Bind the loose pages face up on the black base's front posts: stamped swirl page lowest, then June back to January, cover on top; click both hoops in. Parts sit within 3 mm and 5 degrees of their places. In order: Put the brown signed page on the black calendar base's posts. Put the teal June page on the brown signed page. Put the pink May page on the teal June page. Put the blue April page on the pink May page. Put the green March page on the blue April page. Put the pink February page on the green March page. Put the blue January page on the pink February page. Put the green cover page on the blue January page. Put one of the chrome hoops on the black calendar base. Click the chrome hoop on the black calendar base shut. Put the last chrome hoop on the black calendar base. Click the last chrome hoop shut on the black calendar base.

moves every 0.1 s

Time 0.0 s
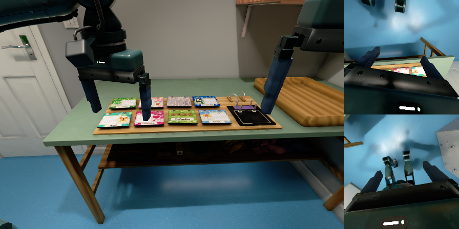C533 R550530293500600501596500473110e606489245 L475547321500600500404500527110e404507299

hold
B501499501
B505496502
B510492504
B516488507
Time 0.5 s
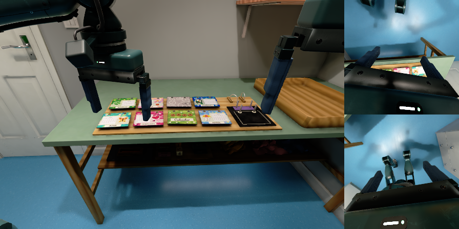C533 R550530293500600501596500473110e607489246 L475547321500600500404500527110e405507300

B521484510
B526480512
B531476513
B535473515
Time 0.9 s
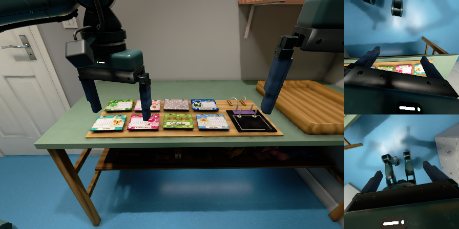C533 R550530293500600501596500473110e606489245 L475547321500600500404500527110e405507299

B539470517
B542468519
B545466520
B547464521
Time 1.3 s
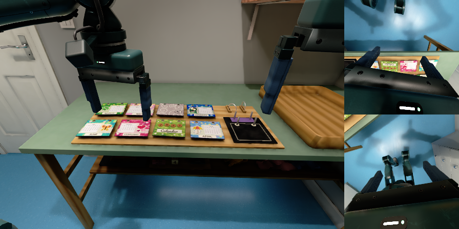C533 R550530293500600501596500473110e606489245 L475547321500600500404500527110e404507299

B549463522
B550462523
B551461523
B551461523
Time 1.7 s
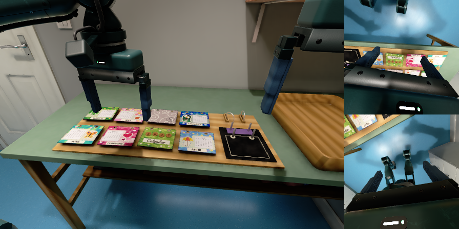C533 R550530293500600501596500473110e606489245 L475547321500600500404500527110e405507299

B551461523
B550462522
B549463522
B547465521
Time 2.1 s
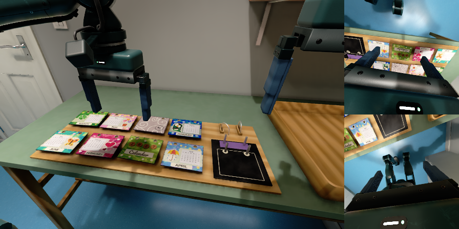C533 R550530293500600501596500473110e606489245 L475547321500600500404500527110e404507299

B544467519
B540469518
B537471517
B533475515
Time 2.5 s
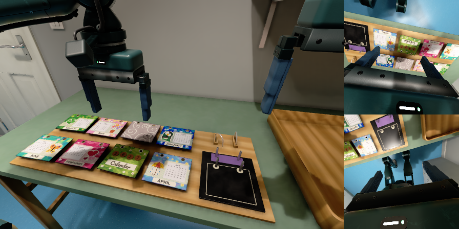C533 R550530293500600501596500473110e606489245 L475547321500600500404500527110e404507299

B528479512
B523482510
B518485508
B514489506
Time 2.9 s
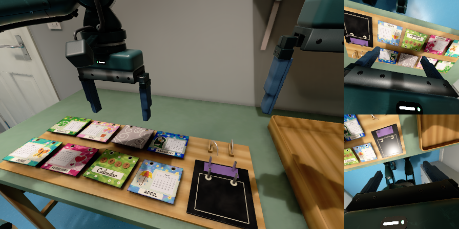C533 R550530293500600501596500473110e607489245 L475547321500600500404500527110e405507299

B509494504
hold
hold
hold
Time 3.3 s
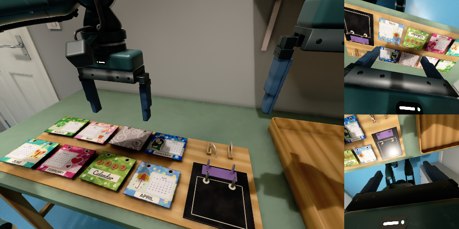C533 R550530293500600501596500473110e606489244 L475547321500600500404500527110e404507299

hold
hold
R509500497 L499503503500497500500
R520500495 L499506506500493500500
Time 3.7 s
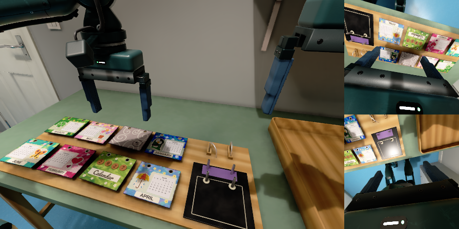C533 R551530293500600501596500473110e607489244 L475547321500600500404500527110e404507299

R531500492 L498509510500488499500
R538500490e523514479 L497512513501485499500
R542500488e524516476 L496514515501483499500
R543500488e523518477 L497515516500482500500
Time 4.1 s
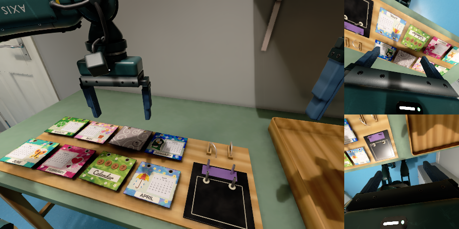C533 R566530289500600501596500473110e616495236 L474552326501600501400501506110e404509300

R543500489e521519479 L497515517500482499500
R543500489e519520479 L497515516501482499500
R543500488e517520479 L496515516501482499500
R542500488e515520481 L496515516501482499500
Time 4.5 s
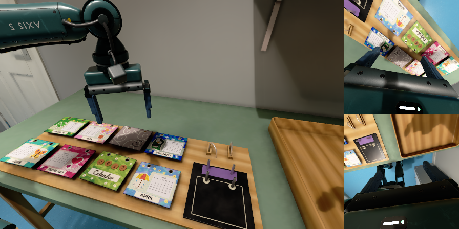C533 R584530284500600501596500473110e624504227 L472558333502600502402503480110e403511301

R541500489e513519482 L496515516501482500500
R539500490e510516483 L496514516501482500500
R532500492e506509484 L497514516501482499500
R523500494e502503487 L497515516501482499500
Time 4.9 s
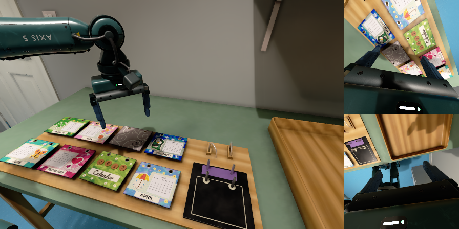C533 R599530280500600501596500473110e629510220 L471564339502600503409503458110e404512302

R511500497e500500492 L496516516500482499500
L496515516500482499500
R500499500 L496515517501481499500
L496514516501482499500
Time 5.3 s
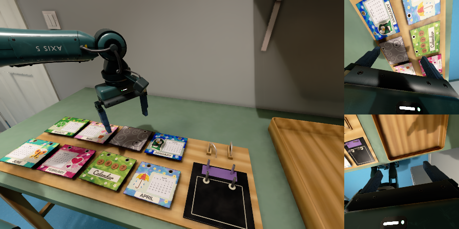C533 R603530279500600501596500473110e629510218 L469571347503600504426505433110e405514304

L497515516501482499500
L496515516501482499500e505501504
L497514516501482499500
L497513514501482499500
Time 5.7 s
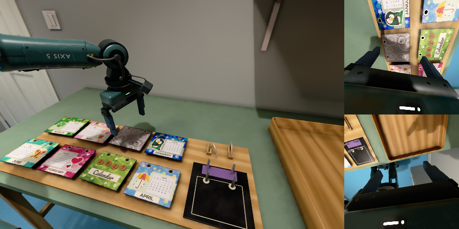C533 R603530279500600501596500473110e629510218 L468577354503600506447507416110e406515306

L497511511501482500500
L497510509501483500500
L498516509500488499500e501511506
L498523510500494499500e501516508
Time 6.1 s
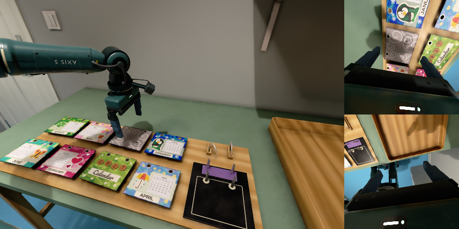C533 R603530279500600501596500473110e629510218 L467581358502600507466508406110e408518308

L498524508500498500500
L500519504
L500511501
hold
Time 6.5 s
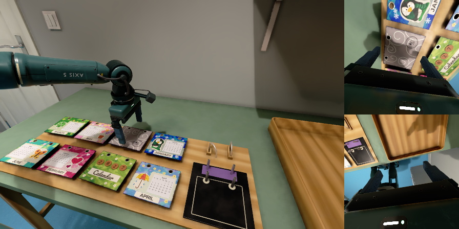C533 R603530279500600501596500473110e629510218 L467590360502600507469507405110e408522310

hold
L500500500
L499502500
L496509501
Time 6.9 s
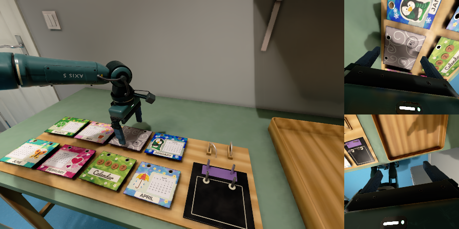C533 R603530279500600501596500473110e629510218 L466591361502600507469507405110e408522310

L493515501
L494516501
L497512500
L499509500
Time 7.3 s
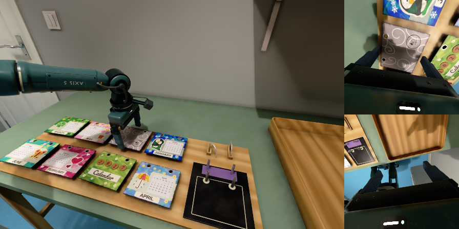C533 R603530279500600501596500473110e629510218 L464597361502600507469507405110e407524310

L500507501
L501505502499500500500
L501502503
L501501503497500500500
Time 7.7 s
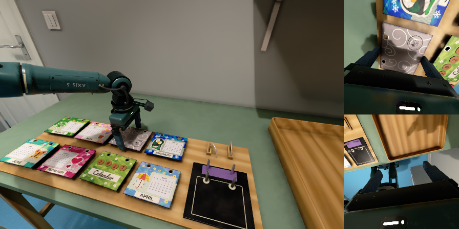C533 R603530279500600501596500473110e629510218 L465599362502600506469506405110e408525311

L501501501496500501500
L501502500496500502500
L500501500496500502500
hold
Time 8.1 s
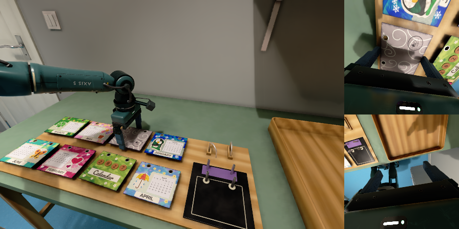C533 R603530279500600501596500473110e629510218 L465599362500600500469500405110e411526313

hold
hold
L500500500500500500495
hold
hold
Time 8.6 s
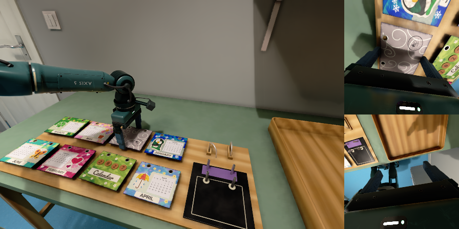C533 R603530279500600501596500473110e629510218 L465599362500600499469499405106e411526313

hold
L500495500
L501486500
L505476497
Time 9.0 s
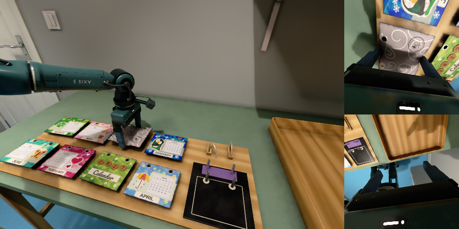C533 R603530279500600501596500473110e629510218 L465598362500600499469499405105e411525313

L512469490501500500500
L523474481501499500500e506483497
L534486472
L540496467
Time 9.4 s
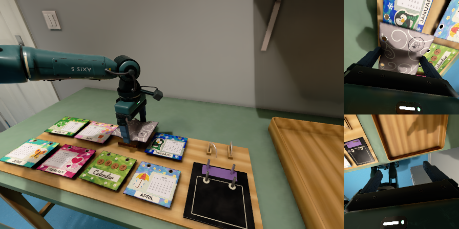C533 R603530279500600501596500473110e629510218 L474587355500600501470501405105e413519312

L542499464500499500500
L543500464
L543500464499499499500e527489507
L543501464499499499500e530489507
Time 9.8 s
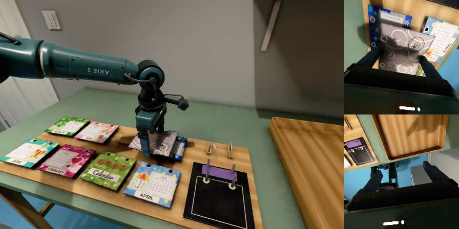C533 R603530279500600501596500473110e629510218 L491587340500600500471500404105e422515315

L543500464e533489506
L543501464e536490505
L542500464500499499500
L542500464
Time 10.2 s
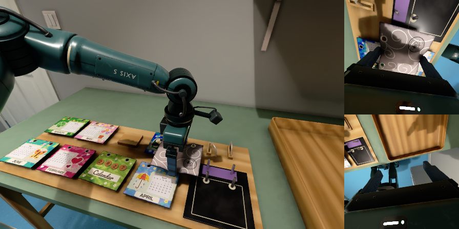C533 R603530279500600501596500473110e629510218 L507587326500600500472500404105e438511317

L542500465500499500500
L542501465
L539500467
L533500472499499499500e533496495
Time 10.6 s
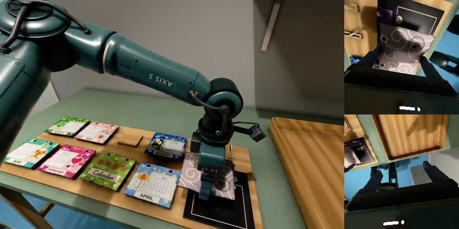C533 R603530279500600501596500473110e629510218 L526587310499600500473500404105e455509317

L524500481
L514500489
hold
L501500499
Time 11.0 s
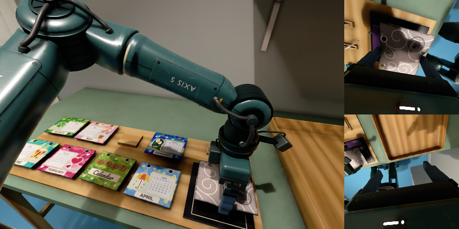C533 R603530279500600501596500473110e629510218 L533588304500600500474500403105e463508315

hold
hold
L499505500
L498509500
L498512500500501500500
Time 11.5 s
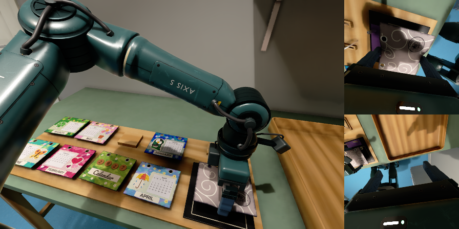C533 R603530279500600501596500473110e629510218 L533589304500600500474500403105e463509316

L498512500
L499513499
L499513499
L500514499
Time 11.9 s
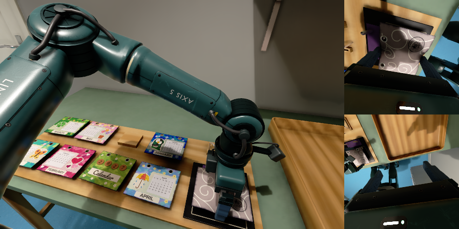C533 R603530279500600501596500473110e629510218 L532594304500600500474500404105e464512317

L500514500
L500514500
L500512500
L500507500
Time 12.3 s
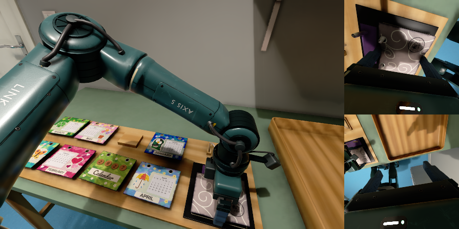C533 R603530279500600501596500473110e629510218 L532600304500600500474500404105e465514318

hold
hold
L500501500500500500505
hold
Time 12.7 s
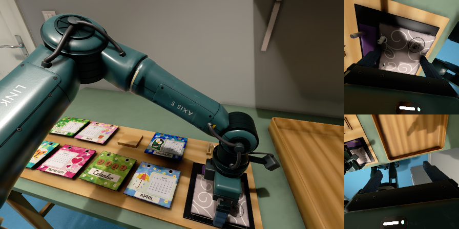C533 R603530279500600501596500473110e629510218 L532601304500600500474500404107e465515318

hold
hold
L500496500
L500486500
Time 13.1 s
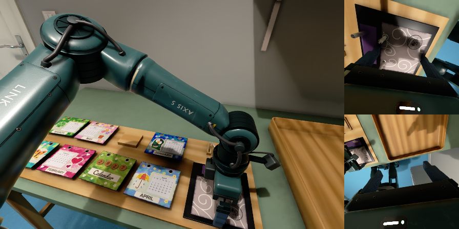C533 R603530279500600501596500473110e629510218 L532600304500600500474500404110e465514318

L496475501
R500500500 L489468503
L475473507e470483496
L461486510
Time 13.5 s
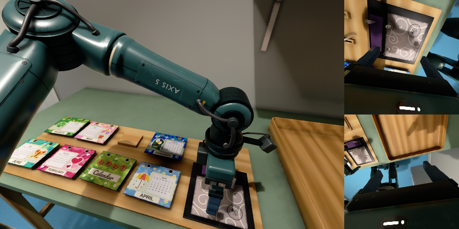C533 R603530279500600501596500473110e629510218 L527589306500600500473500404110e457509316

L450496513501499500500
L447500514
L446500514
L446500514501500500500e444503489
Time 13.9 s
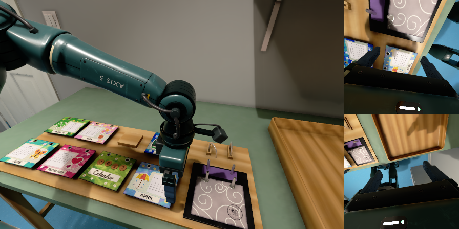C533 R603530279500600501596500473110e629510218 L503588312501600501474501403110e435508315

L446500514
L447500513501499501500
L446501514501499501500
L446500514
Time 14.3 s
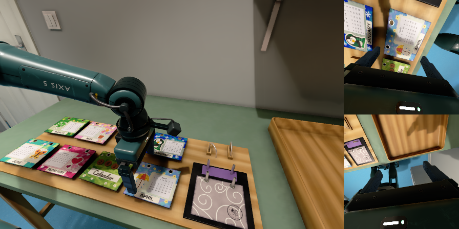C533 R603530279500600501596500473110e629510218 L483588317501600503475503403110e411513308

L446500514e446528472
L447500514501499501500
L446500514501499501500
L446500514e462536466
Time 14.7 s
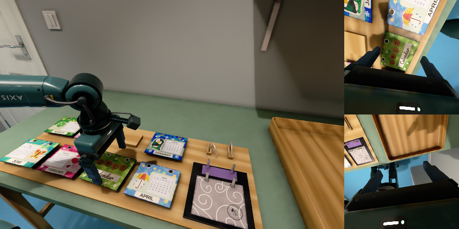C533 R603530279500600501596500473110e629510218 L458588323502600504475504403110e390525295

L445500515501499501500e467537465
L445500516501499501500e473533465
L445499515e479527465
L445500515501499501500
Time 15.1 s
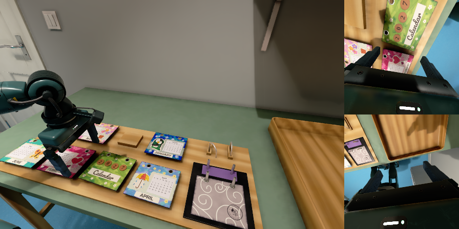C533 R603530279500600501596500473110e629510218 L435588329502600505476505403110e378539280

L446500515
L446500515501499501500
L445500515
L445500515501500500500
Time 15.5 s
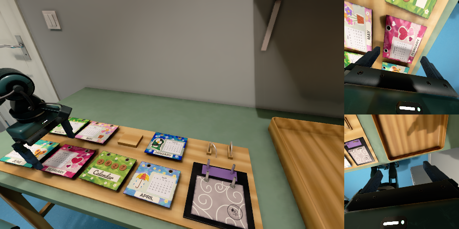C533 R603530279500600501596500473110e629510218 L413588335502600506477506403110e374547269

L447501514502500500500
L451504513
L455508512501499501500
L458512512
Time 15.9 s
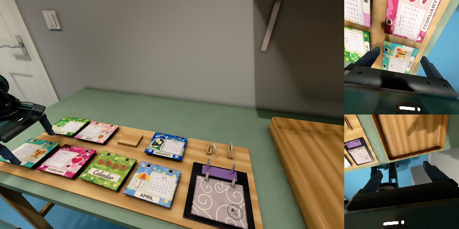C533 R603530279500600501596500473110e629510218 L393591340503600507478508403110e373550265

L465512509e501504501
L474511507500500501500
L485507504
L494504502
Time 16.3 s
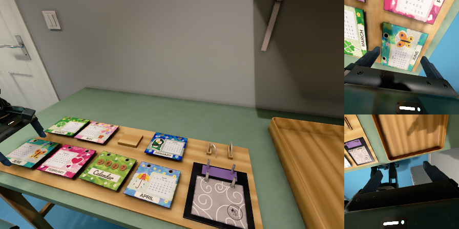C533 R603530279500600501596500473110e629510218 L384595342502600507478507403110e373551265

hold
L500500500
hold
L500501500
L501505501
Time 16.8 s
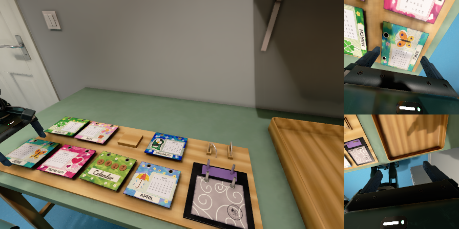C533 R603530279500600501596500473110e629510218 L384595343502600508478508403110e373551265

L501508501
L501508501
L501506502
L501504502
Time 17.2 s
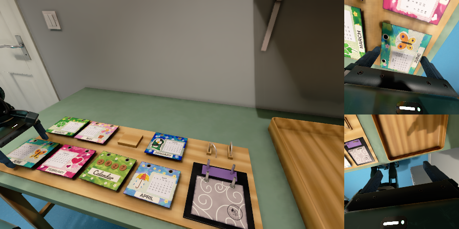C533 R603530279500600501596500473110e629510218 L384598343502600507478508403110e373551265

L500502502498500500500
L500501502496500501500
L500501502495500501500
L500502501496500501500
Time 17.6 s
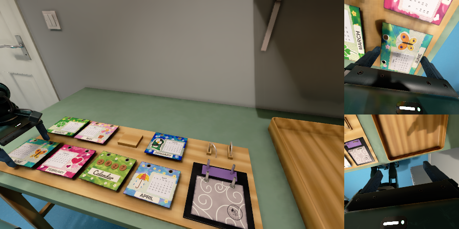C533 R603530279500600501596500473110e629510218 L384599344501600502478502403110e374549268

hold
L500500499499500500500
hold
L500500500
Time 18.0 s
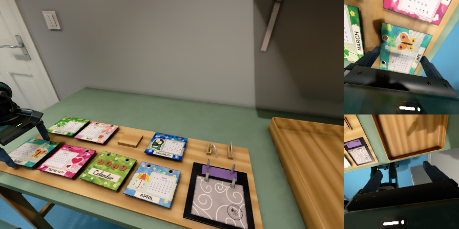C533 R603530279500600501596500473110e629510218 L384599344501600501478501403110e374548269

hold
L500500500500500500495
hold
hold
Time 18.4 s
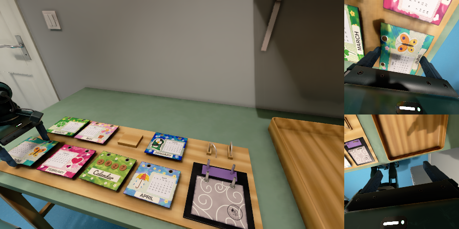C533 R603530279500600501596500473110e629510218 L384599344501600501478501403105e374548269

hold
L501495500
L502485500
L509477498500500501500
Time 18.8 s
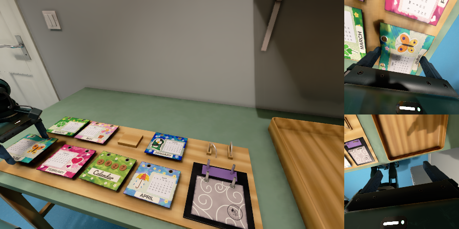C533 R603530279500600501596500473110e629510218 L385597344501600501478501403105e374548269

L522474495
L536480491
L547490488
L552498486
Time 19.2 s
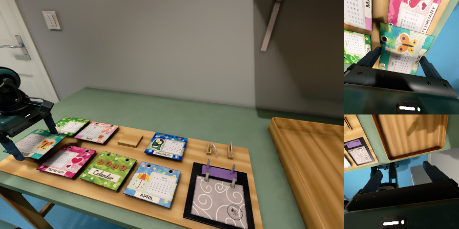C533 R603530279500600501596500473110e629510218 L398589340499600501478501403105e374547270

L555500485499501499500
L556500485
L556500485
L556501485
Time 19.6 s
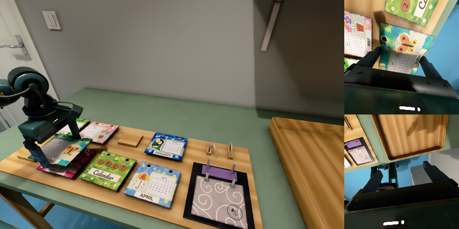C533 R603530279500600501596500473110e629510218 L424589333499600500477500403105e376543275

L555501485500501499500
L556501485e513481526
L556500486e518476530
L556500486e523474533
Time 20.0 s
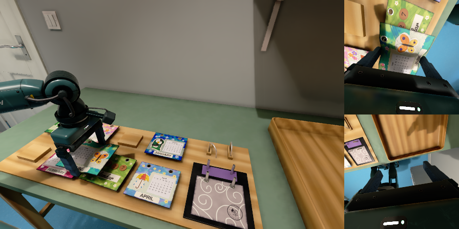C533 R603530279500600501596500473110e629510218 L444589328499600500476500403105e382535286

L556500485e528476535
L555500485e532477535
L555500486500501499500e538478535
L556500486e543479534
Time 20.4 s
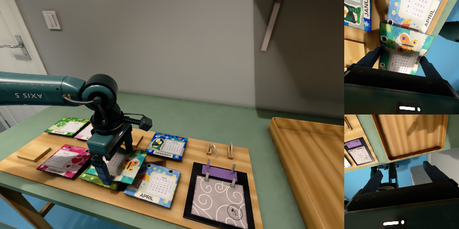C533 R603530279500600501596500473110e629510218 L469589321499600500475500403105e395525301

L556500486e547481532
L556500486e551484530
L556500487e554486526
L556500486e556488522
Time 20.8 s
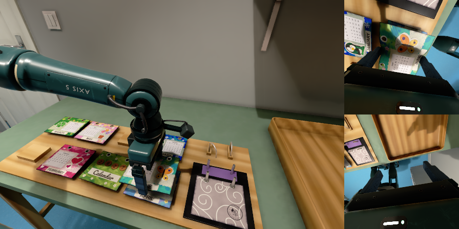C533 R603530279500600501596500473110e629510218 L489589316499600500475500403105e417518313

L556500486500501499500e557490517
L555500486
L556500486
L554500486
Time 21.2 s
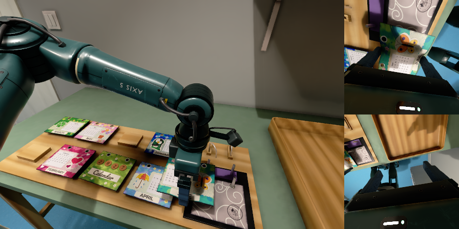C533 R603530279500600501596500473110e629510218 L516589309499600500474500403105e441515319

L551500486
L542500489
L531500492
L518500496
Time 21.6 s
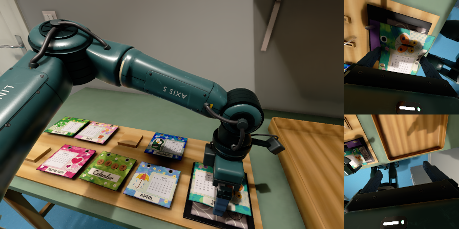C533 R603530279500600501596500473110e629510218 L530590305499600500475500403105e459516319

L508500499
hold
hold
hold
hold
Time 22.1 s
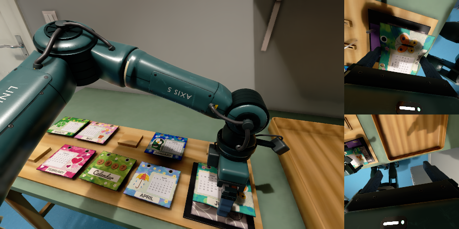C533 R603530279500600501596500473110e629510218 L532590304500600500474500403105e461516319

L500504500
L499509499e502500500
L499512499500501500500
L500513500
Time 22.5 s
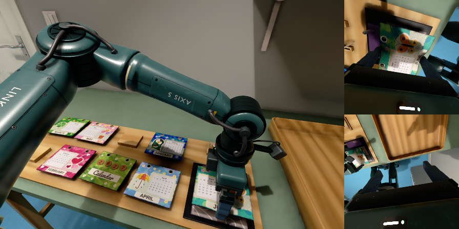C533 R603530279500600501596500473110e629510218 L532593304500600500474500404105e462517319

L500514500
L500513500
L500513500
L500512500
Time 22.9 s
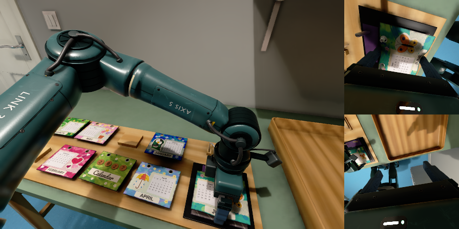C533 R603530279500600501596500473110e629510218 L532599304500600500474500404105e463520320

L500507499
L500502500
hold
hold
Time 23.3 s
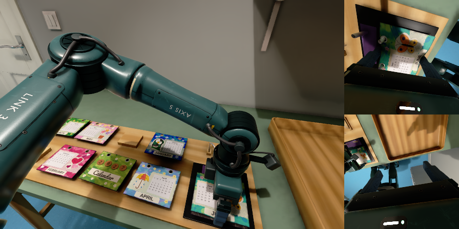C533 R603530279500600501596500473110e629510218 L532600304500600500474500404105e463521320

L500500500500500500505
hold
hold
hold
L500494500
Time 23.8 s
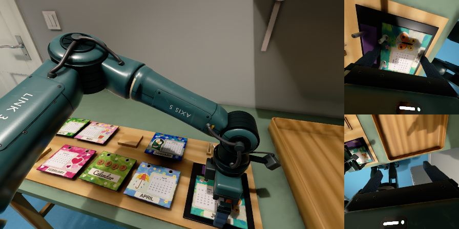C533 R603530279500600501596500473110e629510218 L532600304500600500474500404110e463521320

L500485500
L496476503
L487471508
L475475516
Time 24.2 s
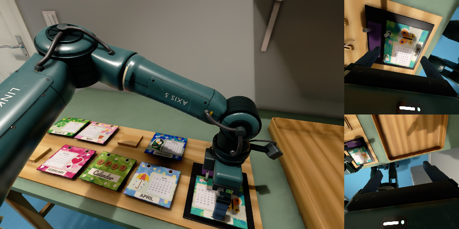C533 R603530279500600501596500473110e629510218 L530592306500600500474500404110e459517320

L463487524501499500500
L455497529
L452501530501500500500e450502497
L452501530e450503494
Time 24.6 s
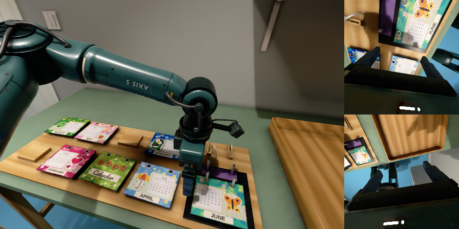C533 R603530279500600501596500473110e629510218 L513588317501600501474501403110e439516319

L452500530501500500500e452505491
L451500531502500500500
L452500530
L452500530
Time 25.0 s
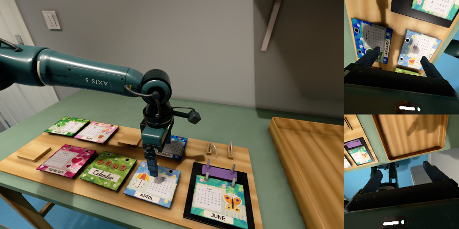C533 R603530279500600501596500473110e629510218 L493588329501600503474503404110e419519315

L452500530501500501500
L452501530502500501500e466509483
L452500530e469508482
L452500531501500500500e473509483
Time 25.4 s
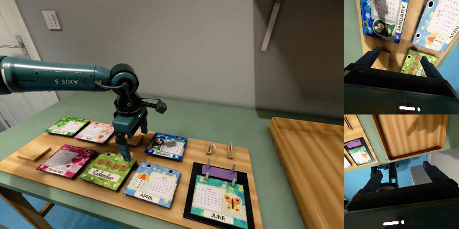C533 R603530279500600501596500473110e629510218 L473588342501600505474505404110e404524308

L452500530501500500500e476510484
L452500530
L452500530502499500500
L454503530
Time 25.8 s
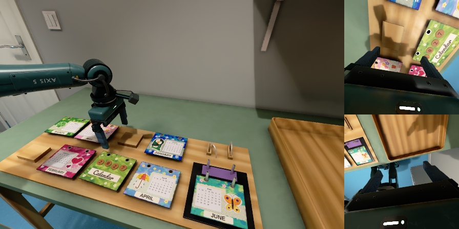C533 R603530279500600501596500473110e629510218 L453588354502600506474506404110e395528302

L456505528
L460509525
L463513523
L469514519501500501500e498502498
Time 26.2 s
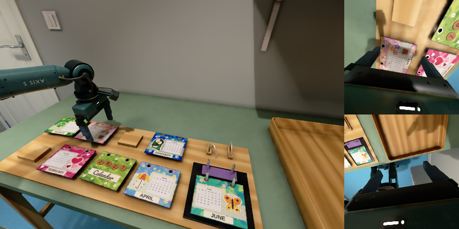C533 R603530279500600501596500473110e629510218 L437591364502600506475507404110e392532299

L477512514e500501500
L487507509
hold
hold
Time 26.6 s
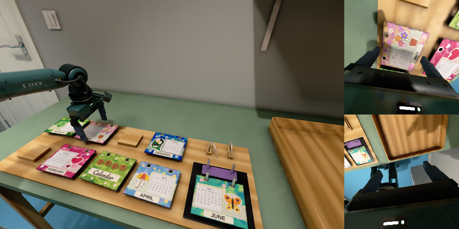C533 R603530279500600501596500473110e629510218 L429595369502600507474508404110e392532300

hold
L500500500
hold
L500503500
L501507500
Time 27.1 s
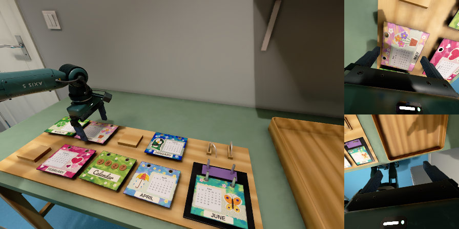C533 R603530279500600501596500473110e629510218 L429595369502600508474508404110e392532300

L501509500
L501507501
L501504502499501500500
L500503503
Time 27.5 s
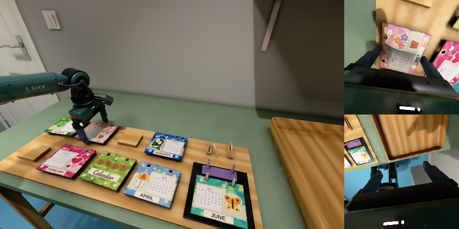C533 R603530279500600501596500473110e629510218 L430598370502600507474507404110e393533301

L500502502497500500500
L500501501496499501500
L501501501496500501500
L500501501496500501500
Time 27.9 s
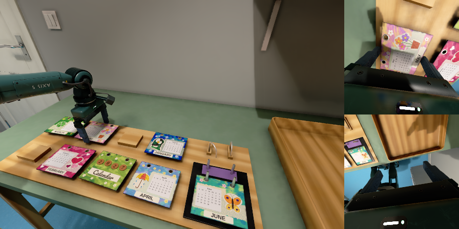C533 R603530279500600501596500473110e629510218 L430599370501600502474503403110e395533303

L500501500
hold
hold
hold
L500500500500500500495
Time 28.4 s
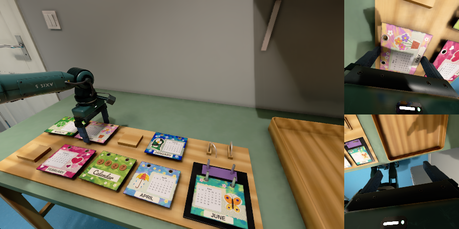C533 R603530279500600501596500473110e629510218 L430599370501600500474500403110e396533304

hold
hold
hold
L500495500
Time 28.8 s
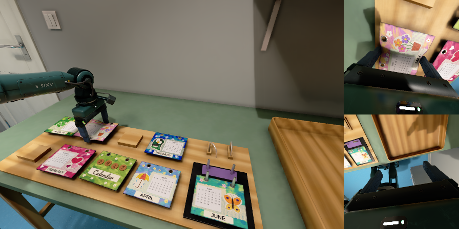C533 R603530279500600501596500473110e629510218 L430599370501600500474500403105e396533304

L501486500
L507478496
L516474490
L528478482
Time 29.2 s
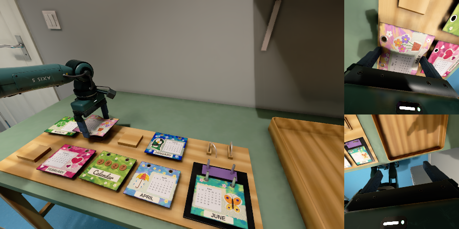C533 R603530279500600501596500473110e629510218 L432593369501600500474500403105e396531303

L538488476
L544497472e504493502
L546500471500500500500e507491504
L545500471e511490507
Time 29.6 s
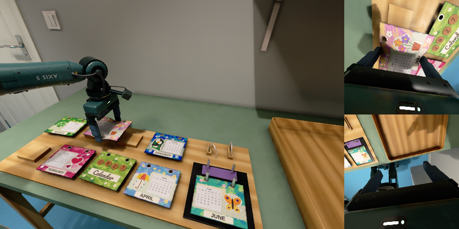C533 R603530279500600501596500473110e629510218 L450588358500600500474500403105e398528304

L546500471
L546500471
L546501470
L545501470500500499500
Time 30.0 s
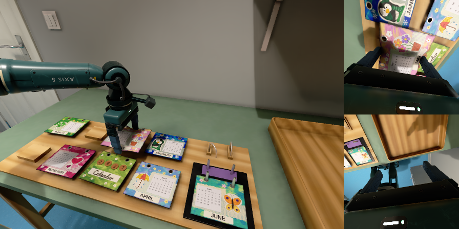C533 R603530279500600501596500473110e629510218 L469589345499600500474500403105e404524308

L546500470e525490513
L546500471e530488514
L546500471e534489514
L546500471e536491514
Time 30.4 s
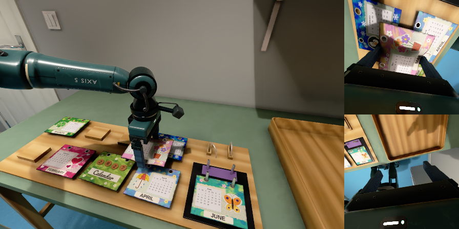C533 R603530279500600501596500473110e629510218 L488589333500600500474500403105e417520314

L546500471e539493513
L546500470e541492511
L546501470e544491508
L546500471
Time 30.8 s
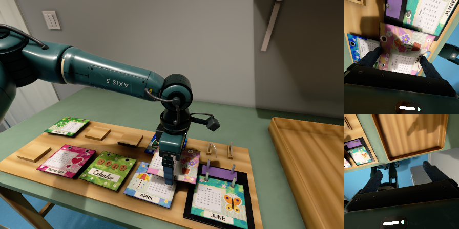C533 R603530279500600501596500473110e629510218 L507589320499600500474500403105e434516319

L545500472
L544500472
L541500473
L534500478
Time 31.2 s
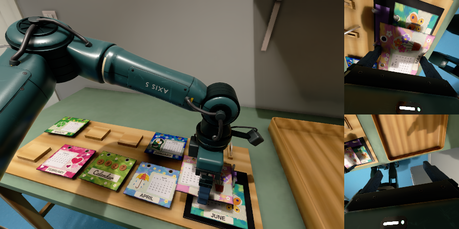C533 R603530279500600501596500473110e629510218 L525589309499600500474500403105e454515320

L525500484
L515500491
L506500496
hold
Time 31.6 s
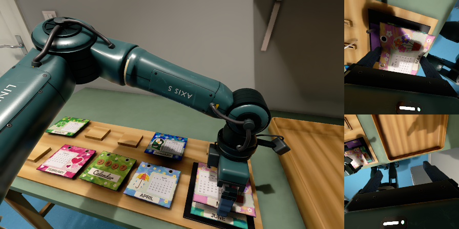C533 R603530279500600501596500473110e629510218 L532589304499600500474500403105e461515319

hold
hold
hold
L500505500
L499509500500501500500
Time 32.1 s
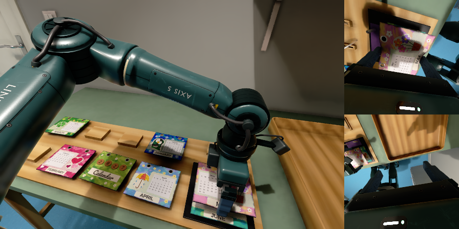C533 R603530279500600501596500473110e629510218 L532589304500600500474500403105e461516319

L499512500
L500512501
L500512500e503502500
L500512500
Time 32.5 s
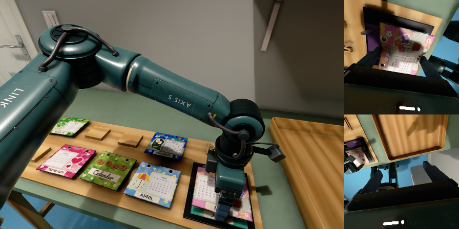C533 R603530279500600501596500473110e629510218 L532595304500600500473500404105e462517319

L500512500
L500511500
L500507500
hold
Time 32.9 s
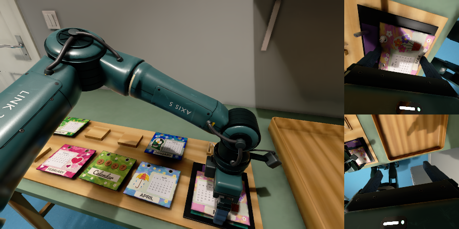C533 R603530279500600501596500473110e629510218 L532599304500600500473500404105e463519320

hold
hold
L500500500500500500505
hold
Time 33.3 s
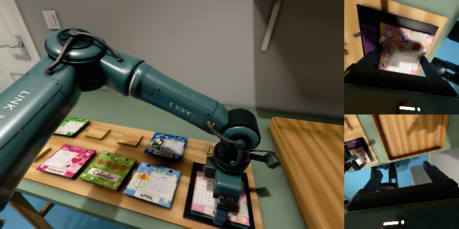C533 R603530279500600501596500473110e629510218 L532599304500600500473500404106e463519320

hold
hold
L500494500
L500484500
L493476502
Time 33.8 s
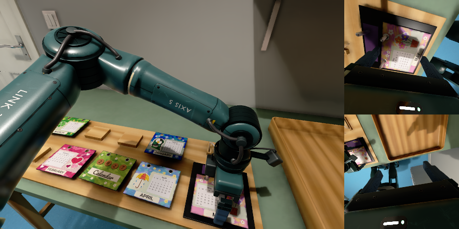C533 R603530279500600501596500473110e629510218 L532597304500600500473500404110e463518319

L481473505501501499500
L465478509502501499500
L452489512504501499500
L446499513504501499500
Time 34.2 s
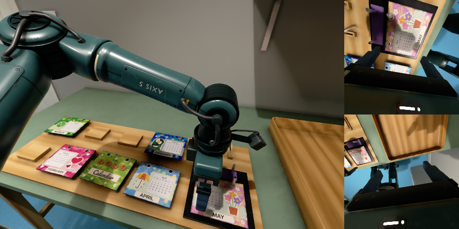C533 R603530279500600501596500473110e629510218 L519588308501600504472504404110e447513319

L446504513503502499500e443500493
L449508512502501500500
L454513511
L463515509
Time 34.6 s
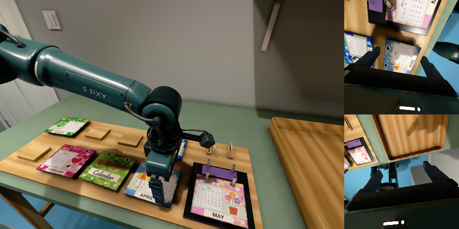C533 R603530279500600501596500473110e629510218 L498591313503600507471507405110e425515316

L472513506500500500500
L483508503
L493504501
hold
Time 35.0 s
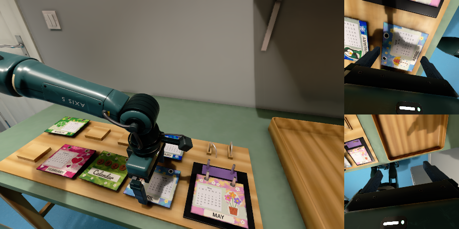C533 R603530279500600501596500473110e629510218 L490595314503600507471508405110e416519313

hold
hold
L500504500
L499508501
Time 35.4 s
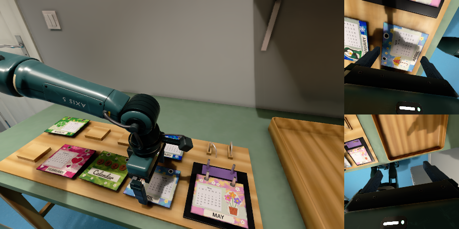C533 R603530279500600501596500473110e629510218 L490595315503600507471507405110e417519314

L499509501
L500507501
L501505502
L501503503499500501500
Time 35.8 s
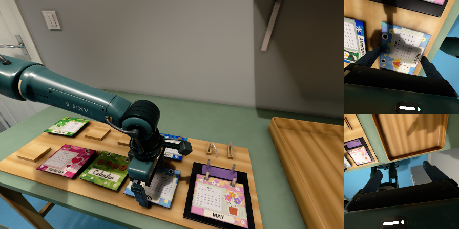C533 R603530279500600501596500473110e629510218 L490598315503600507471507405110e417521315

L501502503497500501500
L500501501496500501500
L500501500496500501500
L500501501497500502500e504499502
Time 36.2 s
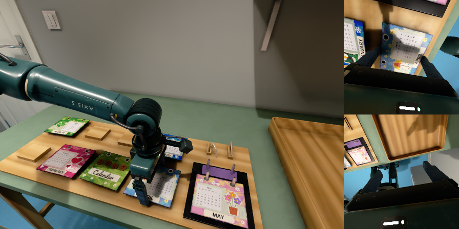C533 R603530279500600501596500473110e629510218 L490599316501600502471502404110e418522315

L500501500498500501500e504497501
hold
L500500500
hold
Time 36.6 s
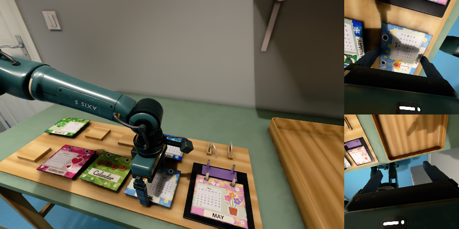C533 R603531279500600501596500473110e629510218 L490600316500600500471500404110e419521316

L500500500500500500495
L500500500
L500498500
L501490500
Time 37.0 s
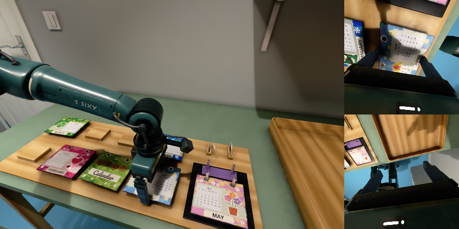C533 R603531279500600501596500473110e629510218 L490600316500600500471500404105e419521315

L504481499
L514475497
L525475493
L539483490500499500500
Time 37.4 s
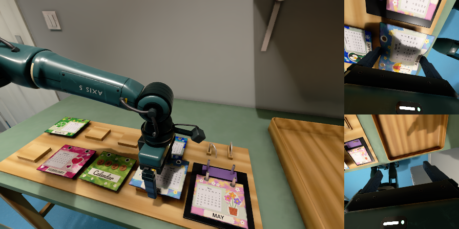C533 R603530279500600501596500473110e629510218 L497589314500600500471500404105e423517315

L548493487e551489509
L552501486500499500500e556492508
L553501486500499500500e557496505
L551501486e553499502
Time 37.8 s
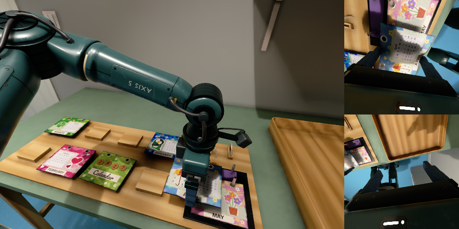C533 R603530279500600501596500473110e629510218 L519589308499600500473500404105e445513319

L545501487500499499500
L535501490500499499500
L523501494
L511500498
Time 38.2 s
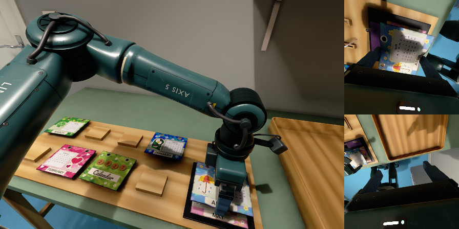C533 R603530279500600501596500473110e629510218 L531589304500600500474500404105e460514318

L504500499
hold
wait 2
L500504501
L499508500
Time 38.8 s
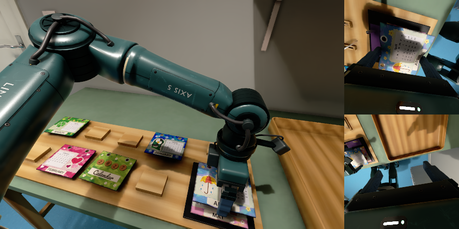C533 R603530279500600501596500473110e629510218 L532590304500600500474500404105e461514318

L499511500
L499511499
L500512500
L500512500
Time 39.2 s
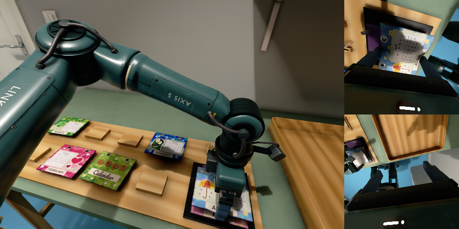C533 R603530279500600501596500473110e629510218 L532594304500600500474500404105e462516319

L500511500
L500510499
L500506500
L500502500
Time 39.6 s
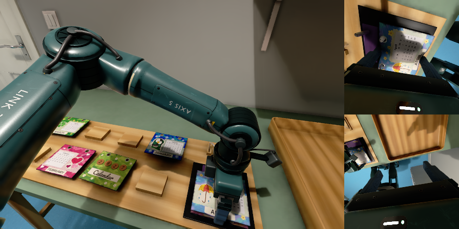C533 R603530279500600501596500473110e629510218 L532598304500600500474500404105e463518320

hold
L500500500
L500500500500500500505
hold
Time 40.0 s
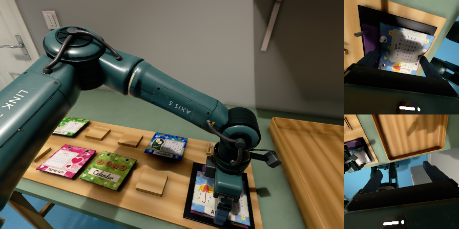C533 R603530279500600501596500473110e629510218 L532598304500600500474500404110e463518320

hold
hold
L500498500
L500490500
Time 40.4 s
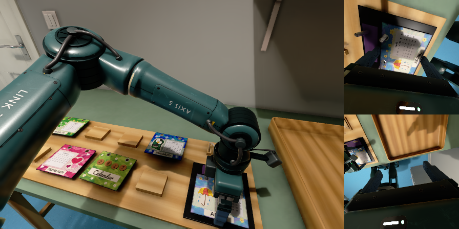C533 R603530279500600501596500473110e629510218 L532598304500600500474500404110e463518320

L498481502
L489476507
L477476512
L465484520501499500500
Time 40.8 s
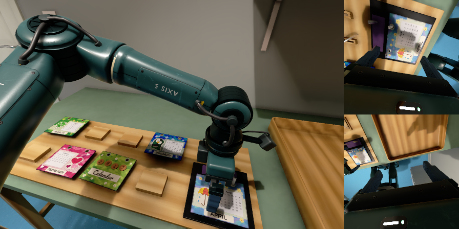C533 R603530279500600501596500473110e629510218 L526588308500600500474500404110e456514319

L456495524e453496499
L452500526e450501498
L451501526e449503495
L451500526501499500500
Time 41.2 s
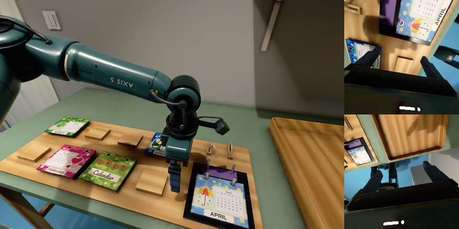C533 R603530279500600501596500473110e629510218 L506588319501600501475501403110e435514318

L451500527
L451500527
L451501526501500501500
L451500526
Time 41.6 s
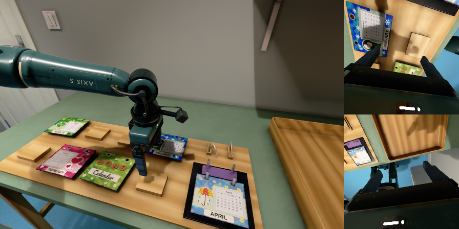C533 R603530279500600501596500473110e629510218 L485588330501600502475503403110e415519313

L451500527501499500500e463510481
L451500527501499500500e466510480
L452500527e469511480
L451500527501499501500e473512481
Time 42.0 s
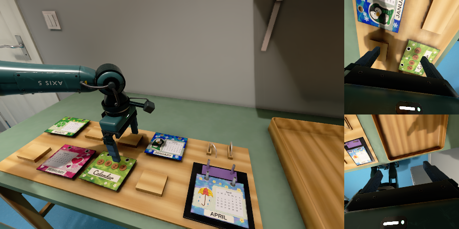C533 R603530279500600501596500473110e629510218 L467588340502600503476504403110e400524304

L451500526e476513482
L451500526501499501500e480510483
L451501527501499500500
L452500527
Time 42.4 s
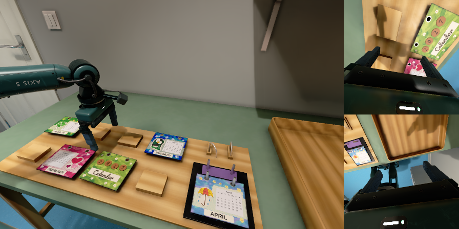C533 R603530279500600501596500473110e629510218 L445588352502600505477505403110e391528297

L450500527501499501500
L450500527
L451500526
L452500526502499500500
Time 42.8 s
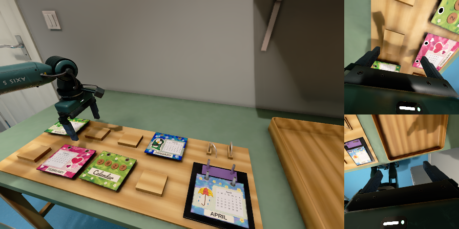C533 R603530279500600501596500473110e629510218 L426588362502600505478505403110e388532294

L452501526e500500500
L455504524
L458506523
L461512521
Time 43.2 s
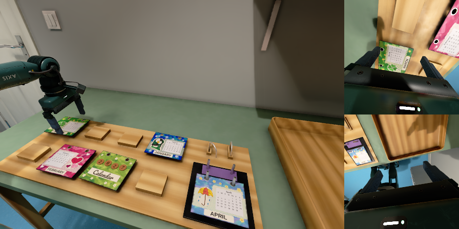C533 R603530279500600501596500473110e629510218 L407589372502600507479507402110e389532295

L465514519
L473513515
L482509510
L491505505
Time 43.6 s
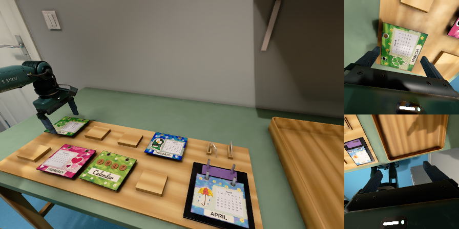C533 R603530279500600501596500473110e629510218 L395595379502600507479507403110e392534300

hold
hold
hold
L501503500
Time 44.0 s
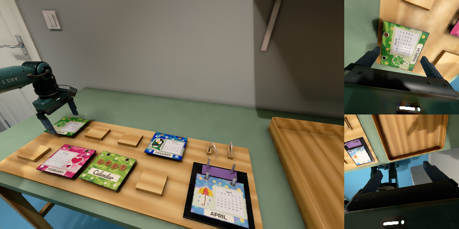C533 R603530279500600501596500473110e629510218 L395595379502600507479508403110e392535300

L502507501
L502508501
L502507501
L501505502
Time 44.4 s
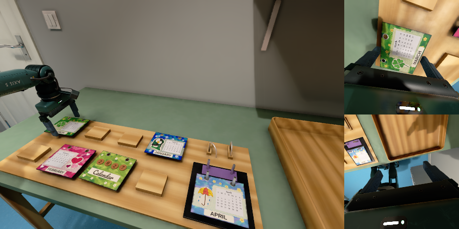C533 R603530279500600501596500473110e629510218 L396598379502600507479508403110e392535300

L501503503499500500500
L500502502497500500500
L500501501496500501500
L500501501496500501500
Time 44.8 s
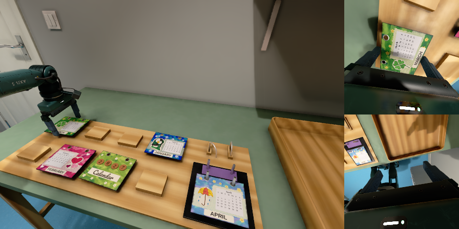C533 R603530279500600501596500473110e629510218 L396599380501600503479503402110e395536303

L500501501496500501500
hold
hold
hold
hold
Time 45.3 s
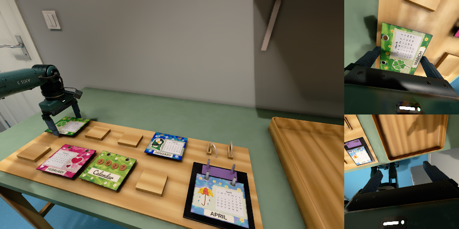C533 R603530279500600501596500473110e629510218 L396599380501600500479501402110e397536305

L500500500500500500495
hold
hold
hold
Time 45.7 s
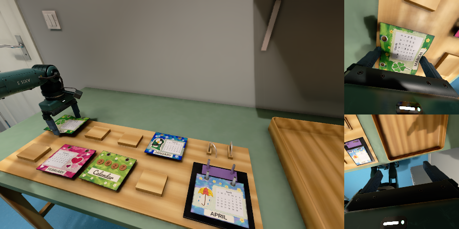C533 R603530279500600501596500473110e629510218 L396599380501600500479500402105e397536305

L500498500
L501490499
L504480498500500501500
L515474492
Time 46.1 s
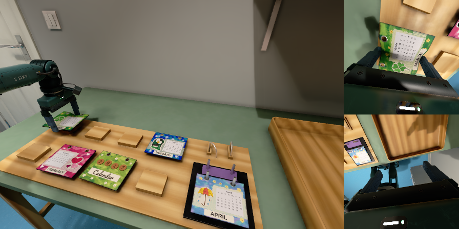C533 R603530279500600501596500473110e629510218 L397593380500600500479500402105e397534305

L527476486e490485487
L539485479
L547494474
L550500472
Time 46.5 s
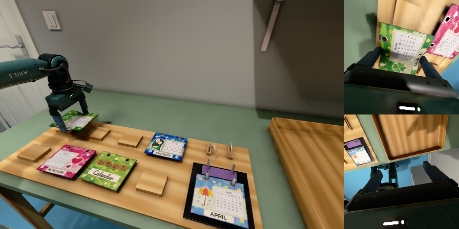C533 R603530279500600501596500473110e629510218 L414589370499600500479500402105e392531299

L551500472500501499500
L551500472
L551501471e502493500
L551501472e506492504
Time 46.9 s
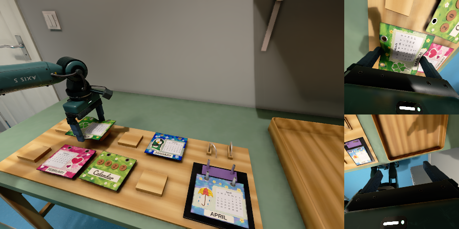C533 R603530279500600501596500473110e629510218 L435589359499600501478500402105e391529297

L553500472e509493508
L552500472499501499500e511493510
L551501472e515492513
L551500472500501499500e518490514
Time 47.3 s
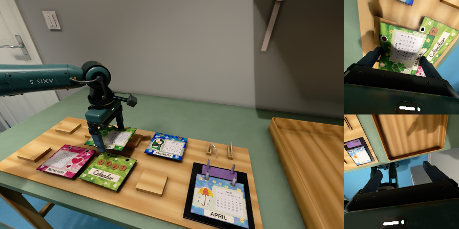C533 R603530279500600501596500473110e629510218 L456589347500600500477500403105e396526301

L551500472e521488515
L551500472e526488517
L551500472e531488519
L551500472500501499500e535489519
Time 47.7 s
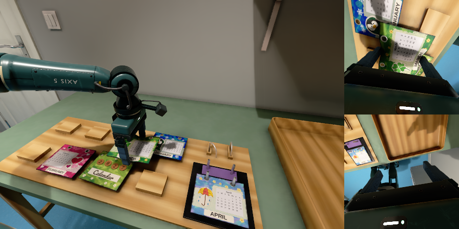C533 R603530279500600501596500473110e629510218 L477589335499600501477500403105e406521308

L551500472e538488518
L551500471e542489517
L551500472e545490515
L551500472499501500500e548491513
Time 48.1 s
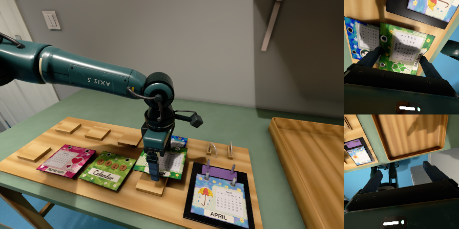C533 R603530279500600501596500473110e629510218 L496589325500600501476500403105e423516315

L551500472e550493511
L551500472500501499500e551493507
L550501472
L548500474
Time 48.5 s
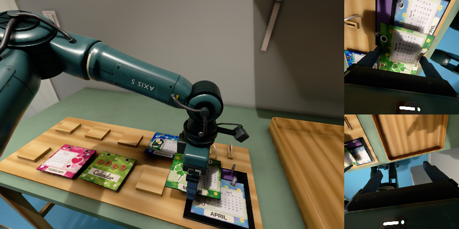C533 R603530279500600501596500473110e629510218 L519589311500600500475500403105e445513319

L543500476
L533500482
L523500487
L512500494
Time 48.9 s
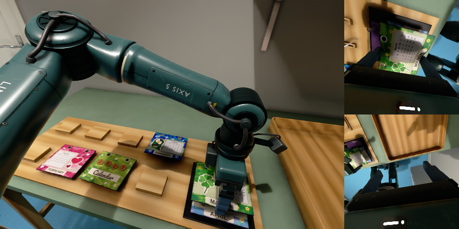C533 R603530279500600501596500473110e629510218 L532589304500600500475500403105e461513318

L504500498
hold
hold
L500500500500501500500
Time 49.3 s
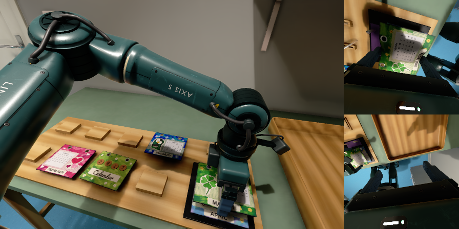C533 R603530279500600501596500473110e629510218 L532589304500600500475500403105e462513318

hold
L499504500
L499507500
L499510500
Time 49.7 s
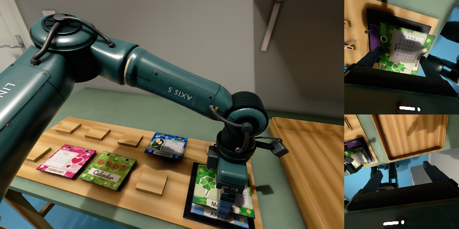C533 R603530279500600501596500473110e629510218 L532591304500600500474500403105e462514318

L500510500
L500511500
L500511500
L500511500
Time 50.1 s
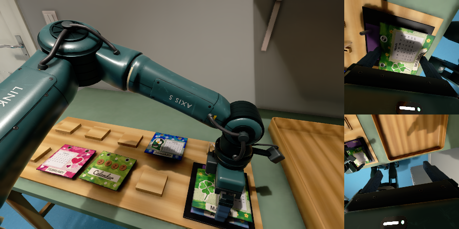C533 R603530279500600501596500473110e629510218 L532596304500600500474500403105e463516319

L500510500e503501500
L500506500
L500502500
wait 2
L500501500500500500505
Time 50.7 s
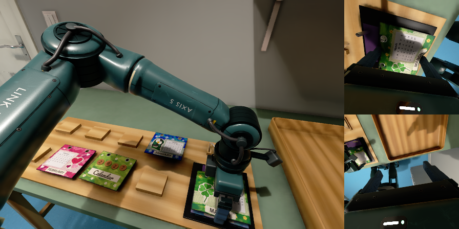C533 R603530279500600501596500473110e629510218 L532598304500600500474500403105e464517319

hold
hold
hold
L499495500
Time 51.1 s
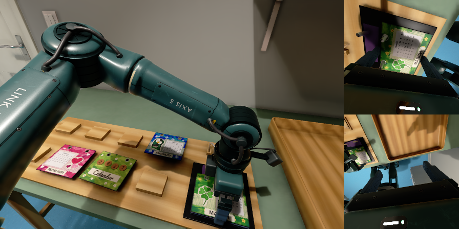C533 R603530279500600501596500473110e629510218 L532598304500600500474500403110e463517319

L499485500
L491477502
L477477506501500500500
L462483511
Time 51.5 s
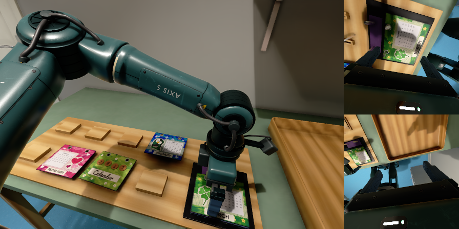C533 R603530279500600501596500473110e629510218 L526589306500600501474501403110e457513318

L451491514501500500500
L446498515501500500500
L444500514501499500500e442500492
L443501515501499500500e441501487
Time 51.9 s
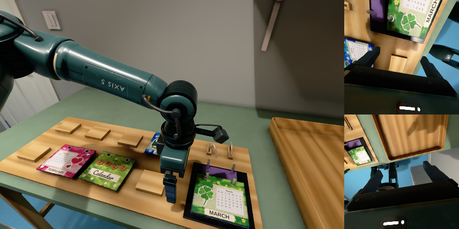C533 R603530279500600501596500473110e629510218 L506588311501600502474502403110e434512317

L444500515501500500500e441507484
L444500515501500500500e441512480
L444500515
L444500515501500501500
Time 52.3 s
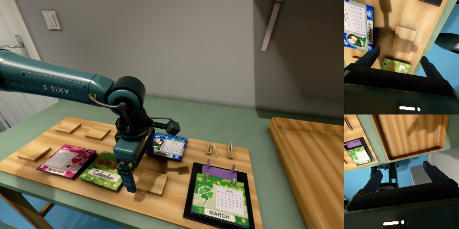C533 R603530279500600501596500473110e629510218 L480588318502600503475504403110e409517308

L444500515502499501500
L444500515
L444500515
L443500516501500500500
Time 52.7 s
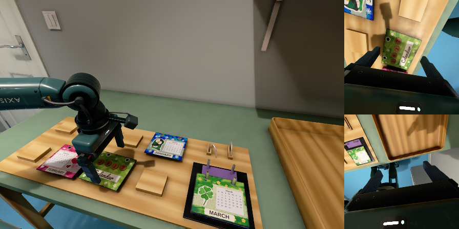C533 R603530279500600501596500473110e629510218 L457588324502600505475505403110e389528294

L444500516
L445502516502499501500
L448504514
L452508513
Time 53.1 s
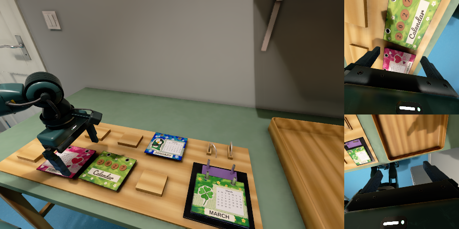C533 R603530279500600501596500473110e629510218 L437589330502600507476507403110e378540278

L455512512
L462513511
L472512508
L483508504
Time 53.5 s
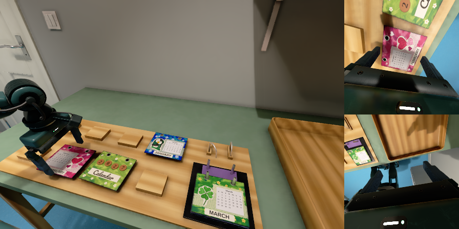C533 R603530279500600501596500473110e629510218 L421595334502600507476507403110e375546270

L493504502
hold
hold
hold
L501503500
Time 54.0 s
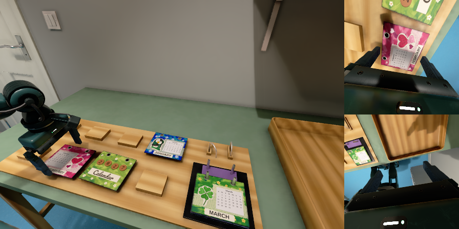C533 R603530279500600501596500473110e629510218 L419595334502600507476507403110e374547270

L501507500
L501508500
L500507501
L501505502
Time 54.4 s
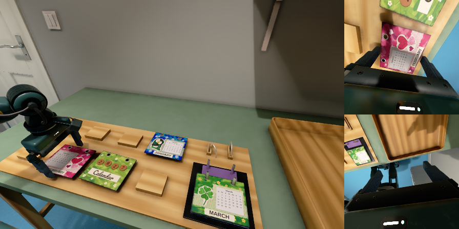C533 R603530279500600501596500473110e629510218 L420598334502600507476507403110e374547270

L501503503499500500500
L501502502497500501500
L500501502496500501500
L500501501496500501500
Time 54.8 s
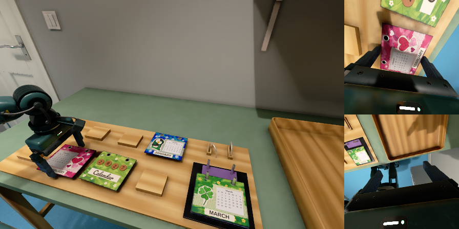C533 R603530279500600501596500473110e629510218 L420599335501600505476505403110e375545273

L500501500496500501500
L500501500
hold
hold
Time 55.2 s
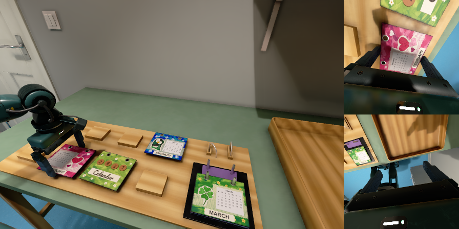C533 R603530279500600501596500473110e629510218 L420599335500600500476500403110e376544275

L500500500500500500495
hold
hold
hold
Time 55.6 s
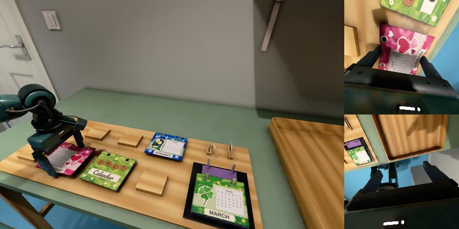C533 R603530279500600501596500473110e629510218 L420599335500600500476500403105e376544275

L500498500
L501490500
L504481499
L515475496
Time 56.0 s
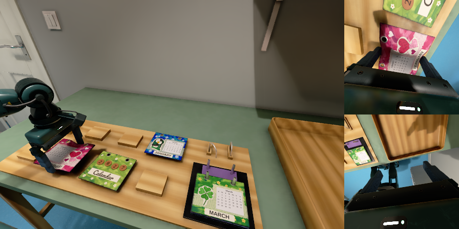C533 R603530279500600501596500473110e629510218 L421594335500600500476500403105e376544275

L528475493
L542483489
L550494486e512480523
L554500485e517476528
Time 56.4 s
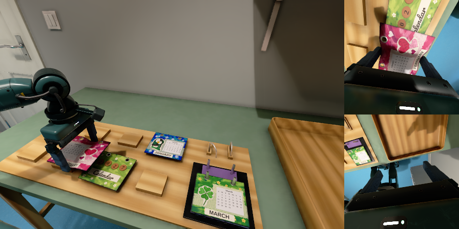C533 R603530279500600501596500473110e629510218 L439588330499600500476500403105e380538282

L555500485500500499500e520477530
L555501484e525477532
L555501484e531476534
L554501485e536477534
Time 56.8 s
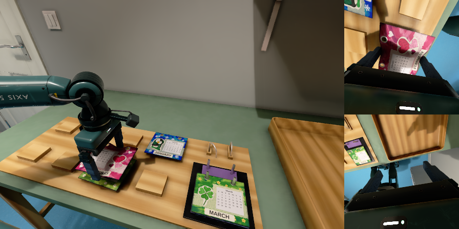C533 R603530279500600501596500473110e629510218 L459589325499600500476500403105e390528296

L556501485500501499500e540478534
L556501485
L556500485
L554500486
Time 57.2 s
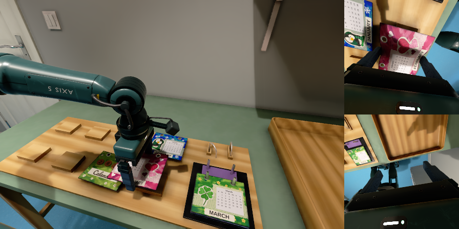C533 R603530279500600501596500473110e629510218 L484589317499600500475500403105e409520309

L554500486e554487522
L555501485e557488518
L556500485e558491514
L555500485e556494510
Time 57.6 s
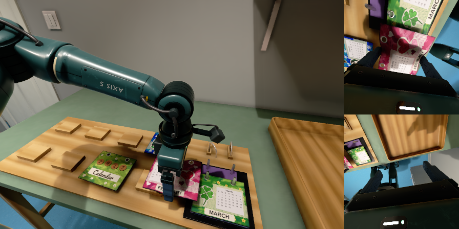C533 R603530279500600501596500473110e629510218 L507589311499600500475500403105e432515318

L554500486500501499500e556497506
L551501486
L547501487
L537500490
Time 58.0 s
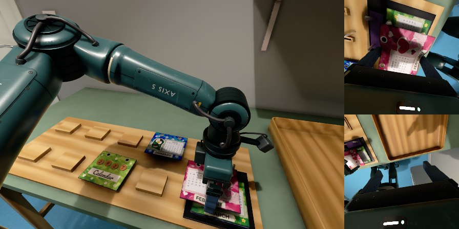C533 R603530279500600501596500473110e629510218 L528589305500600500474500403105e455514319

L524500494
L512500497
hold
hold
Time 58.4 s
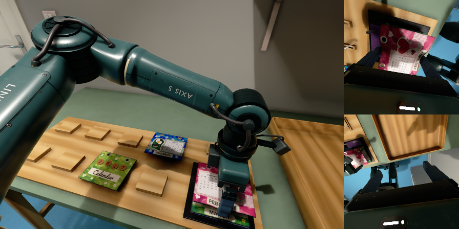C533 R603530279500600501596500473110e629510218 L533589304500600500474500403105e462515319

hold
hold
L500504500
L500509500
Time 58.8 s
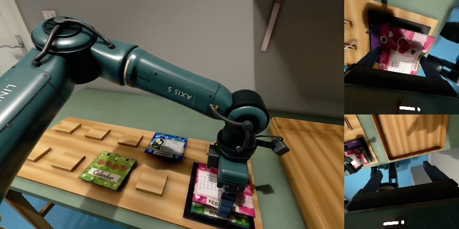C533 R603530279500600501596500473110e629510218 L533590304500600500474500403105e461515319

L500512499
L500512499
L500512500
L500512500
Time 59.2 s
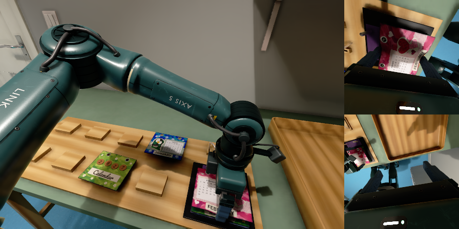C533 R603530279500600501596500473110e629510218 L533596304500600500474500403105e463518319

L500508500
hold
hold
L500500500500500500505
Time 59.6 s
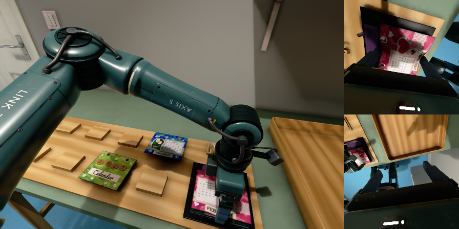C533 R603530279500600501596500473110e629510218 L533597304500600500474500403106e463519320

hold
L500498500
L499489501
L497480504
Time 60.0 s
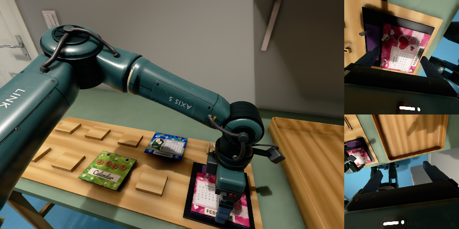C533 R603530279500600501596500473110e629510218 L532595304500600500474500403110e462518319

L489478516501500500500
L479482529502500500500e472491500
L471490540502500499500e464495501
L466497545502501499500
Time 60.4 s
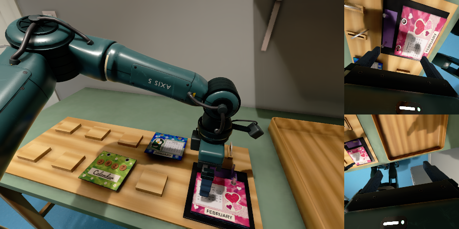C533 R603530279500600501596500473110e629510218 L525588315501600502474502403110e452515319

L465501547503501500500
L465501547503501500500
L466503545503501500500
L468507542
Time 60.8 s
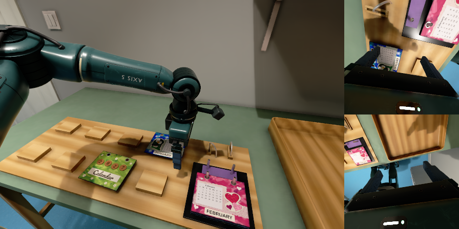C533 R603530279500600501596500473110e629510218 L511588334502600506473506404110e437518320

L471512539502500500500
L474514535
L480513527
L486511518
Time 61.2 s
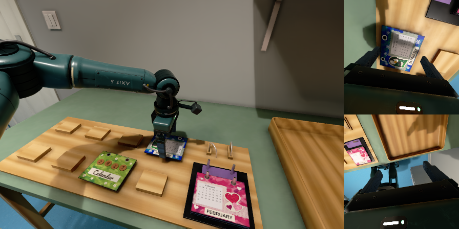C533 R603530279500600501596500473110e629510218 L499594349502600507472508404110e429523320

L493507509
hold
hold
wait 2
L501502499
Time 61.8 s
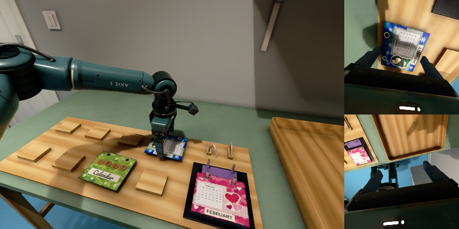C533 R603530279500600501596500473110e629510218 L498595351502600507473508404110e428524320

L501505499
L501508499
L501508501
L501505502499500500500e503500501
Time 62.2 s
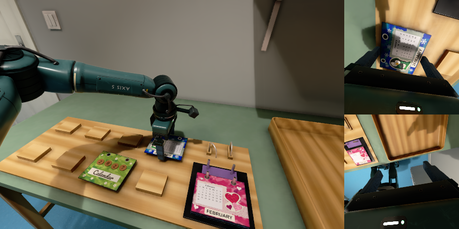C533 R603530279500600501596500473110e629510218 L498598351502600507473508404110e429525320

L500503503498500500500
L500501502497500501500
L500502501496500502500
L501501501496500501500
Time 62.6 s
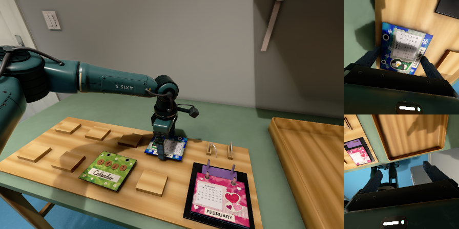C533 R603530279500600501596500473110e629510218 L499599351501600503472503404110e431526321

L500501501496500501500
hold
hold
hold
L500500500500500500495
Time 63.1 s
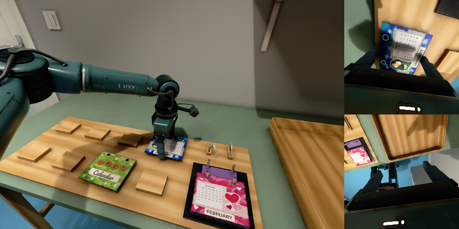C533 R603530279500600501596500473110e629510218 L498599352500600500472500404110e432527322

hold
hold
hold
L501495499
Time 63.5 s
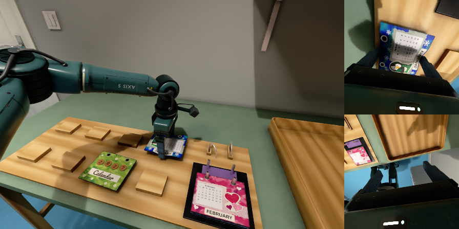C533 R603530279500600501596500473110e629510218 L498599352500600500472500404105e432527322

L502485498
L506477492
L513474482
L522480470
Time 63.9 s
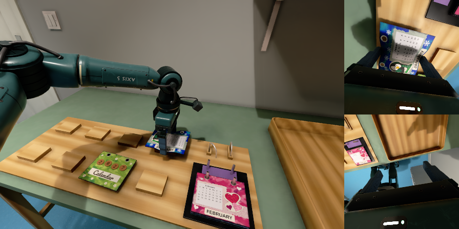C533 R603530279500600501596500473110e629510218 L501591348500600500472500404105e433523321

L529489461500499500500
L532498455e521487499
L534501453
L533501453
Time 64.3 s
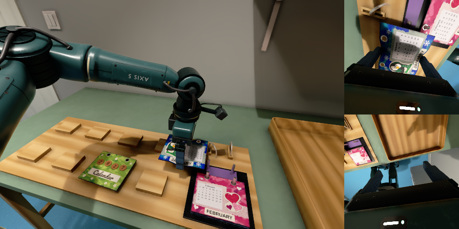C533 R603530279500600501596500473110e629510218 L514589330500600500473500404105e441518320

L533501454
L532500456500499499500
L531500457
L526500464
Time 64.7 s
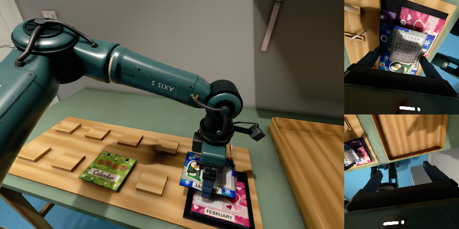C533 R603530279500600501596500473110e629510218 L527589312500600501474500403105e455515320

L518501474
L511500485
hold
L501500499
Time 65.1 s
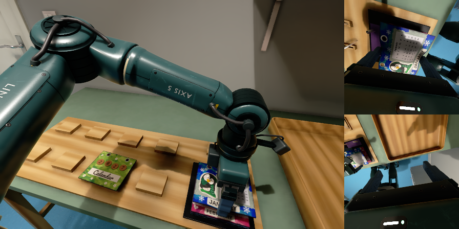C533 R603530279500600501596500473110e629510218 L532589304500600500474500403105e461515318

hold
hold
L499505500
L499509500
L499512501e502501500
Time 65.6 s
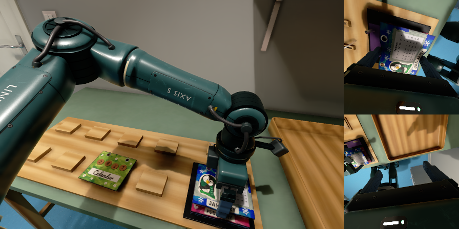C533 R603530279500600501596500473110e629510218 L532591304500600500474500403105e461516319

L500511501e503502500
L500511500
L500511499
L500507500
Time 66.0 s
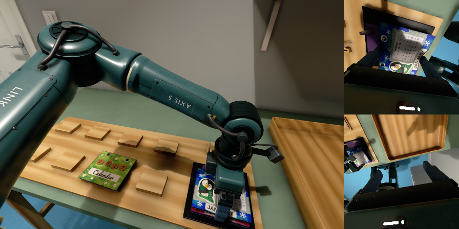C533 R603530279500600501596500473110e629510218 L532596304500600500474500403105e463517319

hold
hold
L500501500500500500505
hold
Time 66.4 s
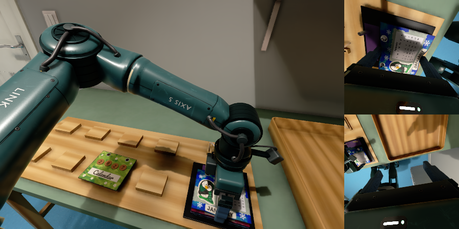C533 R603530279500600501596500473110e629510218 L532596304500600500474500403110e463517319

hold
hold
L499495500
L498486500
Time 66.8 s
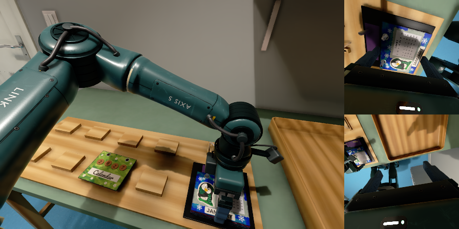C533 R603530279500600501596500473110e629510218 L532595304500600500474500403110e462517319

L489480503
L473481508501501500500
L459487512502501499500
L450494514502501499500
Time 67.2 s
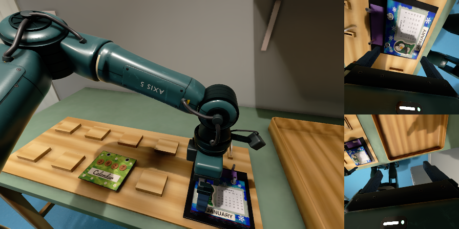C533 R603530279500600501596500473110e629510218 L522588307501600501473502404110e450513319

L446499515502501500500e444498495
L445500516e443502492
L446500515501501500500e442505488
L445500515501502500500e441508483
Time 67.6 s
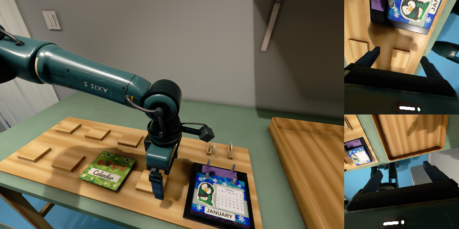C533 R603530279500600501596500473110e629510218 L497588314502600504471504404110e426514316

L445500515502502500500e441510478
L445500515502501500500
L447502515502501500500
L449505514
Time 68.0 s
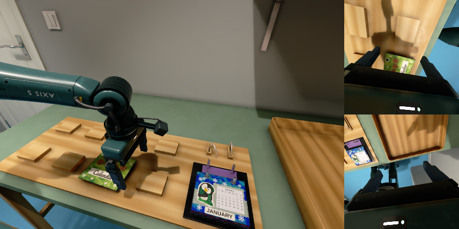C533 R603530279500600501596500473110e629510218 L474589320503600506469507405110e402521305

L453509513501501501500
L457512512
L464513510
L473512507e483512482
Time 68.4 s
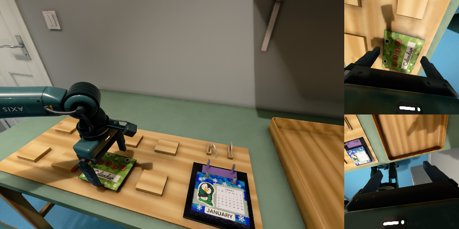C533 R603530279500600501596500473110e629510218 L459593325503600507469507405110e388530294

L485508504
L494503502
hold
hold
hold
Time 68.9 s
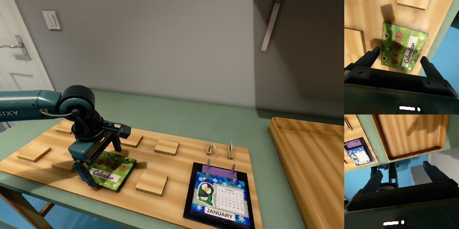C533 R603530279500600501596500473110e629510218 L455595326502600507469507405110e386532291

L500504500
L500507501
L501509501
L501507501
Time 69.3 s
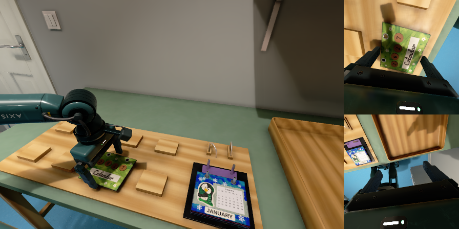C533 R603530279500600501596500473110e629510218 L455597326502600507469507405110e386532292

L501505502
L500503503499500500500
L500502502497500501500
L501501501496500502500
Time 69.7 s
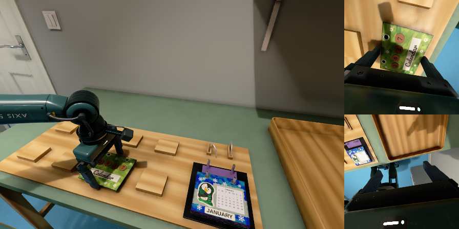C533 R603530279500600501596500473110e629510218 L455599327502600505469505405110e387532293

L501501501496500502500
L500501501497500501500
L500501500498500500500
hold
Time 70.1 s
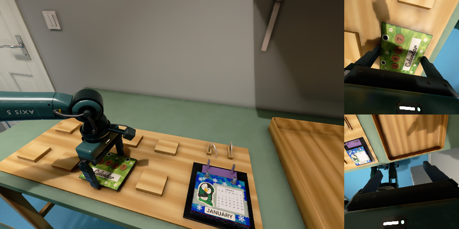C533 R603530279500600501596500473110e629510218 L456599327500600500469500405110e389531295

L500500500
hold
L500500500500500500495
L500500500
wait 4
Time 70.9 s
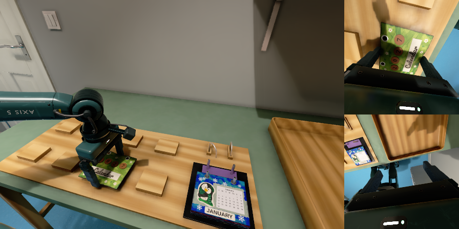C533 R603530279500600501596500473110e629510218 L456599327500600500469500405106e389531295

L500498500
L501490500
L504481499
L515475496
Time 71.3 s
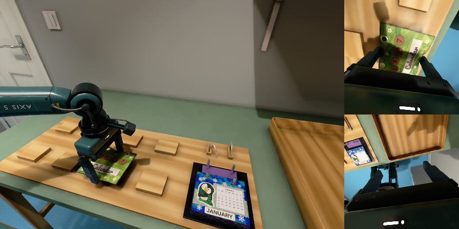C533 R603530279500600501596500473110e629510218 L457594327500600500469500405105e389530295

L527476492500499500500
L540484488e530477523
L548494486500499500500e539475528
L553499485500499500500
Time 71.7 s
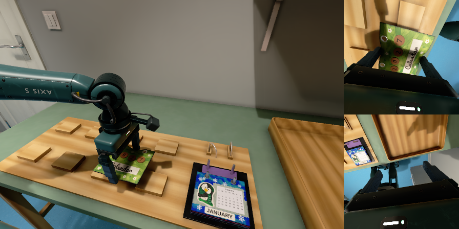C533 R603530279500600501596500473110e629510218 L474589321500600500470500405105e399522303

L555501484
L554501484500499499500
L554501484e554487521
L553501485500499499500e555488516
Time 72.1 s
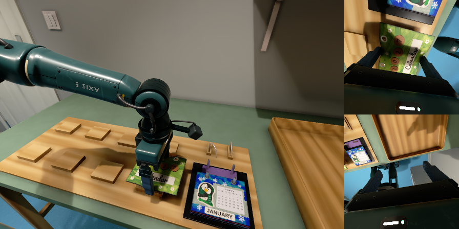C533 R603530279500600501596500473110e629510218 L496589315500600501471500404105e421516314

L553501485500498499500e556492513
L554501484e557495510
L553500485e554498506
L551500485500499500500e552500502
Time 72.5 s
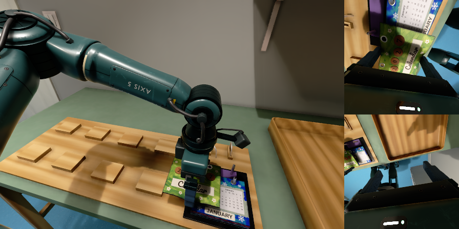C533 R603530279500600501596500473110e629510218 L516590309500600500473500404105e445513319

L546500487e547501499
L535500490e536500497
L523501494500500499500
L512501497
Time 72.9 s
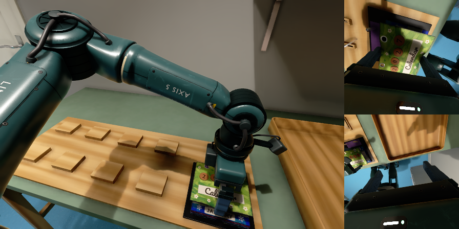C533 R603530279500600501596500473110e629510218 L532590305500600500474500403105e461513318

hold
L500499500
hold
hold
hold
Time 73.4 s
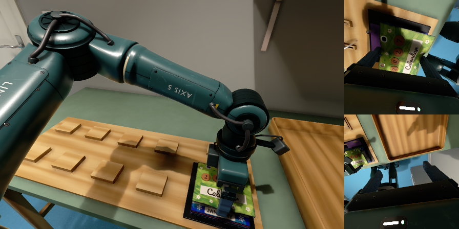C533 R603530279500600501596500473110e629510218 L532590304500600500474500403105e462513318

L500504500
L500508500
L500510499
L500510499
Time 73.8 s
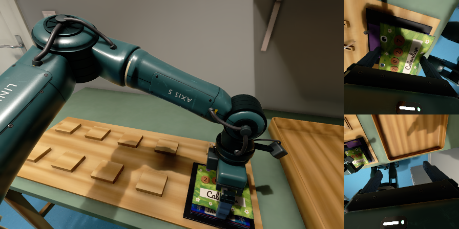C533 R603530279500600501596500473110e629510218 L532593304500600500474500403105e462515318

L499510500
L499509500
L500506500
hold
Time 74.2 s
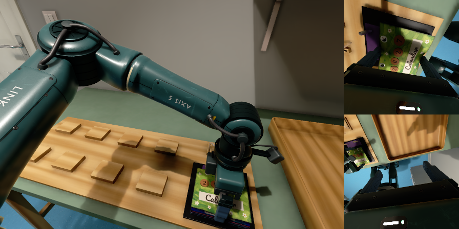C533 R603530279500600501596500473110e629510218 L532596304500600500474500403105e463516319

hold
L500501500500500500505
hold
hold
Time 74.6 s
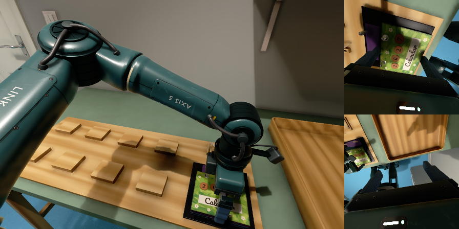C533 R603530279500600501596500473110e629510218 L532596304500600500474500403110e463516319

hold
L500499500
L500491501
L501482503
L501480508500497499500
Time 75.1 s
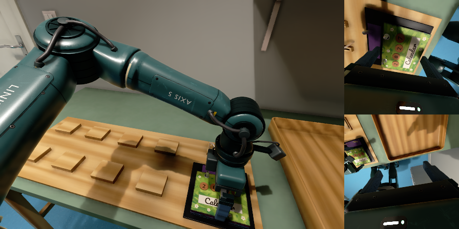C533 R603530279500600501596500473110e629510218 L532592305500600500474500404110e462515318

L501484513500494499500
L502490521500489498500
L503495526500485497500
L503499530500482497500
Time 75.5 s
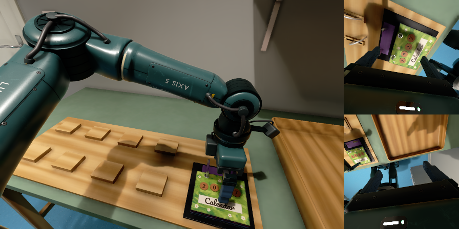C533 R603530279500600501596500473110e629510218 L533587312503600500488501401110e459514319

L503500533500482497500
L503501535500482496500e496502501
L503501534501482496500e497502501
L503500533501482496500e499504502
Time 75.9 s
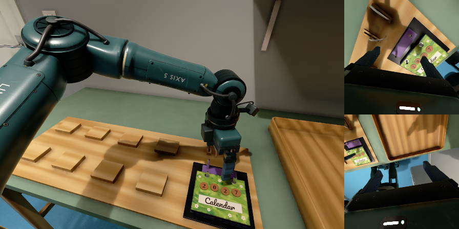C533 R603530279500600501596500473110e629510218 L534587326508600502514501401110e457515319

L503500531501482497500e500504502
L502502531500486497500e502505502
L503504529500491498500e503507502
L502505525501496499500
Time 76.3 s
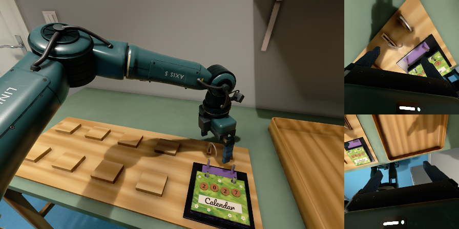C533 R603530279500600501596500473110e629510218 L536588339511599503534499406110e458518320

L501505519
L501503511
L500502504500500500500
hold
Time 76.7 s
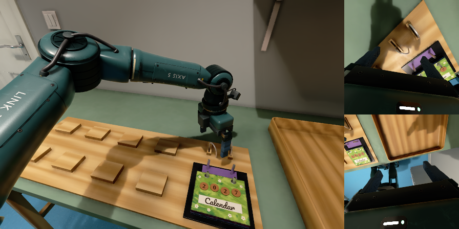C533 R603530279500600501596500473110e629510218 L536589344511599504535500406110e459520321

L500500500
L501501500500500500460
L501507499500500500460
L501514498500500500460
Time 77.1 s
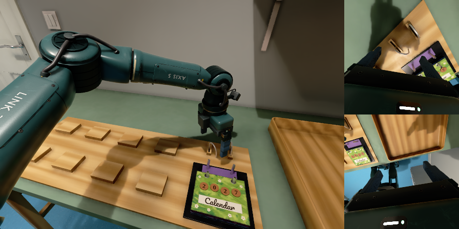C533 R603530279500600501596500473110e629510218 L536590344511599504535500406104e459521321

L501517499500500500465
L501515499
L502513500
L502511500
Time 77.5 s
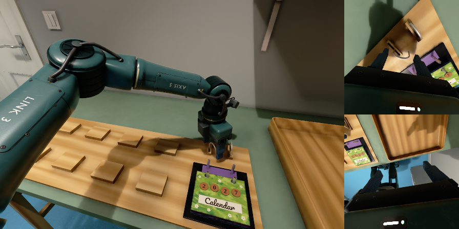C533 R603530279500600501596500473110e629510218 L537596344511599504535500406068e461524322

L501507500
hold
hold
hold
L500500500500500500460
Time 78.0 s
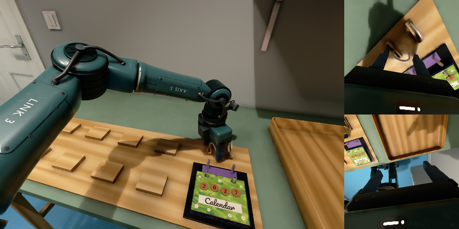C533 R603530279500600501596500473110e629510218 L537599344511599504535500406064e461525322

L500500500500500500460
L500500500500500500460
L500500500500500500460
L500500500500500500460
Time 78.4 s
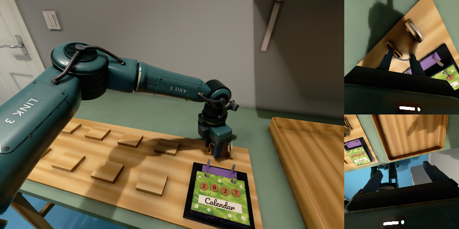C533 R603530279500600501596500473110e629510218 L537599344511599504535500406045e461525322

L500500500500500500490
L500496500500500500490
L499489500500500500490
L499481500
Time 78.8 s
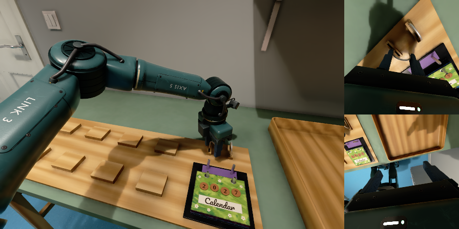C533 R603530279500600501596500473110e629510218 L537596344511599504535500406044e461524322

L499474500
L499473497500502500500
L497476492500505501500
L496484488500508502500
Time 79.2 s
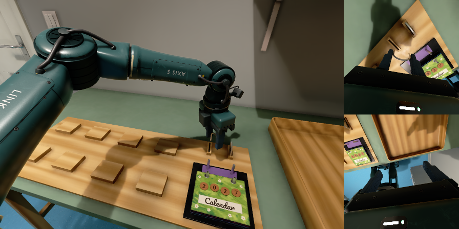C533 R603530279500600501596500473110e629510218 L536586342511599504531500405045e459519320

L495492487500512503500
L494498487499514503500
L493500485499514503500
L493501483499514503500
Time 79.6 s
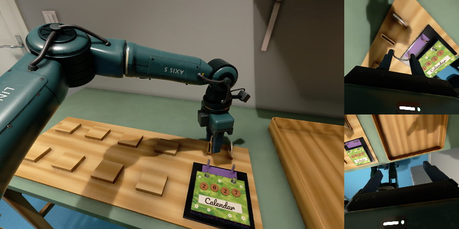C533 R603530279500600501596500473110e629510218 L533585336507600502512501401044e457517320

L493501483500515503500
L493501483500515503500
L492501483500514503500
L493501483499514503500
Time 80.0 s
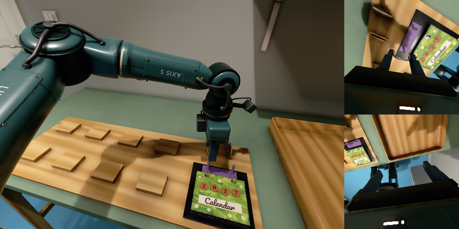C533 R603530279500600501596500473110e629510218 L530585329503600501491501400044e455517320

L493501484499514503500e498495498
L494501486500512502500e498495498
L495500489500509502500
L497500494500505501500
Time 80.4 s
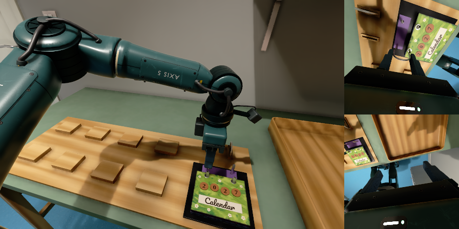C533 R603530279500600501596500473110e629510218 L528585324500600500476500403044e454515320

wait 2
L500500500
hold
L500501499
L500502498
L499504498
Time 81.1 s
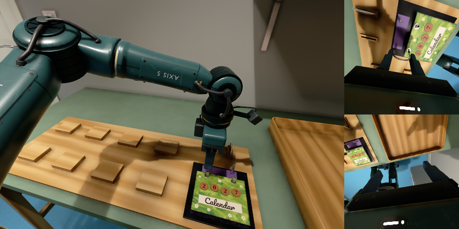C533 R603530279500600501596500473110e629510218 L528586323500600500475500403044e454515320

L499505499
L500505500
L500505500
L500506500
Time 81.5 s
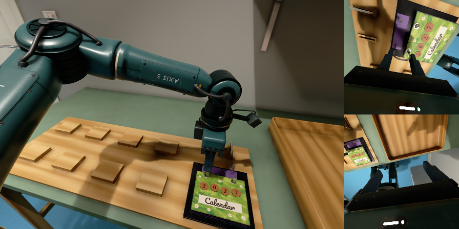C533 R603530279500600501596500473110e629510218 L528587323500600500475500403044e454516320

L500508500
L500510500
L500512500
L500514500
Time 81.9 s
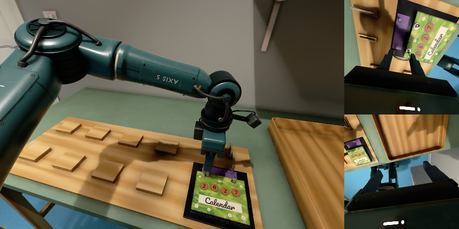C533 R603530279500600501596500473110e629510218 L528587323501600502475502403044e454516320

L500516500
L499518501498501501500
L498517501
L498508500
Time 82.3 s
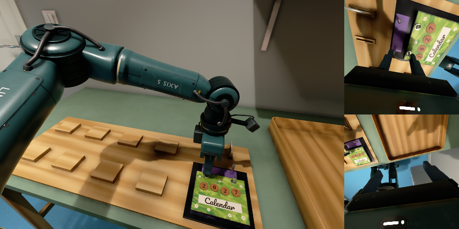C533 R603530279500600501596500473110e629510218 L528590322501600500474500403045e454518320

hold
hold
L499504500
L500501500
L500500500
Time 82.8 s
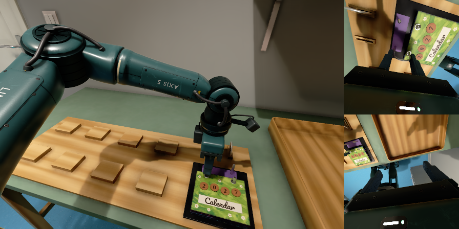C533 R603530279500600501596500473110e629510218 L528590323501600500474500404044e455518320

hold
hold
L500500500500500500510
L500500500500500500509
hold
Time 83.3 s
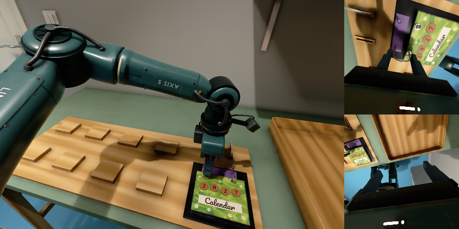C533 R603530279500600501596500473110e629510218 L528590323500600500474500404053e455518320

hold
L500495500
L501485500
L501479497
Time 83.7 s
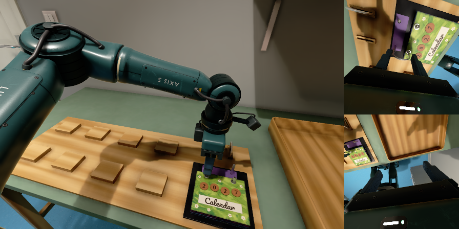C533 R603530279500600501596500473110e629510218 L528589322500600500474500404053e455516320

L500478492
L497484486
L495492482
L495499483
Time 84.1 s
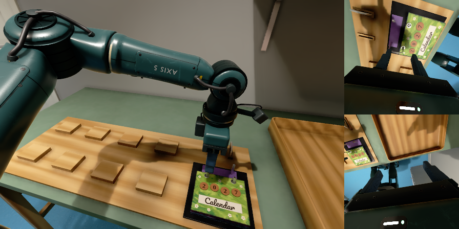C533 R603530279500600501596500473110e629510218 L527581317500600500474500404053e453513319

L497503491
L499505497
L500508500
L499509500
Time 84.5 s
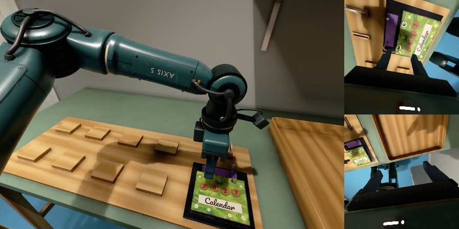C533 R603530279500600501596500473110e629510218 L526582315501600500474501403053e452513319

L498513500
L498516500
L497519499e503505502
L497519499
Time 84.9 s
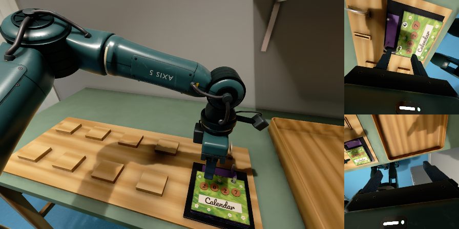C533 R603530279500600501596500473110e629510218 L527583316502600503474504404053e452512319

L497519499
hold
hold
L498512499
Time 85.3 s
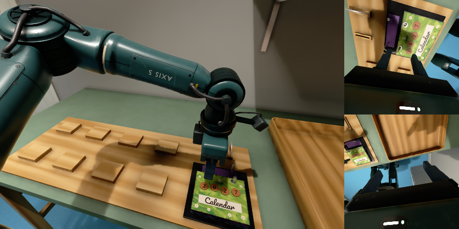C533 R603530279500600501596500473110e629510218 L526583316503600504474505404053e452511319

L499505499
L499499499
L500494501
L503494509
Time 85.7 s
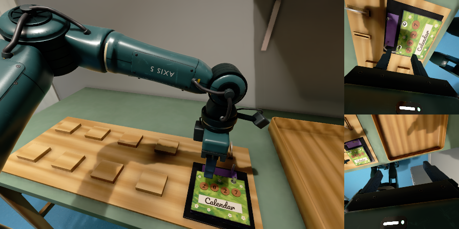C533 R603530279500600501596500473110e629510218 L526581316500600501474501404053e452512318

L505499517
L505509518
L504515514
L502518507
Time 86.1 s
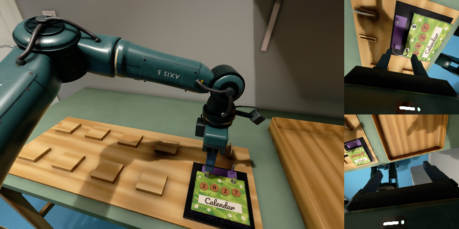C533 R603530279500600501596500473110e629510218 L528585322500600500474500404053e454515319

L501516503
L500512500
L500507500
hold
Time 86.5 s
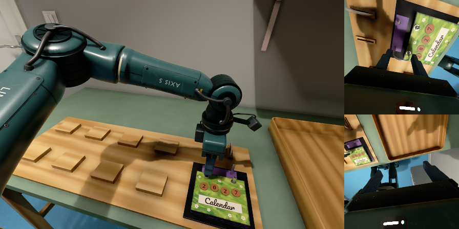C533 R603530279500600501596500473110e629510218 L528590322500600500474500404053e455517320

hold
hold
L500500500500500500460
L500500500500500500460
L500500500500500500460
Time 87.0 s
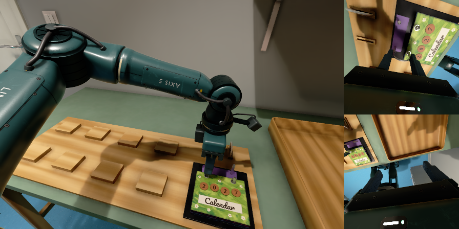C533 R603530279500600501596500473110e629510218 L528590322500600500474500404046e455517320

L500501499500500500490
L500500499500500500490
L500500499500500500490
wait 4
L500499499500500500520
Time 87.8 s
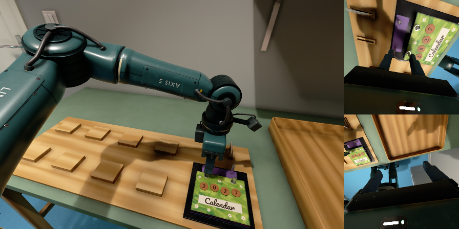C533 R603530279500600501596500473110e629510218 L528590322500600500474500404044e455517320

hold
hold
hold
hold
hold
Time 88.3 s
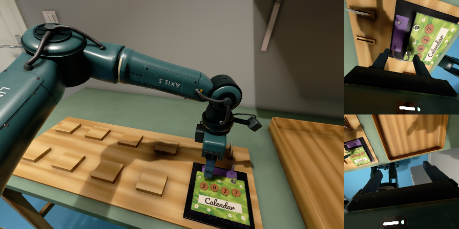C533 R603530279500600501596500473110e629510218 L528589322500600500474500404064e455517320

L500495501
L500487501
L503480504
L509479509
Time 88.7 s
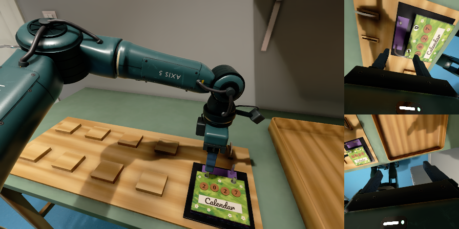C533 R603530279500600501596500473110e629510218 L529585323500600500474500403064e455516320

L518487518
L529497528500500499500
L535504535499499498500
L538505537
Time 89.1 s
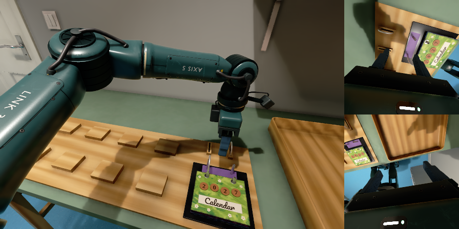C533 R603530279500600501596500473110e629510218 L541582335502600499474499403064e465519319

L533508533500500498500
L527514526
L518519518501500498500
L510520510
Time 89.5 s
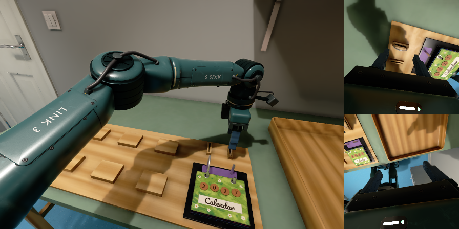C533 R603530279500600501596500473110e629510218 L551588345504600498474500403064e479527317

L504516504
hold
hold
hold
L500506499
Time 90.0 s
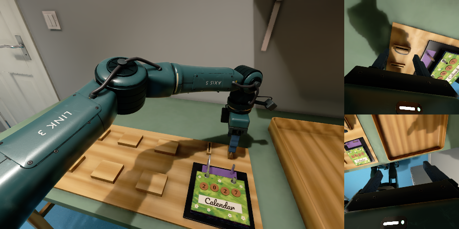C533 R603530279500600501596500473110e629510218 L552591345505600499474500403064e480530318

L501512499
L501514499
L501512499
L500511499
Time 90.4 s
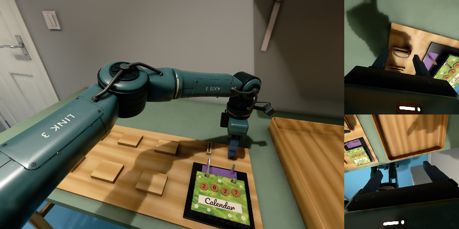C533 R603530279500600501596500473110e629510218 L552596345505600499474500403064e480532318

L500509500
L500505500
hold
hold
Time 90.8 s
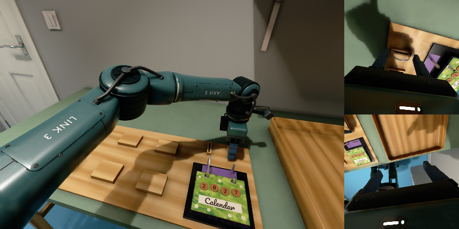C533 R603530279500600501596500473110e629510218 L552598345505600499474500403064e480533318

hold
L500500500500500500460
L500500500500500500460
L500500500500500500460
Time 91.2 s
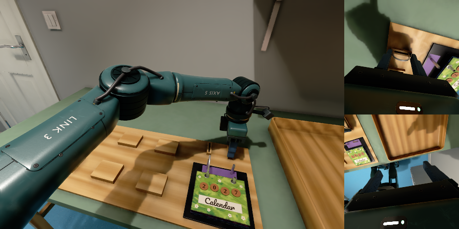C533 R603530279500600501596500473110e629510218 L552598345505600499474500403050e480533318

L500500500500500500460
L500500500500500500490
L500500500500500500490
L500497500500500500490e503495499
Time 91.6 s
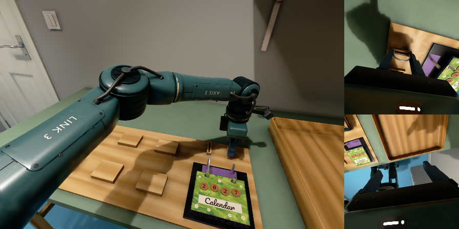C533 R603530279500600501596500473110e629510218 L552598345505600499474500403044e480533318

L500490500
L500481500
L500475500
L498473493500500501500
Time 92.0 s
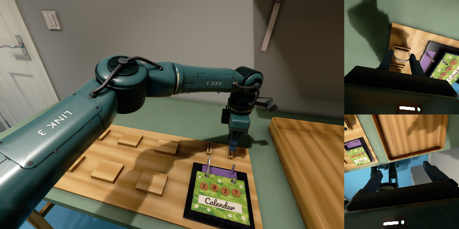C533 R603530279500600501596500473110e629510218 L552590345505600499474501403044e480529317

L495475481
L492483470500500501500
L490493463500500502500
L490500460
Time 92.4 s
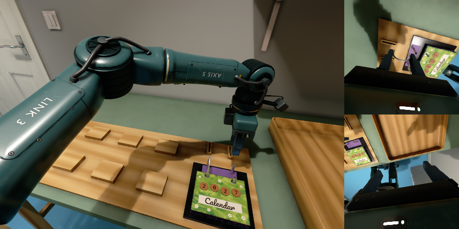C533 R603530279500600501596500473110e629510218 L549584332502600500474501403044e475522317

L490502460500500502500
L490501465
L493501474
L496500485499500501500
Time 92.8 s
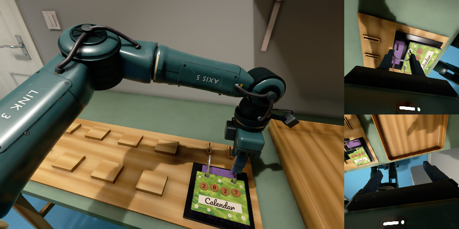C533 R603530279500600501596500473110e629510218 L545585319501600500474501403044e471517317

hold
L500500498
hold
hold
L500501500
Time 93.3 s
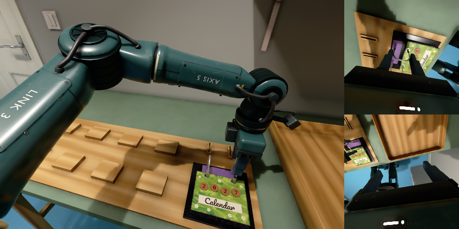C533 R603530279500600501596500473110e629510218 L545585318500600500474500403044e471517317

L500503500
L499504500500499500500
L499504500
L500504501
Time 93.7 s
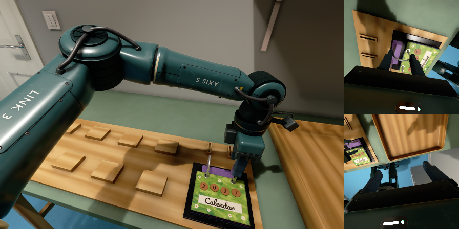C533 R603530279500600501596500473110e629510218 L545586318500600500475500403044e471518317

L500505500
L500505500
L500505500
L500505500
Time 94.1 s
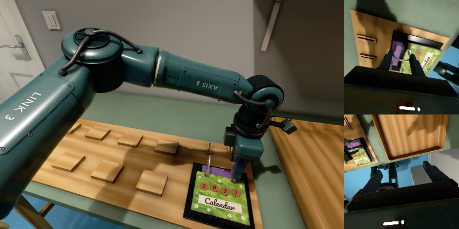C533 R603530279500600501596500473110e629510218 L545588318500600500475500403044e471519318

L500505500
L500504500e502498499
hold
hold
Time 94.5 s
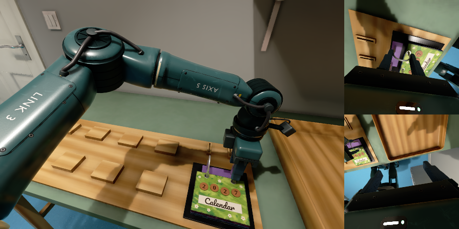C533 R603530279500600501596500473110e629510218 L545590318500600500475500403044e472519318

hold
L500500500500500500510
L500500500500500500509
hold
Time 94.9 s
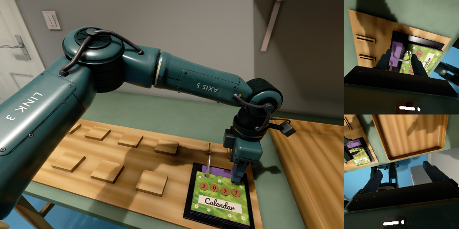C533 R603530279500600501596500473110e629510218 L545590318500600500475500403053e472519317

hold
L500499500
L501492500
L501483499500501500500
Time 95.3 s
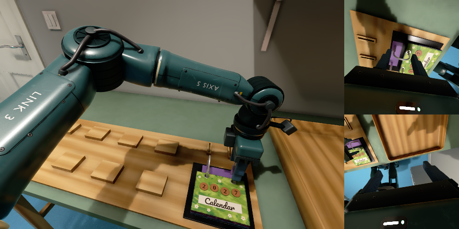C533 R603530279500600501596500473110e629510218 L545589318500600500475500403053e472518317

L499479495
L497481489
L496489483
L495496481
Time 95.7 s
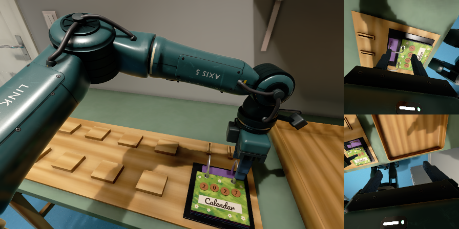C533 R603530279500600501596500473110e629510218 L544582313500600500474500403053e470514316

L497501486
L499503495
L499507499
L499509500
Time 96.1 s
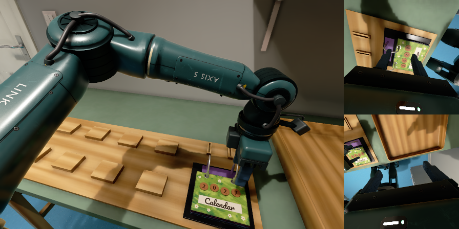C533 R603530279500600501596500473110e629510218 L543583310500600500474500403053e470513316

L498511499
L498515500
L498518500
L497520500
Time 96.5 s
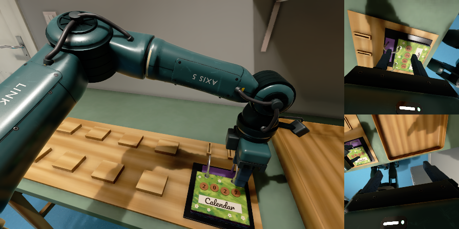C533 R603530279500600501596500473110e629510218 L543583311502600503474503403053e469513317

hold
L497519499
hold
hold
L498512499
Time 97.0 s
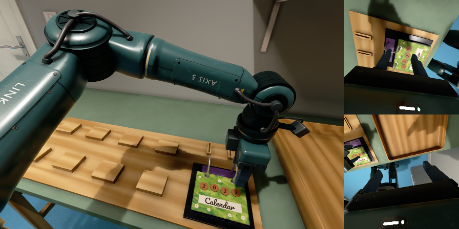C533 R603530279500600501596500473110e629510218 L543583311502600504474505403053e469513316

L499505499
L500499499
L500495501
L502494509
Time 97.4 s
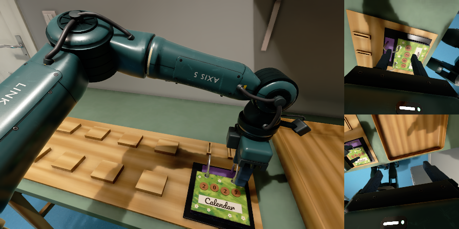C533 R603530279500600501596500473110e629510218 L543582310500600501474501403053e469513316

L505498517
L505508518
L504516515
L502518508
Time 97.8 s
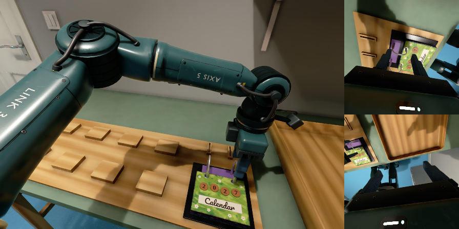C533 R603530279500600501596500473110e629510218 L545585317500600500474500403053e471517317

L501516503
L500512500
L500508500
hold
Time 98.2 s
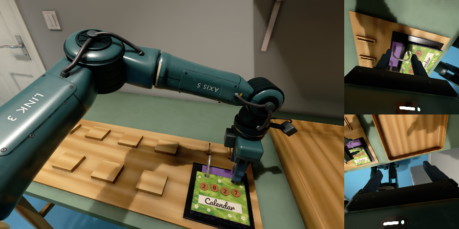C533 R603530279500600501596500473110e629510218 L545589318500600500474500403053e472519318

hold
hold
L500500500500500500460
L500500500500500500460
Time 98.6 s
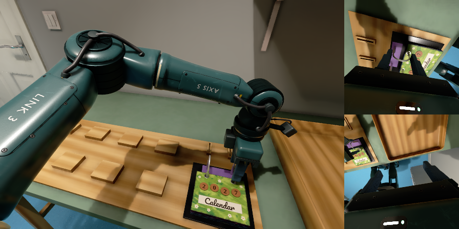C533 R603530279500600501596500473110e629510218 L545590318500600500474500403049e472520318

L500500500500500500460
L500500500500500500490
L500500500500500500490
L500499500500500500490
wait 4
L500499500500500500540
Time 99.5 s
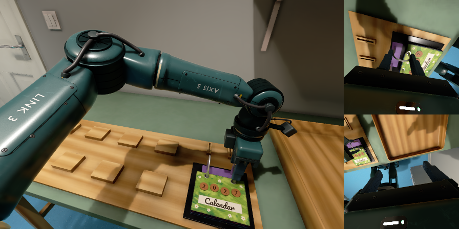C533 R603530279500600501596500473110e629510218 L545590318500600500474500403044e472520318

L500500500500500500540
L500500500500500500540
L500500500500500500540
L500499500500500500540
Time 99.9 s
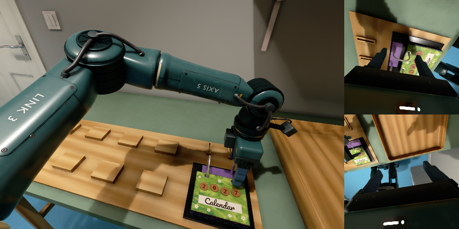C533 R603530279500600501596500473110e629510218 L545590318500600500474500403081e472519318

L500497500500500500533
L500491500
L500483500
L499473500e497484494
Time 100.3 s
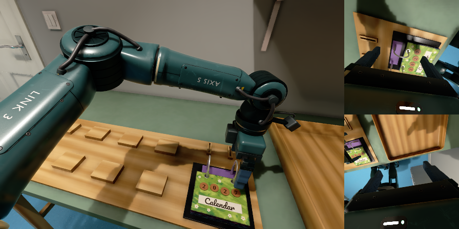C533 R603530279500600501596500473110e629510218 L545585318500600500474500403110e471518317

L497466501
L489463501
L479466502
L468470503
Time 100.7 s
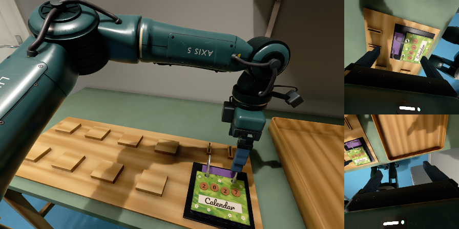C533 R603530279500600501596500473110e629510218 L539570318500600500474500403110e466510315

L462473503
L462477503
L466480503
L474485503
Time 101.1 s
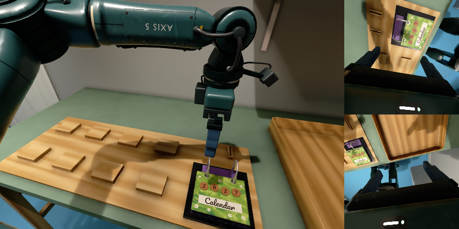C533 R603530279500600501596500473110e629510218 L524560320500600500474500403110e450506315

L483490502
L492495501
hold
hold
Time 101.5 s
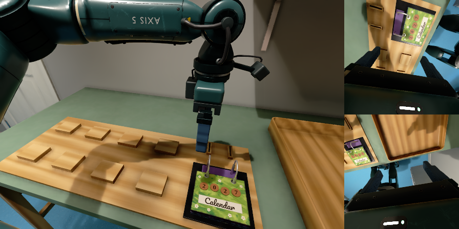C533 R603530279500600501596500473110e629510218 L521558320500600500474500403110e446505314

hold
hold
hold
hold
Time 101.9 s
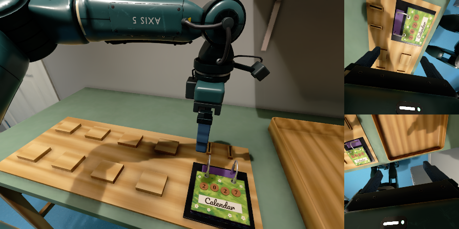C533 R603530279500600501596500473110e629510218 L521559320500600500474500403110e446505314

hold
hold
hold
hold
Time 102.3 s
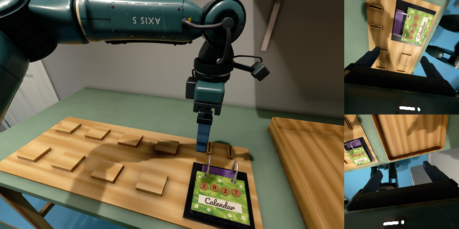C533 R603530279500600501596500473110e629510218 L521559320500600500474500403110e446505314

done
